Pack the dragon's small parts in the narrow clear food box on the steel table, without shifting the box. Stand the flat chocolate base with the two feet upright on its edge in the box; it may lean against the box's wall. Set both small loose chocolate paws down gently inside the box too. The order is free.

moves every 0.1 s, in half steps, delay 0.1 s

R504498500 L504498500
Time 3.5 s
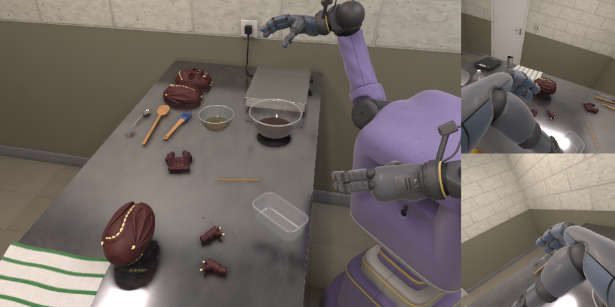C537 R525596505420546463456496590083t517489604i526592607m507592607e592607566 L555619385476559577595499531083t517511604i526408607m507408607e626657343

R502498502
R500498504
R498500508500500498500
R495500514498500496500
R491502520498500494500e502508508
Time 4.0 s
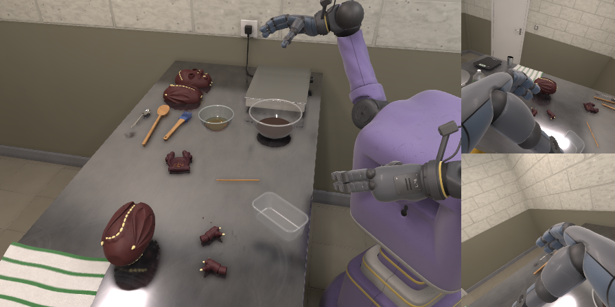C537 R524596507420547463456496590083t517489604i526592607m507592607e592608567 L555619385476559577595498531083t517511604i526408607m507408607e626657343

R489506525498498492500e505510510
R486508531496498492500e503512514
R482510535497498490500e499516516
R478514539497496488500e497520516
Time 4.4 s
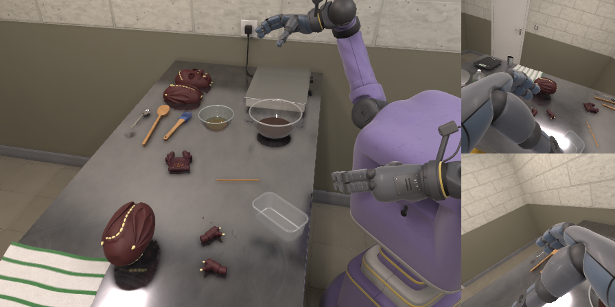C537 R521598513424551461455501589083t517489604i526592607m507592607e593611570 L555618385476559577595498531083t517511604i526408607m507408607e626657343

R476518543497496488500e497524518
R475520545495494488500e499526520
R473524547495492488500e497528522
R469530550493492486500e495530522
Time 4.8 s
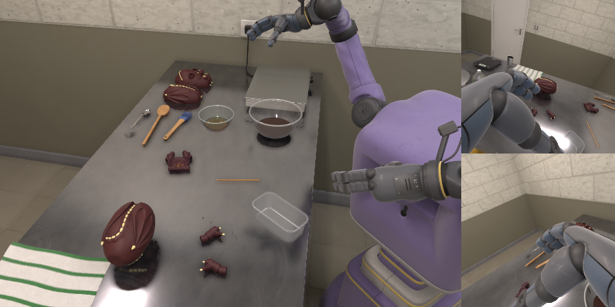C537 R515603522431557456452509587083t517489604i526592607m507592607e593618575 L555619385476559577595498531083t517511604i526408607m507408607e626657343

R467536550493490486500e493534522 L502498500
R467540548493488486500e491538520
R465544548493486488500e491540520
R464548544491484487500e489540519
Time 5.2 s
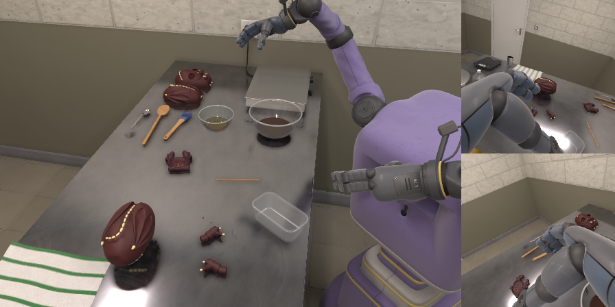C537 R507612533441561447446519582083t517489604i526592607m507592607e591627580 L555619385476559577595498531083t517511604i526408607m507408607e626657343

R464552540491482489500e485542517
R462560536491482489500e481542513
R458564532492480492500e479544511
R459566526492478494500e475546509
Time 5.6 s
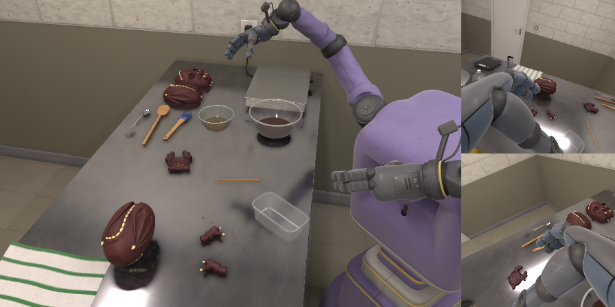C537 R497627543457561434436531570083t517489604i526592607m507592607e588637584 L555619385476559577595498531083t517511604i526408607m507408607e626657343

R459568518492478494500
R459570510492478496500
R460572504494478498500e468544500
R460572498494476500500e464544496
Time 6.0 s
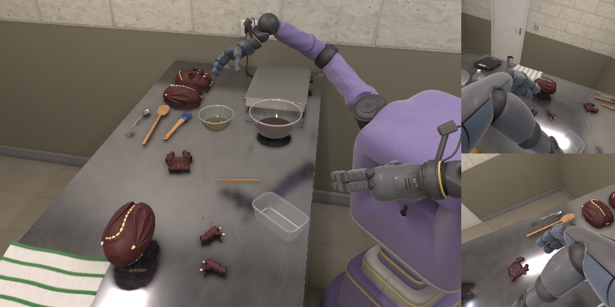C537 R489641545469558425427537558083t517489604i526592607m507592607e582647585 L555619385476559577595498531083t517511604i526408607m507408607e626657343

R459572488496476502500e462542492
R459570482498478504500e462538490
R461566478500478504500e459534486
R463564474502478506500e459532484
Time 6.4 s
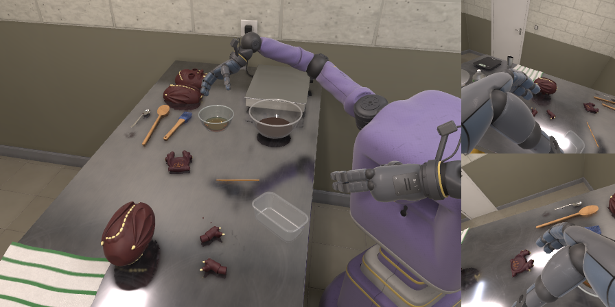C537 R479658543483556419418537543083t517489604i526592607m507592607e575655583 L555618385476559577595498531083t517511604i526408607m507408607e626657343

R464562470504478508500e459528482
R464556468505480510500e459520480
R468554466507480510500e461516478
R470548466507480510500
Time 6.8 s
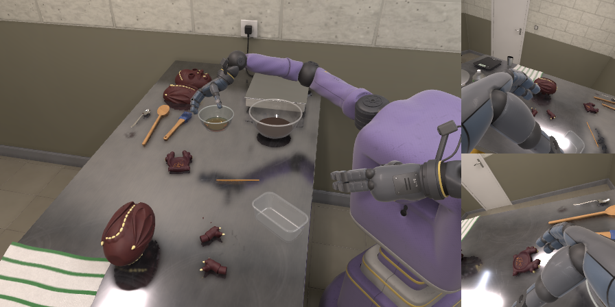C537 R471672536493558419410531530083t517489604i526592607m507592607e567660579 L555619385476559577595498531083t517511604i526408607m507408607e626657343

R470544468509482511500
R472538468511484513500
R474534470513486513500e465506476
R475528475513486513500e467502476
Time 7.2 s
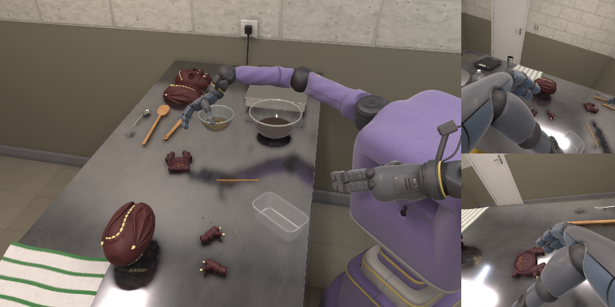C537 R464683530499564423404521519083t517489604i526592607m507592607e559662573 L555619385476559577595498531083t517511604i526408607m507408607e626657343

R477522477513486515500e471498476
R479520479515488515500e473494478
R481514483515490513500e475490479
R483510489513490513500e477488481
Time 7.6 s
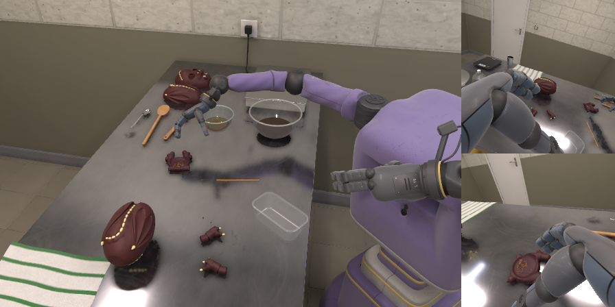C537 R458689525499572430401509511083t517489604i526592607m507592607e554661569 L555619385476559577595498531083t517511604i526408607m507408607e626657343

R482508491513492513500
R484504493513494511500
R488504493514494509500
R488500495511494511500e483490483
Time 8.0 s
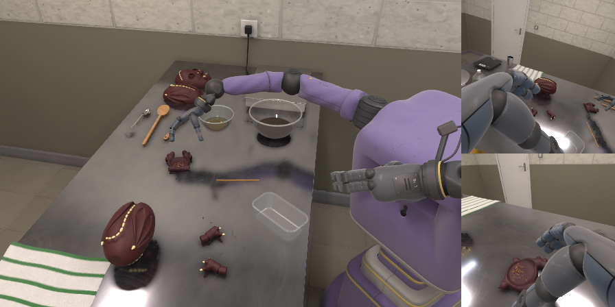C537 R454691523497578438400500505083t517489604i526592607m507592607e551659566 L555619385476559577595498531083t517511604i526408607m507408607e626657343

R490498495510494509500e485488483
R494496500510496507500e489488487
R496498500508498506500
R496496498506498504500
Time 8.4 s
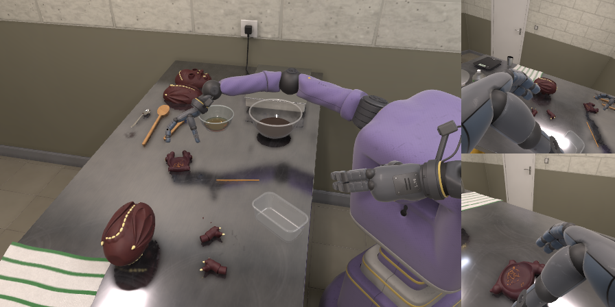C537 R451692523495583444400494501083t517489604i526592607m507592607e550657564 L555619385476559577595498531083t517511604i526408607m507408607e626657343

R500498500504498502500
hold
R504496500
hold
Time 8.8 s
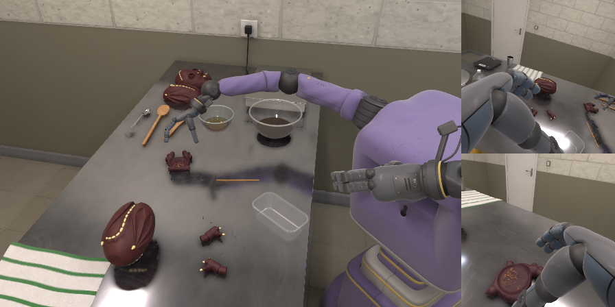C537 R450692523494584446400492500083t517489604i526592607m507592607e549657563 L555619385476559577595498531083t517511604i526408607m507408607e626657343

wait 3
R506494498
R508492498
hold
hold
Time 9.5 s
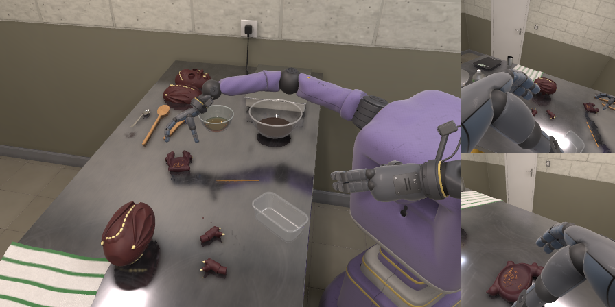C537 R451691523494584445400492500083t517489604i526592607m507592607e550657564 L555619385476559577595498531083t517511604i526408607m507408607e626657343

R497512486506502500500
R491532473510506501500
R490546467514508499500
R490552469514508499500
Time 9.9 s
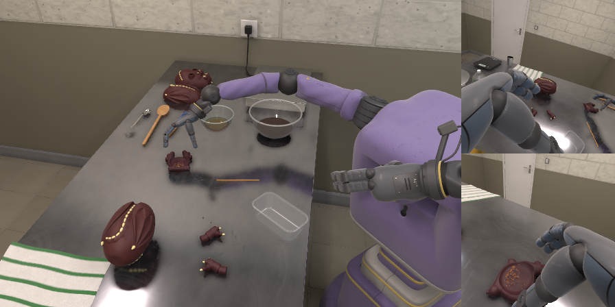C537 R449698519492587452400493503083t517489604i526592607m507592607e547657561 L555619385476559577595498531083t517511604i526408607m507408607e626657343

R493550476510506499500
R497542484506504500500e485500477
R501530490
R502522494
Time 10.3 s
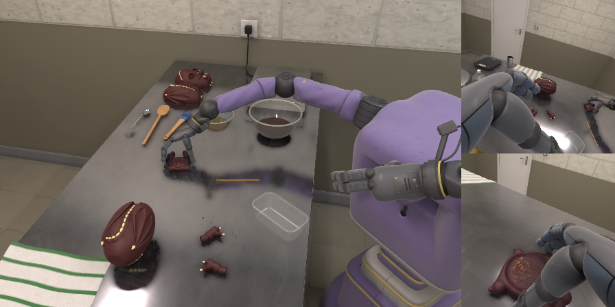C537 R447709515491590456400493506083t517489604i526592606m507592606e544657557 L555619385476559577595498531083t517511604i526408607m507408607e626657343

R504512498
R504506498
hold
hold
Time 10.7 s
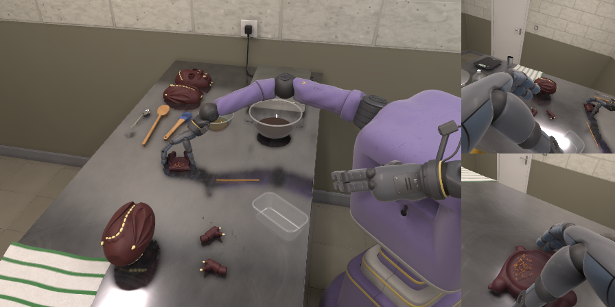C537 R447709515491589456400493506083t517488604i526592606m507592606e544658556 L555619385476559577595498531083t517511604i526408607m507408607e626657343

R508502498t499506502i500495500m500495500
R512498499
Ri500495500m500495500
R508500500t500505501i500495500m500501500
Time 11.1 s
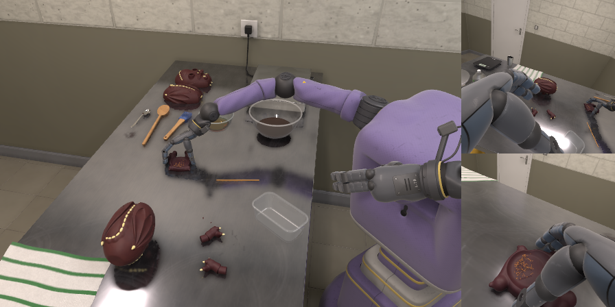C537 R448709515491590456400493506081t517491605i526588606m507588606e544658557 L555619385476559577595498531083t517511604i526408607m507408607e626657343

Rt500501500i500495500
Ri500495500m500502500
Rt499500500
Ri500495500
Ri500495500
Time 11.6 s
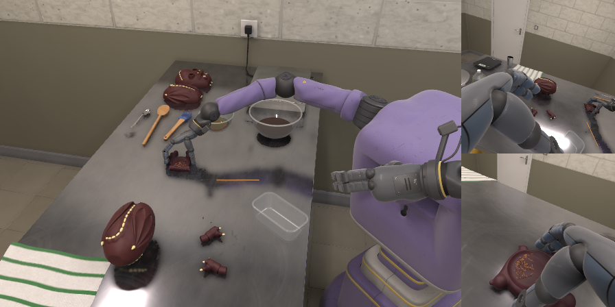C537 R448709515491590456400493506080t518491605i526586606m507586606e545658557 L555619385476559577595498531083t517511604i526408607m507408607e626657343

Ri500499500
Rt499507502i500496501m500498501
Rt499513503i500493501m500496501
Rt499516503i500490501m500494501
hold
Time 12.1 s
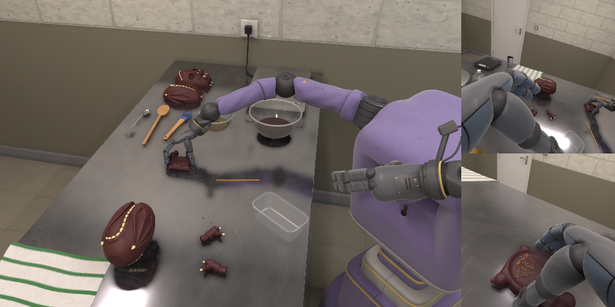C537 R448709515491590456400493506074t518495606i526584607m507584607e545658557 L555618385476559577595498531083t517511604i526408607m507408607e626657343

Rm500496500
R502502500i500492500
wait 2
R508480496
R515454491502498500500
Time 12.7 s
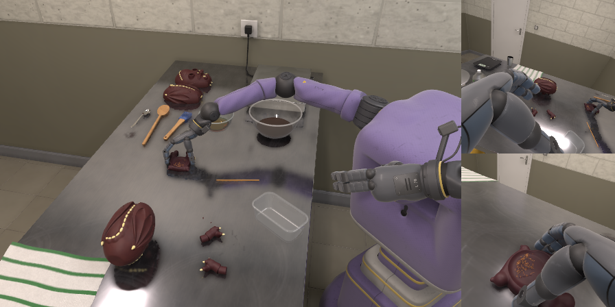C537 R448708515492590457400494506072t518496606i526584607m507584607e545657558 L555619385476559577595498531083t517511604i526408607m507408607e626657343

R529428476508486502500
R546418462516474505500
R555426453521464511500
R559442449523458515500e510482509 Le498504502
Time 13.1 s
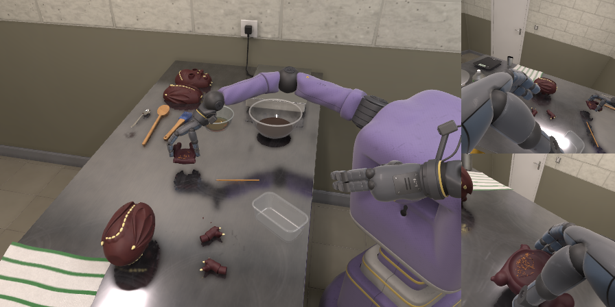C537 R458692506495594467402489483070t517497607i526583607m507583607e548654561 L555618385476559577595498531083t517511604i526408607m507408607e626657343

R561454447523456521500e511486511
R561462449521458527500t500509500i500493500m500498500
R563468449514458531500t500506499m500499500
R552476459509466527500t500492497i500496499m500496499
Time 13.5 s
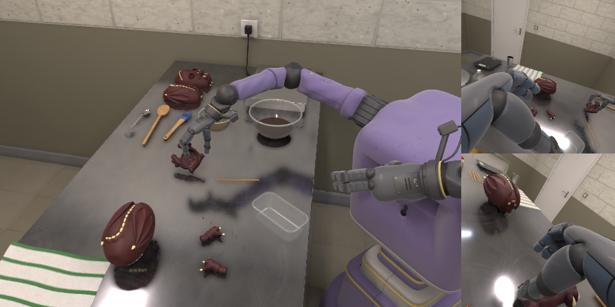C537 R470684495484596477417474451051t517510607i526577607m507577607e552653566 L555619385476559577595498531083t517511604i526408607m507408607e626657344

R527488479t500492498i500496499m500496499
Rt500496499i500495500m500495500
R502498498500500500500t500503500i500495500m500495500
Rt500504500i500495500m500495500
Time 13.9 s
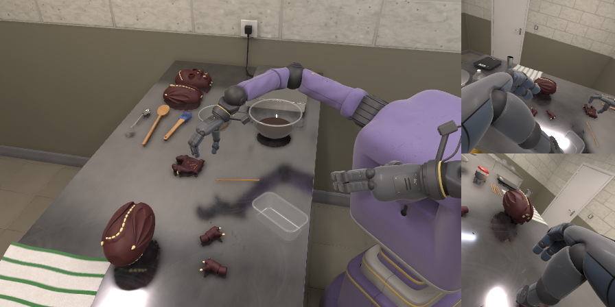C537 R472684494481596477419472448052t517504606i526572607m507572607e553654567 L555619385476559577595498531083t517511604i526408607m507408607e626657344

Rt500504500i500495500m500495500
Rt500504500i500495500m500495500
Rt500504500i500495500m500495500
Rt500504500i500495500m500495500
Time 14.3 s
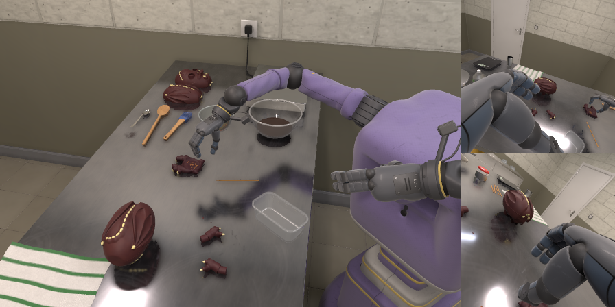C537 R472684494481596477419472448041t517509606i526566607m507566607e553654567 L555619385476559577595498531083t517511604i526408607m507408607e626657344

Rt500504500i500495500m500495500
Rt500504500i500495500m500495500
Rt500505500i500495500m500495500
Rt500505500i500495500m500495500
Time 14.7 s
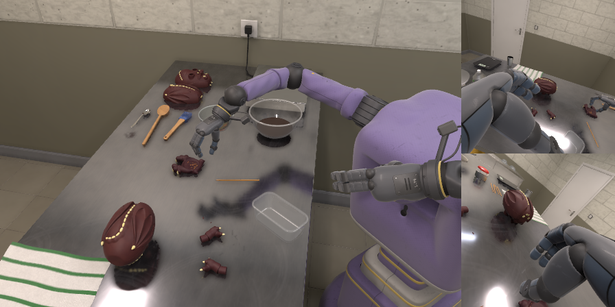C537 R472684494482596477419472448030t517514606i526559607m507559607e553654567 L555619385476559577595498531083t517511604i526408607m507408607e626657344

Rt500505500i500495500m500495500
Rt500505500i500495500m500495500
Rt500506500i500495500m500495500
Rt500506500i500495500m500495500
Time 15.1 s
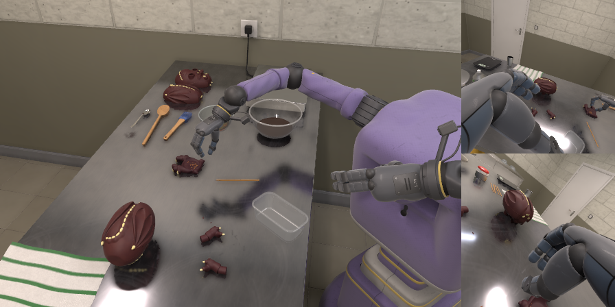C537 R472684494482596477419472448018t517520606i526553607m507553607e553654567 L555619385476559577595498531083t517511604i526408607m507408607e626657344

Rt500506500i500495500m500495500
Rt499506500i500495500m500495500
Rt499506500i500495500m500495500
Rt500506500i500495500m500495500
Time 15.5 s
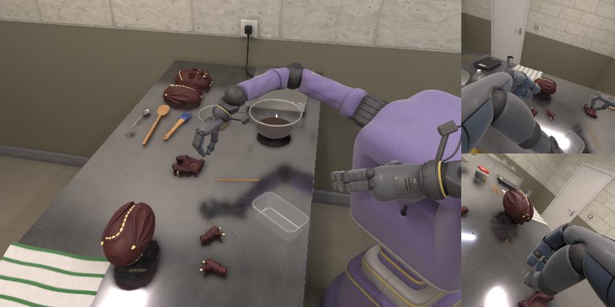C537 R472684494482596477419472448005t517527606i526547607m507547607e553654567 L555619385476559577595498531083t517511604i526408607m507408607e626657344

R504494500t500499500i500505500m500505500
R504482504506496504500t500485500i500521500m500516500
R504468508512492509500t500473499i500528500m500528500
R503468516519486517500t500466499i500534501m500533501
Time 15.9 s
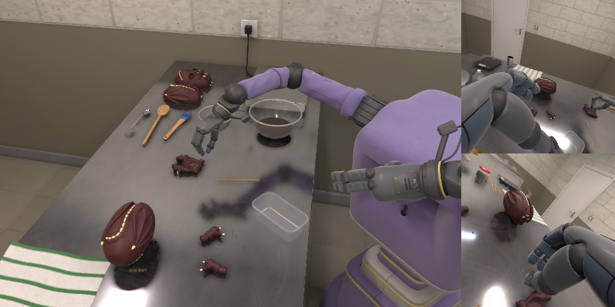C537 R472681495479596481422472444031t517516606i526562607m507562607e553653567 L555619385476559577595498531083t517511604i526408607m507408607e626657344

R505476522525480527500t500473498i500530499m500526500
R504486528526476537500m500519499
R504492532526474541500
R502502532532472538500
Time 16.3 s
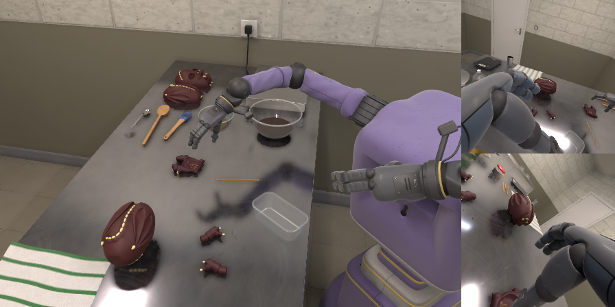C537 R471678501457590494441467426083t517490605i526591607m507591607e557656571 L555619385476559577595498531083t517511604i526408607m507408607e626657344

R498510530536474532500
R496516528540474530500
R497522526540474528500
R495530524535476528500
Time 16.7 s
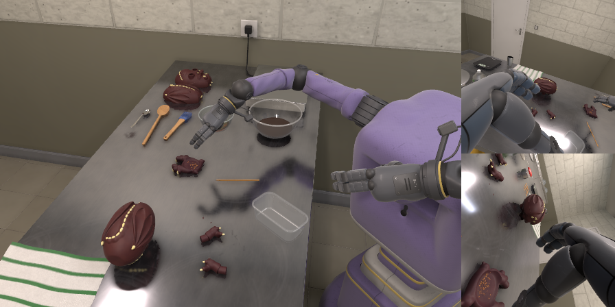C537 R469682509435576509467482407083t517489604i526592607m507592607e559659573 L555619385476559577595498531083t517511604i526408607m507408607e626657344

R491536522529478528500
R489538515519482519500
R490534507509490511500
R496518504504496506500
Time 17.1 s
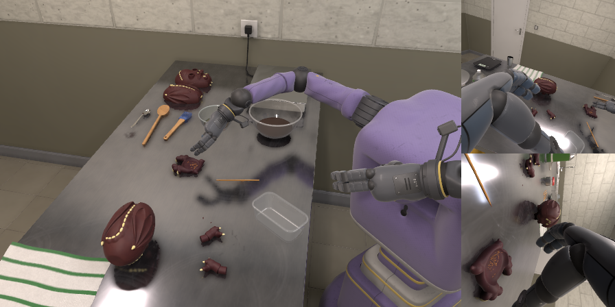C537 R466690512426566510479491403083t517489604i526592607m507592607e561661575 L555619385476559577595498531083t517511604i526408607m507408607e626657344

hold
hold
hold
R490516495
R478534491
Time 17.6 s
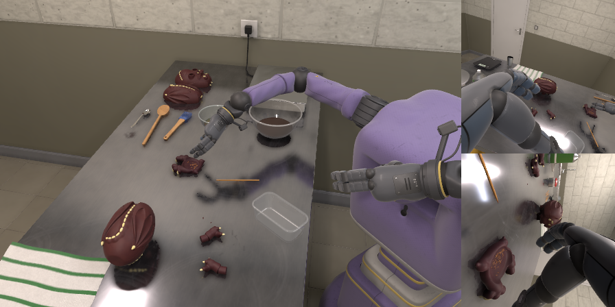C537 R466691512425565510479491403083t517489604i526592607m507592607e560661574 L555619385476559577595498531083t517511604i526408607m507408607e626657344

R472548490498500500500
R472554492
R478550495
R486540495500500500500
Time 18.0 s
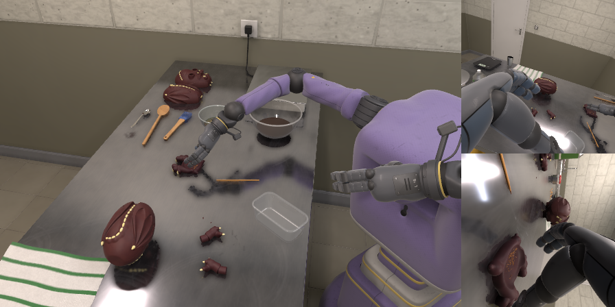C537 R459702510425565509479490403083t517489604i526592607m507592607e555660569 L555619385476559577595498531083t517511604i526408607m507408607e626657344

R492530498
R496522500
R500510500
hold
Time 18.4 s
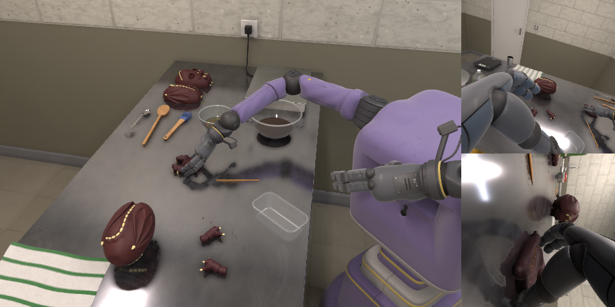C537 R457709510425565510479490403083t516489604i526592607m507592607e553661568 L555619385476559577595498531083t517511604i526408607m507408607e626657344

hold
Rt502500500
Rt502504501i500495500m500495500
R502498498502500500500t501506502
R500498498504500498500t501510502i500495500m500495500
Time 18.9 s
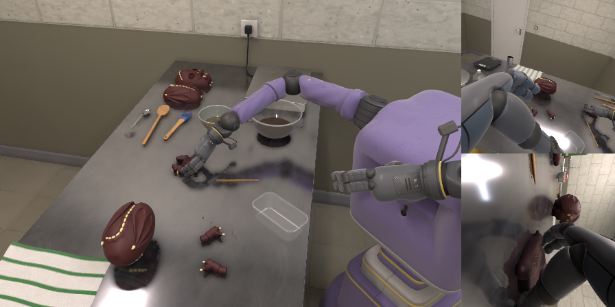C537 R457709510425565510479491403082t515491605i526589606m507589606e553661567 L555619385476559577595498531083t517511604i526408607m507408607e626657344

Ri500495500m500495500
R502500502502500500500t501500500i500495500m500495500
Ri500499500m500494500
R504502502m500494500
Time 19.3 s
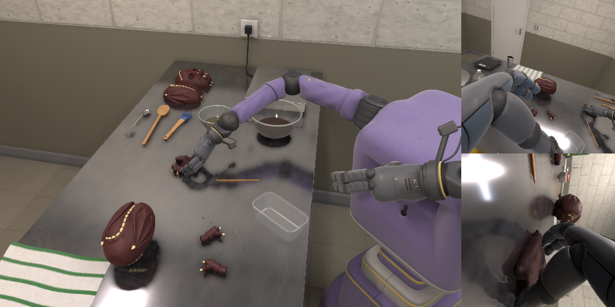C537 R457709510425565511479492403076t516494605i526586606m507586606e552660567 L555619385476559577595498531083t517511604i526408607m507408607e626657344

Rm500494500
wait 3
Rm500494500
Rt501502501i500498501m500498501
Rt501506502i500495501m500496501
Rt501511502i500491501m500495501
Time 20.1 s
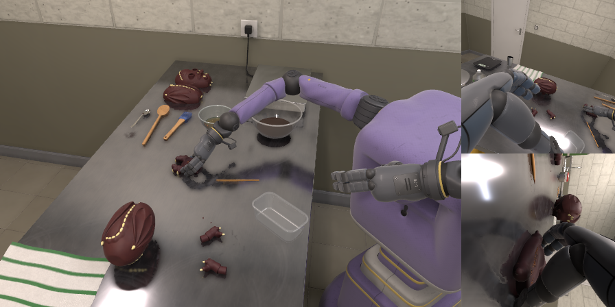C537 R457709510425565511479492403076t516494606i526586606m507586606e552660567 L555619385476559577595498531083t517511604i526408607m507408607e626657344

Rt501514502i500489500m500493500
Ri500489500
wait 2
R508478498m500494501
R512454493502498498500
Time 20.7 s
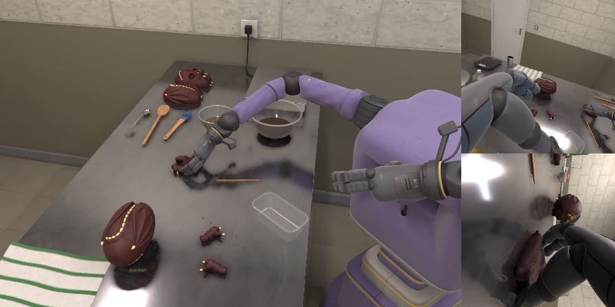C537 R457709510425565511479492403072t516497606i526584606m507584606e553660567 L555619385476559577595498531083t517511604i526408607m507408607e626657344

R525424475498494492500
R542412458497488482500
R557414443496480470500
R568424432492472462500
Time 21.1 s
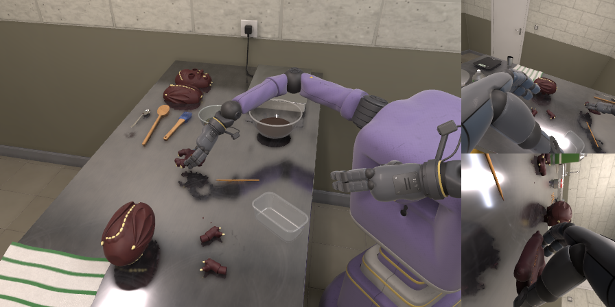C537 R463694503432573505485492401072t516496606i526584606m507584606e553657568 L555618385476559577595498531083t517511604i526408607m507408607e626657344

R572434426490470457500e474470468
R574446424492470458500e472466462 Le500500500
R574454424494468458500e468466454
R572462426498468456500
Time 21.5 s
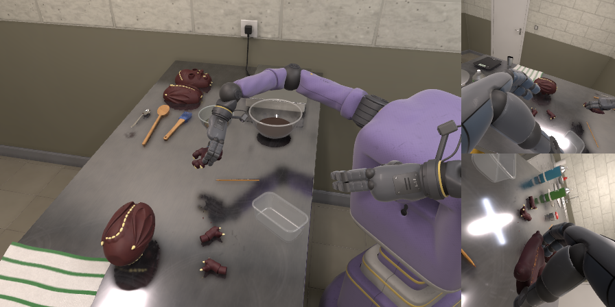C537 R479682486459590487504488401072t516496606i526584606m507584606e548651561 L555619385476559577595498531083t517511604i526408607m507408607e626657343

R574466426502468456500
R574472426506470456500
R572476426512470459500e464472420
R572482426516470461500e465470410
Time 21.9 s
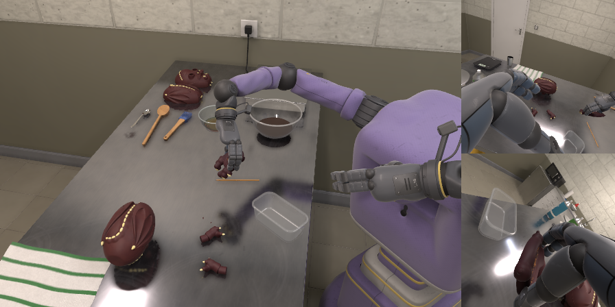C537 R498675467499599485526486405072t516496606i526584606m507584606e540645546 L555619385476559577595498531083t517511604i526408607m507408607e626657343

R574484426520470463500e469476404
R576490426524470465500e470490396
R576494428528470465500e472512388 Le496502502
R574500432528472465500e478522389
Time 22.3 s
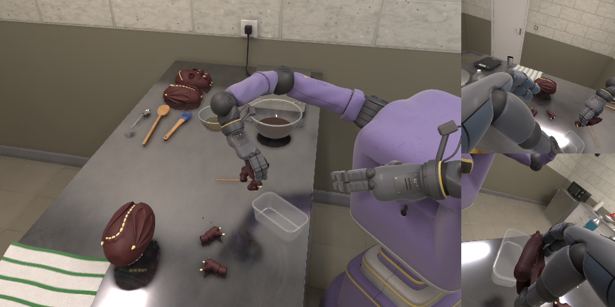C537 R513673453525597502543491410072t516496606i526584606m507584606e534643525 L555619385476559577595498531083t517511604i526408607m507408607e626657343

R569506442526474469500
R563512453522478473500
R550518473515486483500
R535520488507492490500e497526480
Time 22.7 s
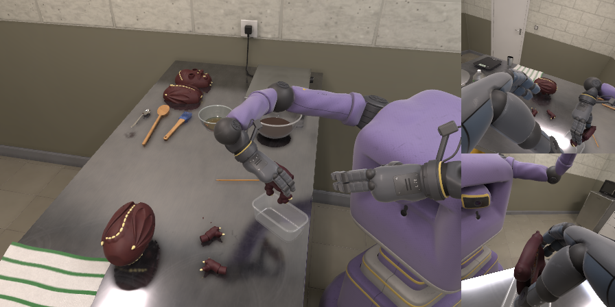C537 R528676441544586527558496419072t516496606i526584606m507584606e532646508 L555619385476559577595498531083t517511604i526408607m507408607e626657343

R520512499e496522494
Re498512496
hold
hold
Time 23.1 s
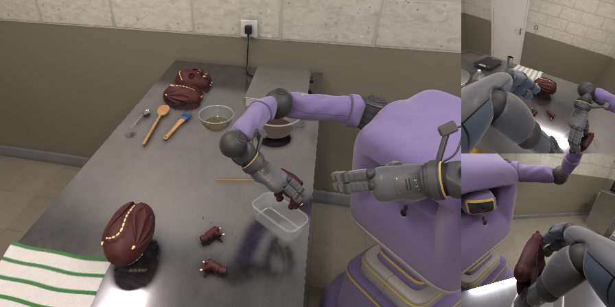C537 R531678441545585528559495419072t516496606i526584606m507584606e532649508 L555618385476559577595498531083t517511604i526408607m507408607e626657343

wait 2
R502498502
R500498502
hold
R502498502
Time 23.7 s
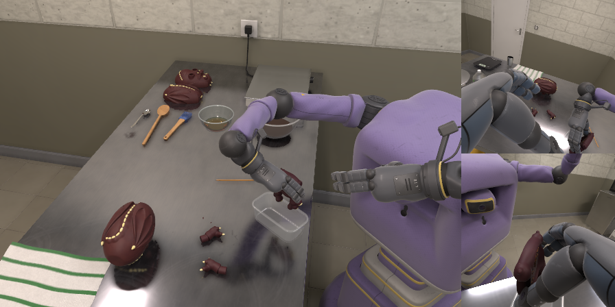C537 R530678441545585528559495419072t516496606i526584606m507584606e532649508 L555619385476559577595498531083t517511604i526408607m507408607e626657343

hold
hold
R502514500498500502500
R502532500496500504500
R502542502496500502500
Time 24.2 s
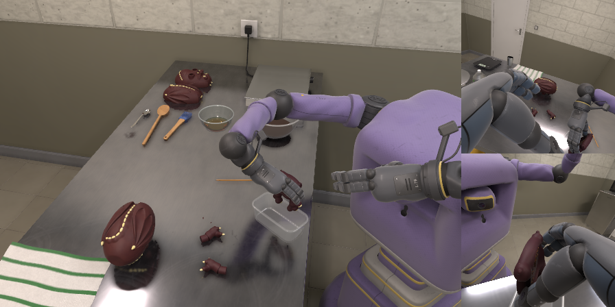C537 R530682441544586527559495419072t516496606i526584606m507584606e531651509 L555619385476559577595498531083t517511604i526408607m507408607e626657343

R504544504496500502500
R506544504
R508538504
R506528502e500510498
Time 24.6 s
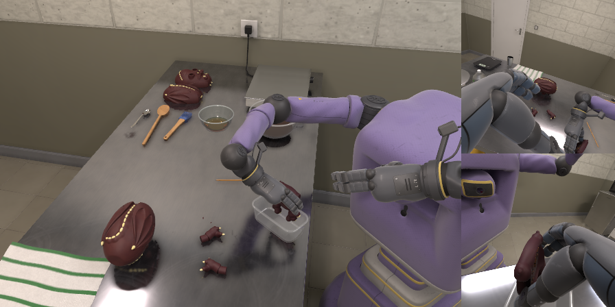C537 R531693442543587525559494419072t516496606i526584606m507584606e531656512 L555619385476559577595498531083t517511604i526408607m507408607e626657343

R504518502
R504512502
R504512502
R504506502
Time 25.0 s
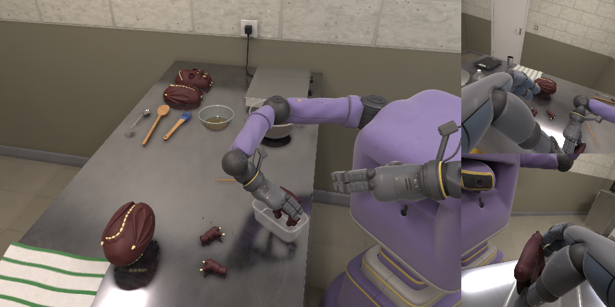C537 R531696442543587525559494419072t517496606i526584606m507584606e531657512 L555619385476559577595498531083t517511604i526408607m507408607e626657343

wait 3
Rt500506501i500495500m500498500
R502498500t499500500i500499500m500499500
Rt500498500i500502500m500502500
Rt500497499i500504500m500504500
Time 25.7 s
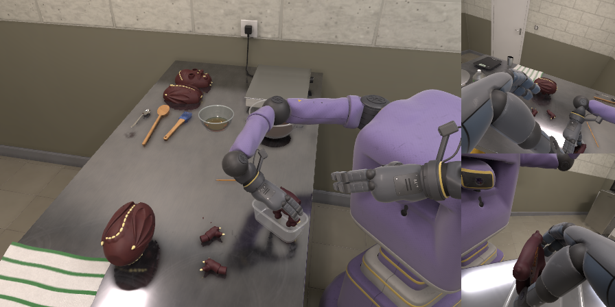C537 R531696442543587525559494419074t517494606i526584606m507584606e531657512 L555619385476559577595498531083t517511604i526408607m507408607e626657343

Rt500496499i500508500m500507500
Ri500507500m500506500
Rt500497499i500504500
hold
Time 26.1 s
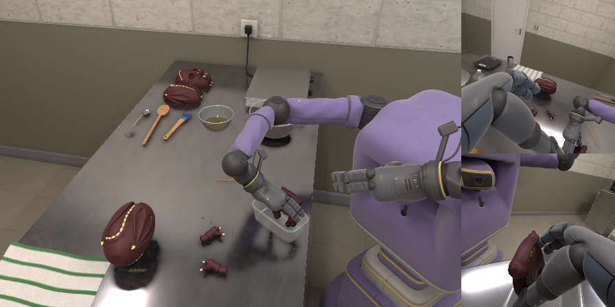C537 R531696442543587525559494419083t517490605i526592606m507592606e531658512 L555619385476559577595498531083t517511604i526408607m507408607e626657343

hold
R496474498
R488450495
R483424489
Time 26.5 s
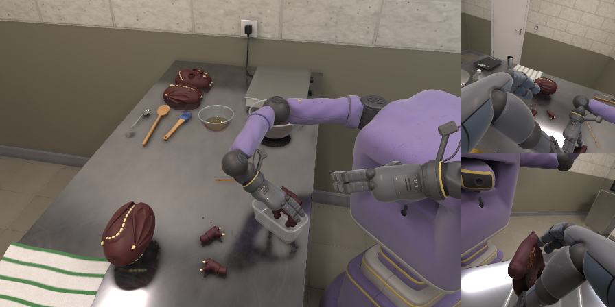C537 R530693442543587525559494419083t517489604i526592606m507592606e531656510 L555619385476559577595498531083t517511604i526408607m507408607e626657343

R477404485500502500500e508454456
R475394487496510504500
R476394491489520509500
R476418493481532513500
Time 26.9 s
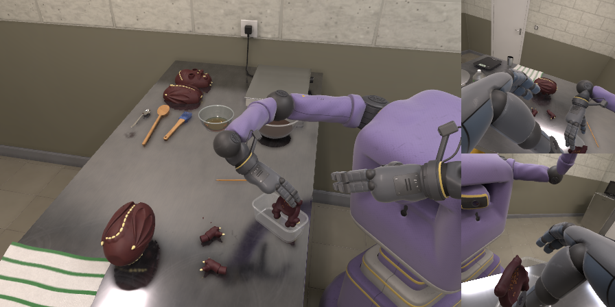C537 R524672438543588521555493417083t517489604i526592606m507592606e533646507 L555619385476559577595498531083t517511604i526408607m507408607e626657343

R474444495473542515500e499498556
R474464495467544514500e498510570
R476474495465542514500
R478482493467540514500
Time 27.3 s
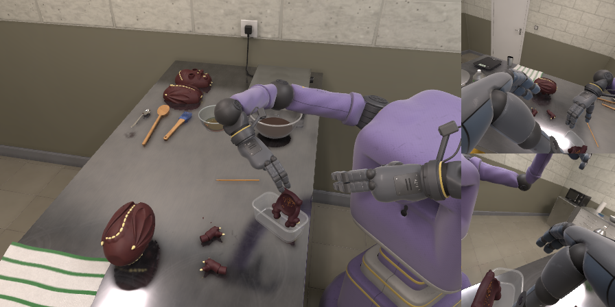C537 R518661436534593490529479406083t517489604i526592606m507592606e533645522 L555619385476559577595498531083t517511604i526408607m507408607e626657343

R478486493467542516500
R478490493469544518500
R478494493473546521500
R478498491479546521500e516492545
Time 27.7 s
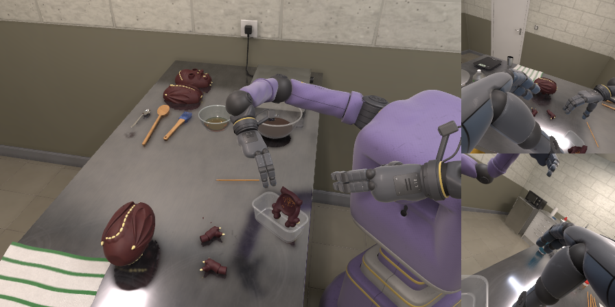C537 R512659434514591460502459409083t517489604i526592606m507592606e535648536 L555619385476559577595498531083t517511604i526408607m507408607e626657343

R479498489483546521500e514476533
R481498489491540520500
R485500489497534516500
R486502491501532514500
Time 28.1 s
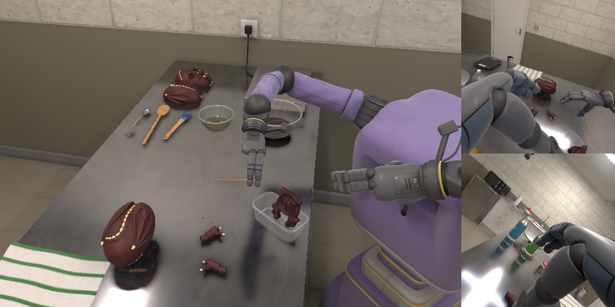C537 R506659431486586452481450416083t517489604i526592606m507592606e539642541 L555619385476559577595498531083t517511604i526408607m507408607e626657343

R486504491505534514500
R483504489511538513500
R479506487517542513500
R477508485523544511500
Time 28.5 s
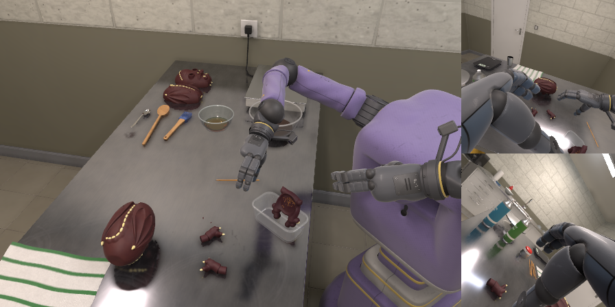C537 R501661429463587467461454420083t517489604i526592606m507592606e539635536 L555619385476559577595498531083t517511604i526408607m507408607e626657343

R473510484528546508500e494464420
R473516484532546504500e501456406
R473520484534544502500
R473526484536542500500
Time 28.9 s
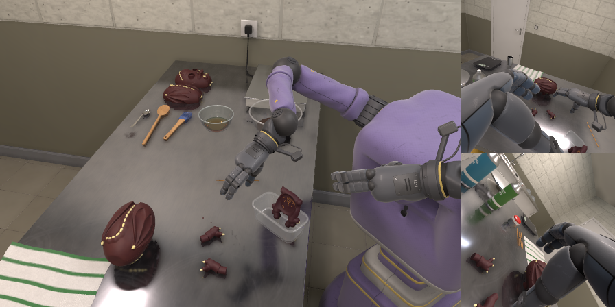C537 R495665426455589498439468428083t517489604i526592606m507592606e539627517 L555619385476559577595498531083t517511604i526408607m507408607e626657343

R471534486536544498500
R471544486534544496500
R471554488532542498500
R474566495528538502500
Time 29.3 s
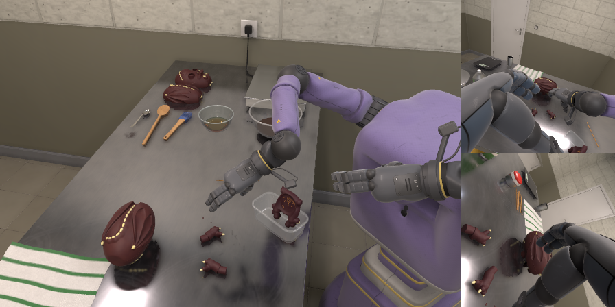C537 R488674424464586535417487446083t517489604i526592606m507592606e541629493 L555619385476559577595498531083t517511604i526408607m507408607e626657343

R480570499520530505500
R488558501510516505500e496554458
R496538504504506502500
R500516506
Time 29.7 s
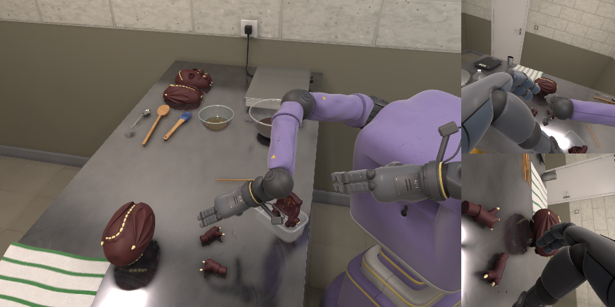C537 R485688424470580553409492460083t517489604i526592606m507592606e541638482 L555619385476559577595498531083t517511604i526408607m507408607e626657343

hold
R502498502
hold
R498504504
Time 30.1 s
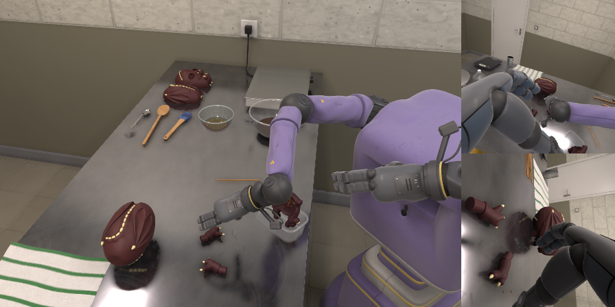C537 R484689424470579553408492461083t517489604i526592606m507592606e541639482 L555619385476559577595498531083t517511604i526408607m507408607e626657343

R490520507498498500500
R481538513498494500500
R477552517500492500500
R479558517500494500500
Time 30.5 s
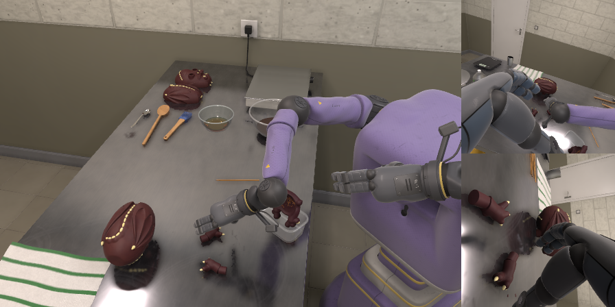C537 R480697426468580551410492458083t517489604i526592606m507592606e538643485 L555619385476559577595498531083t517511604i526408607m507408607e626657343

R485552513500496500500
R491542510e496524496
R496532508
R498522504
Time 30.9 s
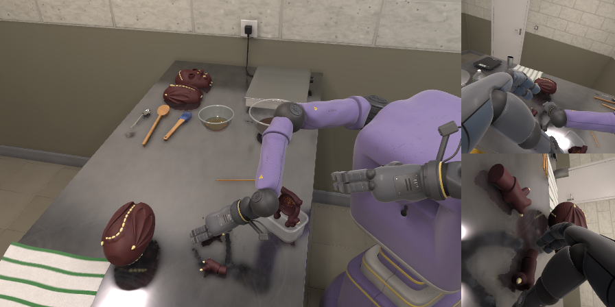C537 R477708429467580551411492456083t517489604i526592606m507592606e537648485 L555619385476559577595498531083t517511604i526408607m507408607e626657343

hold
R502500502
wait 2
Rt501510502i500495500m500495500
hold
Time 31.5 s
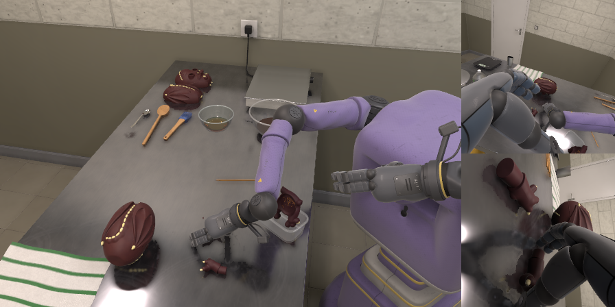C537 R477709429468580551411492456083t515490604i526591606m507591606e537649485 L555619385476559577595498531083t517511604i526408607m507408607e626657343

Ri500495500m500495500
Rt502507501i500495500m500495500
Ri500495500m500495500
Rt502505500i500495500m500495500
Rt502505500i500495500m500495500
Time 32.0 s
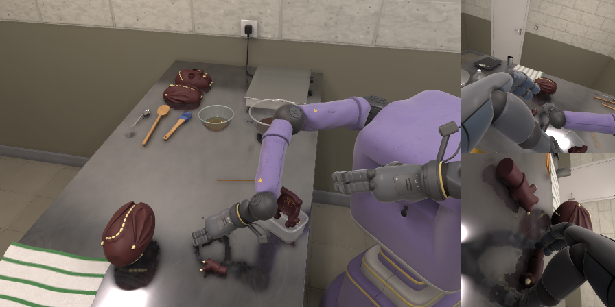C537 R477709429468580551411492456068t514499605i526583606m507583606e537649485 L555619385476559577595498531083t517511604i526408607m507408607e626657343

Rt502505500i500495500m500495500
Rt502507500i500495500m500495500
Rt502507500i500494500m500494500
Rt502507500
Rt502501500i500499500m500495500
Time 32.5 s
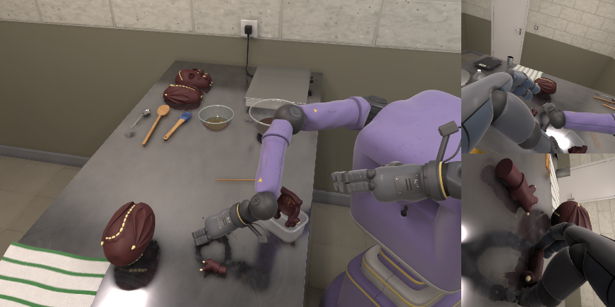C537 R477709429467580551411491456059t515504605i526578606m507578606e537649485 L555619385476559577595498531083t517511604i526408607m507408607e626657343

Rm500495500
hold
Rt502501501
Rm500495500
Rt502504500i500498500m500499500
Rt502509500i500495500m500497500
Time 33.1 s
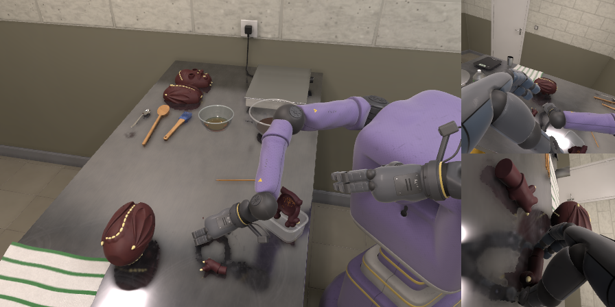C537 R477709429467580551411491456059t515503605i526578606m507578606e537649485 L555619385476559577595498531083t517511604i526408607m507408607e626657343

Rt502513500i500492500m500496500
Rt502514500i500491500m500495500
Ri500490500
Rt503512500i500491500m500494500
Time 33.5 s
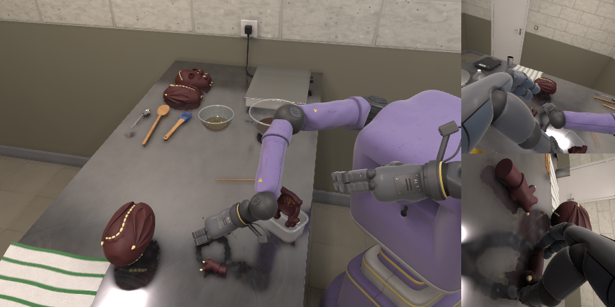C537 R477709429467580551411491456056t514506605i526578606m507578606e537649485 L555619385476559577595498531083t517511604i526408607m507408607e626657343

hold
R502500504500500498500
hold
hold
R506480502
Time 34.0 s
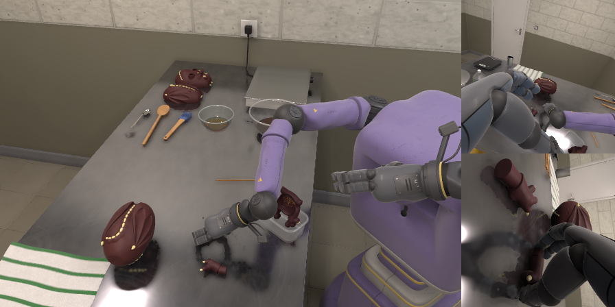C537 R477708429468580551411492456056t515506605i526578606m507578606e537649485 L555619385476559577595498531083t517511604i526408607m507408607e626657343

R508454502500502500500
R518424503494512500500
R532412502488522499500e512458499
R542420502482532505500e515460491
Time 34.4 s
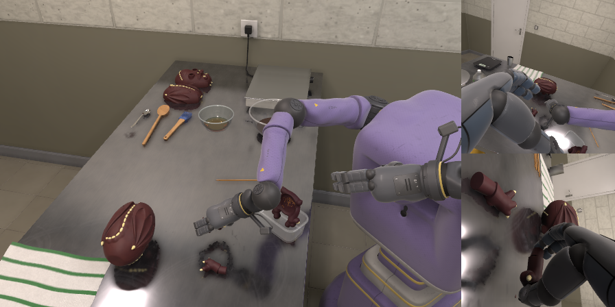C537 R481695429472582550407490464056t515506605i526577606m507577606e538642486 L555618385476559577595498531083t517511604i526408607m507408607e626657343

R548434501477540513500e515470489
R550450501477542521500e515478485
R552462501479540523500e513486481
R556468503479542521500e517486477
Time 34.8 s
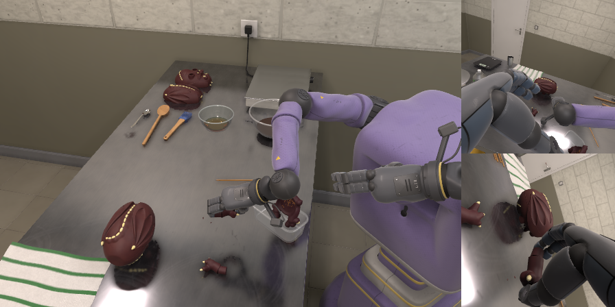C537 R492684428475587543404474496056t515506605i526577606m507577606e541635484 L555618385476559577595498531083t517511604i526408607m507408607e626657343

R560476505479544517500
R558480503478544505500
R556486505476544493500e511496483
R552492509475542487500t501512500m500495500e513486487
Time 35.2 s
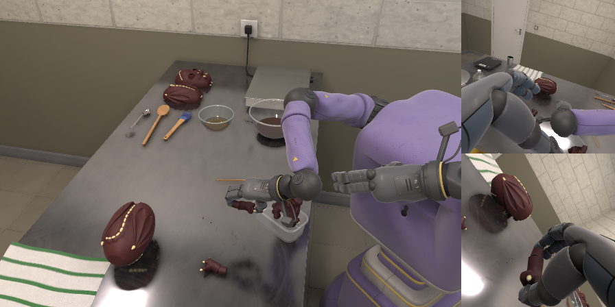C537 R504680429485592535410472533056t515506605i526577606m507577606e544633480 L555619385476559577595498531083t517511604i526408607m507408607e626657343

R550494509471540484500e510480497
R548504509471538484500e508480506
R547504511469538486500e503480514
R547514515472538492500
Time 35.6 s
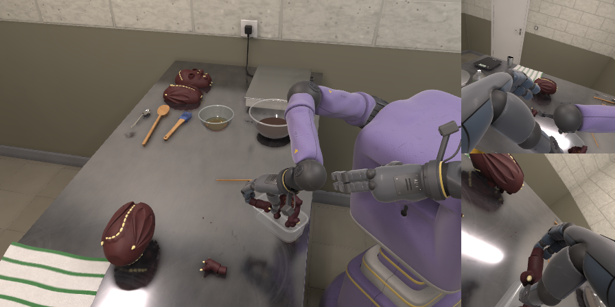C537 R516681429503599515422493562056t515506606i526578607m507577607e545628482 L555619385476559577595498531083t517511604i526408607m507408607e626657343

R543518514478534499500e495496516
R535524514488522501500e502492508
R525522513494512502500e500498502
R516514509
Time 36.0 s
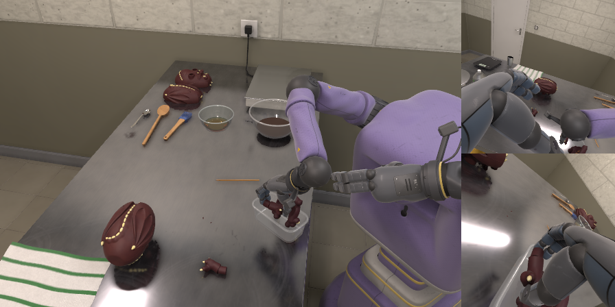C537 R523686432504600503435500576056t515506606i526578607m507577607e545626486 L555619385476559577595498531083t517511604i526408607m507408607e626657343

hold
hold
hold
R503512512506504500500
R503528524512508501500
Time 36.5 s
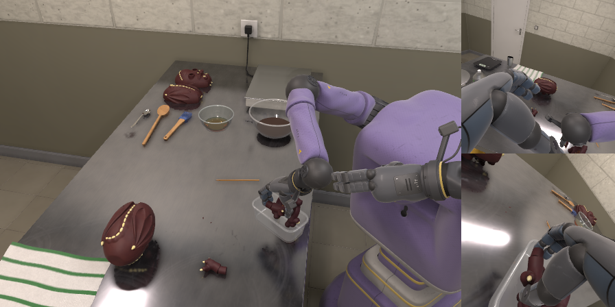C537 R524688433504600505436499577056t515506606i526578607m507577607e544627486 L555618385476559577595498531083t517511604i526408607m507408607e626657343

R502540528514508501500
R503544524512508501500
R501546514506506500500
R500546506
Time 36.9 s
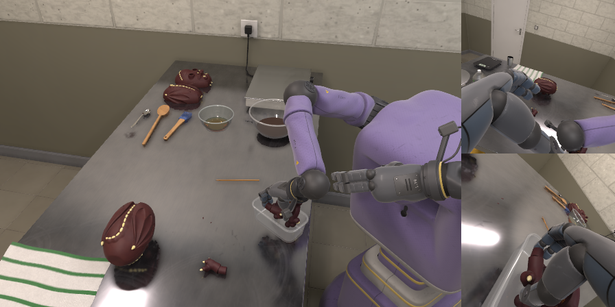C537 R524697437505599513440492580056t515506606i526578607m507577607e542632484 L555619385476559577595498531083t517511604i526408607m507408607e626657343

R502534502
R502522500
R502516500
R500514502
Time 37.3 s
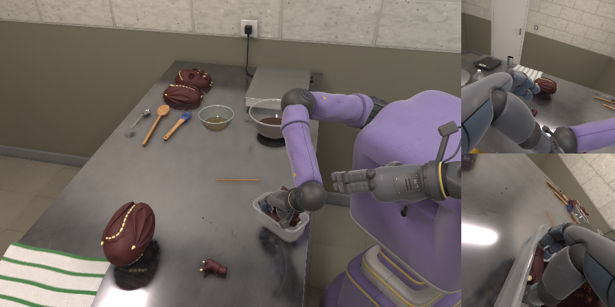C537 R524704437505599513441492580056t515506606i526578607m507578607e541636483 L555619385476559577595498531083t517511604i526408607m507408607e626657343

hold
R502500502
hold
hold
R502498502t501506500i500495500m500497500
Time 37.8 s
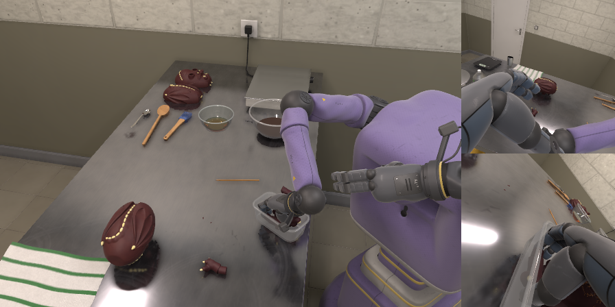C537 R524706437505599513441492580056t515506606i526578607m507578607e541637483 L555619385476559577595498531083t517511604i526408607m507408607e626657343

R502500502t501500500i500501500m500501500
Rt500498500i500502500m500502500
Rt500496500i500504500m500504500
Rt500496500i500504500
hold
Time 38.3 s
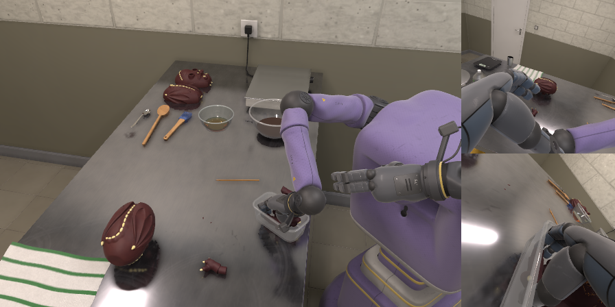C537 R524706437505599513441492580062t515503605i526581607m507581607e541637483 L555619385476559577595498531083t517511604i526408607m507408607e626657343

Rt500497500i500501500
Rt501498500
Ri500499500
Rt502499500
R500494502e505496490
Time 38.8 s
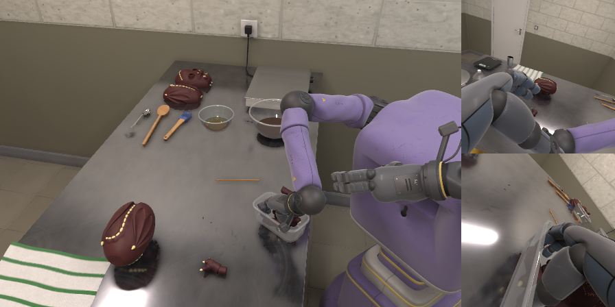C537 R524706437505599513441492580067t516500605i526582607m507582607e541637483 L555619385476559577595498531083t517511604i526408607m507408607e626657343

R500474502
R500448498
R494420496492494502500
R486400491484486503500e521436527
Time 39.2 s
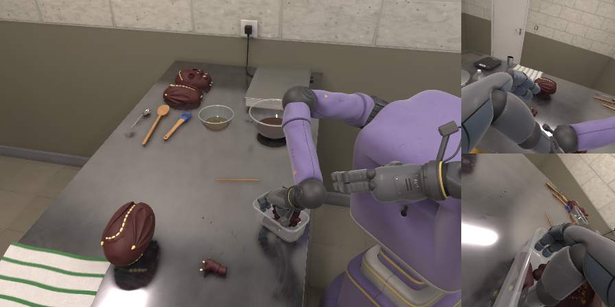C537 R523696437504599510439494579067t517499606i526582607m507582607e543631485 L555619385476559577595498531083t517511604i526408607m507408607e626657343

R473404482481478511500e527434524
R461420472483472521500
R450450463484468531500
R442474459482464537500
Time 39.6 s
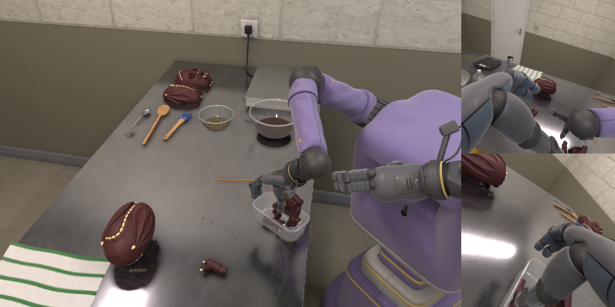C537 R514679430488599496425494566067t517499606i526582607m507582607e547620489 L555619385476559577595499531083t517511604i526408607m507408607e626657343

R440492459478462535500
R438500459472460529500
R438510457465460516500
R438520457460462506500
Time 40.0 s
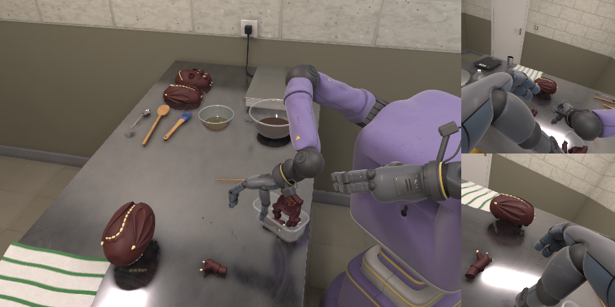C537 R499679420473592471411488544067t517499606i526582607m507582607e543624495 L555619385476559577595498531083t517511604i526408607m507408607e626657343

R440532459462464504500
R450542463466468502500
R467544472476478501500
R483538483488490501500e488534493
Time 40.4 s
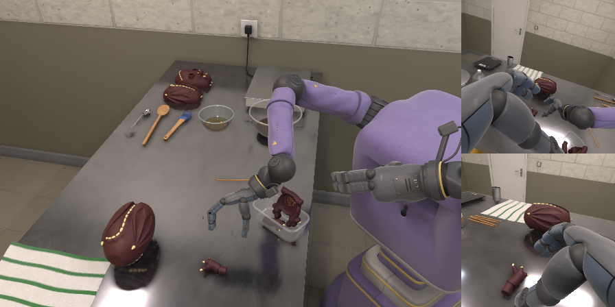C537 R488687411481581445403494525067t517499606i526582607m507582607e536635501 L555619385476559577595498531083t517511604i526408607m507408607e626657343

R494520492494496500500
hold
hold
hold
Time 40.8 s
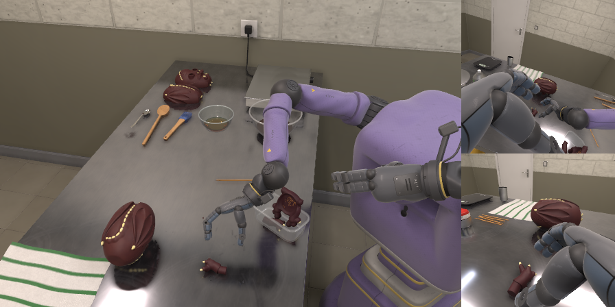C537 R487690410482580443403495523067t517499606i526582607m507582607e536637501 L555618385476559577595498531083t517511604i526408607m507408607e626657343

R493514490500502500500t500494500i500506500m500506500
R483532479t500490499i500510500m500510500
R481546473500504500500
R481552473
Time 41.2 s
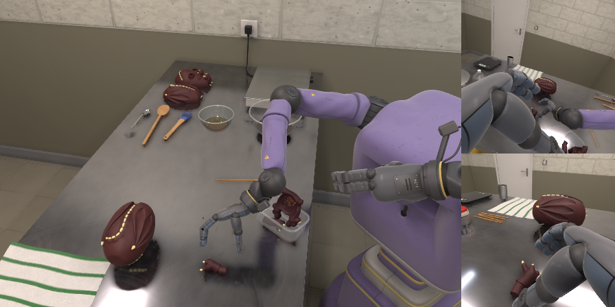C537 R484697406481580443403495525083t517491605i526590607m507590607e535642495 L555619385476559577595498531083t517511604i526408607m507408607e626657343

R487548479e502536460
R493540488
R496530492
R498526496500502500500
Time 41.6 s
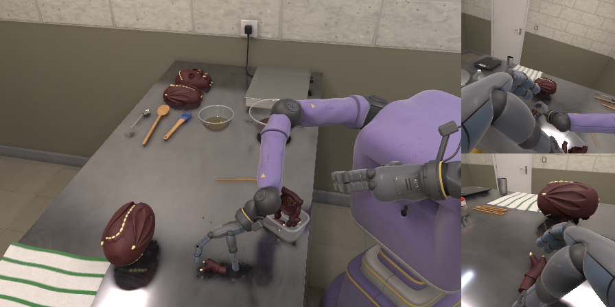C537 R482707402481580443403495526083t516490604i526592607m507592607e535648489 L555619385476559577595498531083t517511604i526408607m507408607e626657343

hold
R502500502
hold
hold
Rt500509501i500495500m500495500
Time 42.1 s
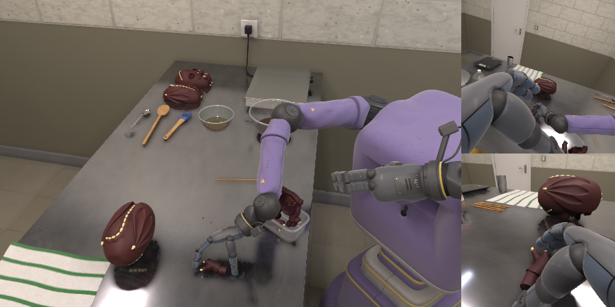C537 R481708402480580443404495526083t516489604i526592607m507592607e535650488 L555619385476559577595498531083t517511604i526408607m507408607e626657343

hold
Rt500508501i500495500m500495500
Rt500506500i500495500m500495500
Rt500506500i500495500m500495500
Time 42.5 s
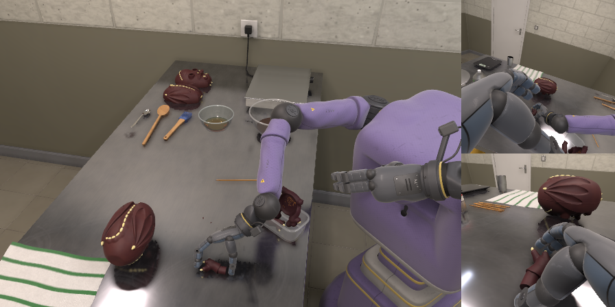C537 R481708402480580443404495526071t517499606i526586607m507586607e535650488 L555619385476559577595498531083t517511604i526408607m507408607e626657343

Rt500505500i500495500m500495500
Rt500506500i500495500m500495500
Rt500507500i500495500m500495500
Rt500502500i500501500m500495500
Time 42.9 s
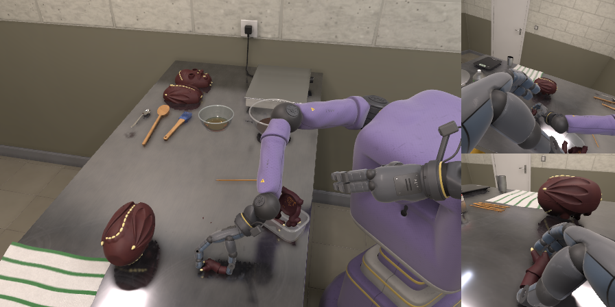C537 R481708402480580443404494526061t516505605i526582606m507582606e535650488 L555619385476559577595498531083t517511604i526408607m507408607e626657343

Ri500501500m500495500
hold
Rt500501500
hold
Rt500503500i500498500m500499500
Rt501508500i500495500m500497500
Rt501512500i500492500m500496500
Rt501513500i500491500m500495500
Ri500490500m500494500
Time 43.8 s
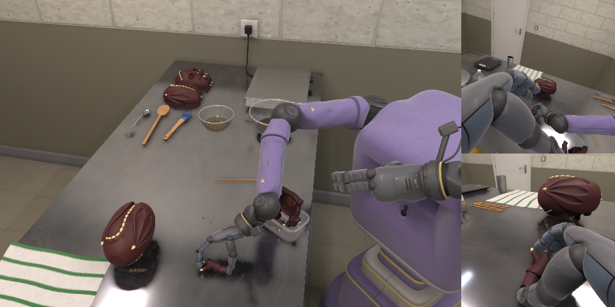C537 R481708402480580443404494526060t516506605i526581606m507581606e535650488 L555619385476559577595498531083t517511604i526408607m507408607e626657343

hold
hold
R504478502
R508454504
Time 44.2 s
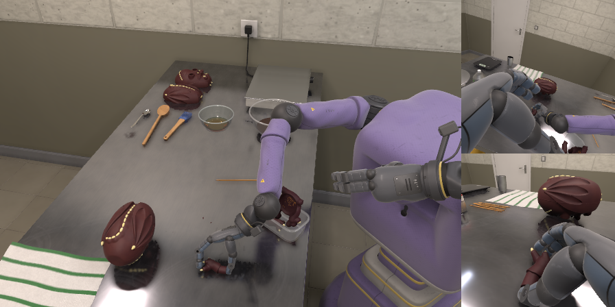C537 R482705402480580443404495526059t516506606i526580606m507580606e535649489 L555619385476559577595498531083t517511604i526408607m507408607e626657343

R517426513506506500500
R531412522514512499500
R548410531524520499500
R562422539532528502500
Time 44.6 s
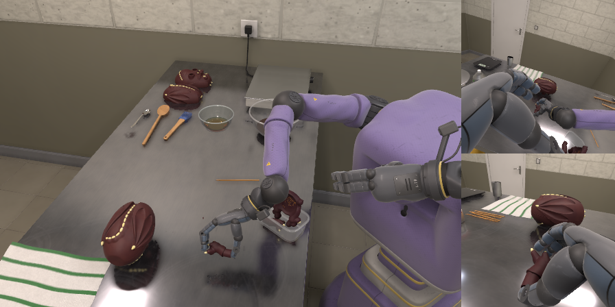C537 R488690406476585454406492534058t516506606i526580607m507580607e538638491 L555618385476559577595498531083t517511604i526408607m507408607e626657343

R570440542536532500500e536442466
R572456544536534496500e532460462
R570470546533534486500
R569482548527534475500
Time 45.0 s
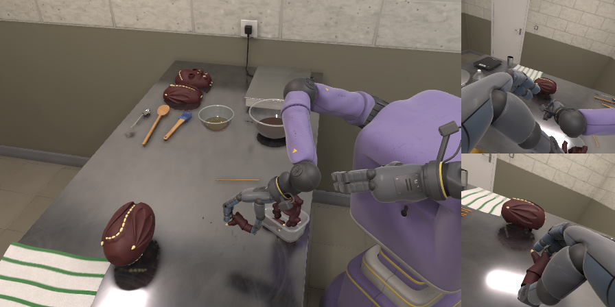C537 R503680416473595483416485553057t517506606i526579607m507579607e544628485 L555618385476559577595498531083t517511604i526408607m507408607e626657343

R567494550522534467500
R565504550514532465500
R561516549512528467500
R556524545512524471500e498502506
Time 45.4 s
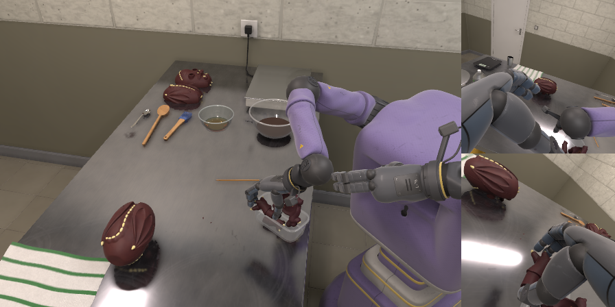C537 R519682428498600501430498571057t517506606i526579607m507579607e544627485 L555619385476559577595498531083t517511604i526408607m507408607e626657343

R542528534507516482500e500498504
R527524522e500498502
R513514513502502498500e502498498
hold
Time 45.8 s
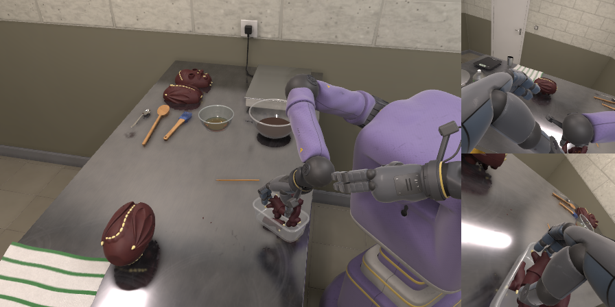C537 R524686432503600503433500575057t517506606i526579607m507579607e544626486 L555619385476559577595498531083t517511604i526408607m507408607e626657343

hold
hold
R501512516504502504500
R502528528508506508500e498504502
R503542526506504508500e498508492
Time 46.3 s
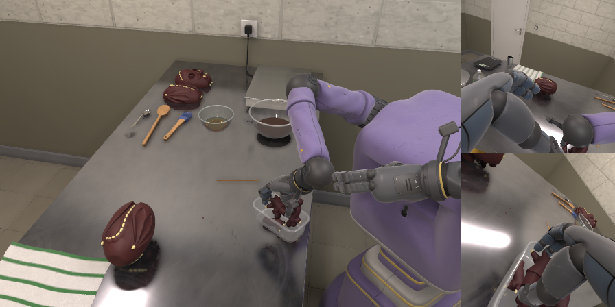C537 R524690435501600506435496576057t517506606i526579607m507579607e544626487 L555619385476559577595498531083t517511604i526408607m507408607e626657343

R503546514502502504500
R504538506
R502528502
R502520502
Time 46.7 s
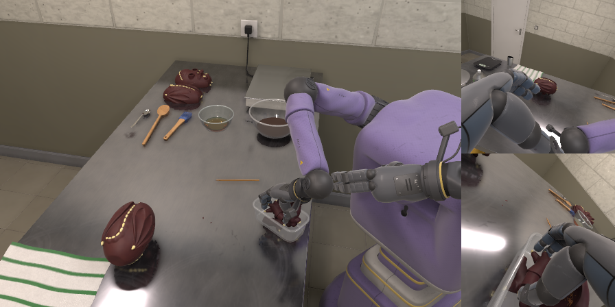C537 R524699437499600507436494577057t517506606i526579607m507579607e543629486 L555619385476559577595498531083t517511604i526408607m507408607e626657343

R502514502
R502506502
hold
hold
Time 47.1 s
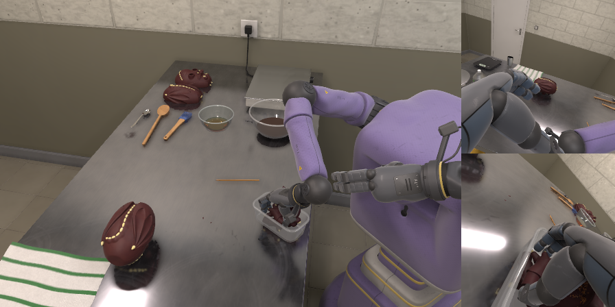C537 R524701437499600507436494577057t517506606i526579607m507579607e543631485 L555619385476559577595498531083t517511604i526408607m507408607e626657343

R502500502t500506500i500496500m500498500
Rt499500500i500499500m500499500
R502500502t500498500i500502500m500502500
Rt500496500i500504500m500504500
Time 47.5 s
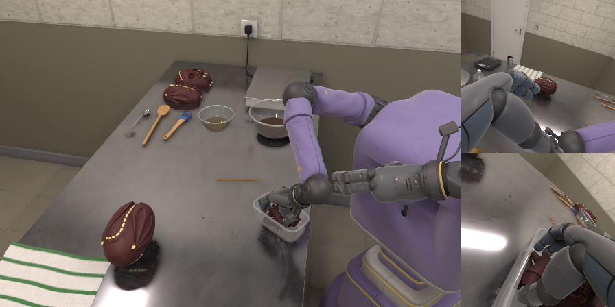C537 R524701437499600507436494577061t516504606i526581606m507581606e542631485 L555619385476559577595498531083t517511604i526408607m507408607e626657343

Rt500496500i500505500m500505500
Ri500503500m500503500
Rt500496500i500499500m500499500
hold
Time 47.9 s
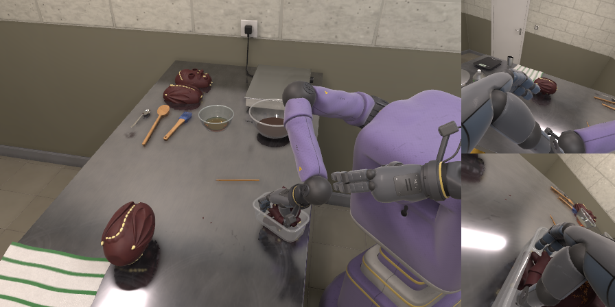C537 R524701437499600507436494577068t516499606i526583606m507583606e542631485 L555619385476559577595498531083t517511604i526408607m507408607e626657343

Ri500499500m500499500
hold
Rt500497500i500502500m500502500
R502480500t501490499i500509500m500509500
R500456500i500509500m500509500
R494428496498498498500
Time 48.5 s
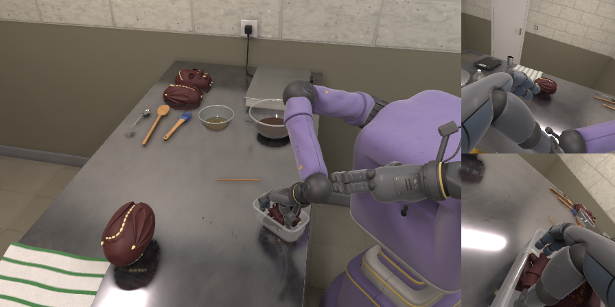C537 R524697437499600507436494576083t517491605i526590607m507590607e543629486 L555619385476559577595498531083t517511604i526408607m507408607e626657343

R489410489494494492500
R492406492502496492500t500499500e520466501
R500414500516500495500e529468476
R508426500528502498500e534476460
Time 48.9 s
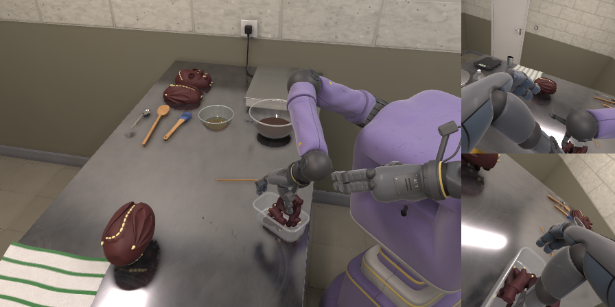C537 R523678435504599511434495575083t517489604i526592607m507592607e547621486 L555619385476559577595498531083t517511604i526408607m507408607e626657343

R510440503532502498500e547472447
R508454504528502500500e553470449
R506464504520502501500e546476458
R504480504512502501500e528490473
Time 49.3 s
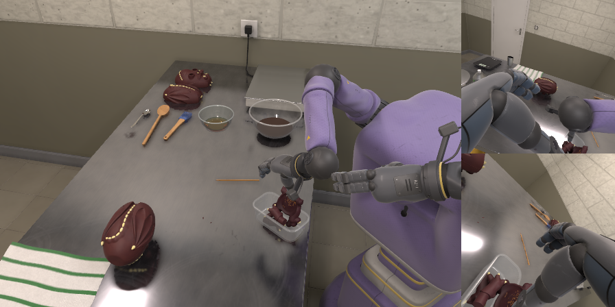C537 R524667436505595531435480573083t517489604i526592607m507592607e558615477 L555619385476559577595498531083t517511604i526408607m507408607e626657343

R502492502
R502498502
hold
hold
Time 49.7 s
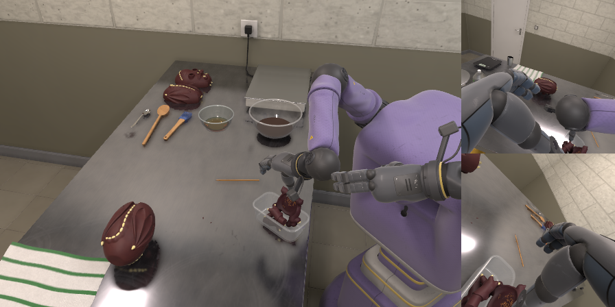C537 R524666436505594533435479573083t517489604i526592607m507592607e559614476 L555619385476559577595498531083t517511604i526408607m507408607e626657343

hold
hold
hold
hold
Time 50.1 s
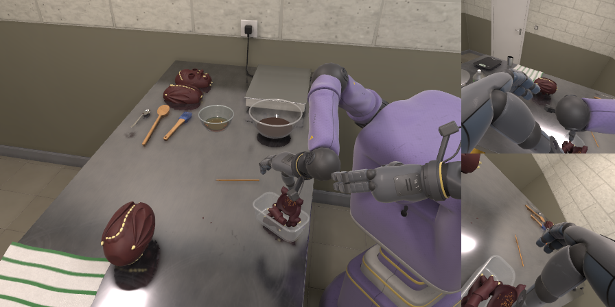C537 R524666436505594532435479573083t517489604i526592607m507592607e559614476 L555619385476559577595498531083t517511604i526408607m507408607e626657343

hold
hold
hold
hold
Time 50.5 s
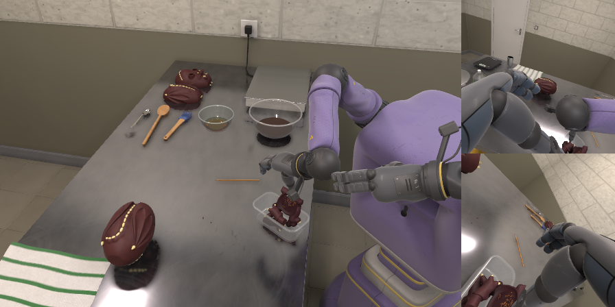C537 R524666436505594532435479573083t517489604i526592607m507592607e559614476 L555619385476559577595498531083t517511604i526408607m507408607e626657343

done
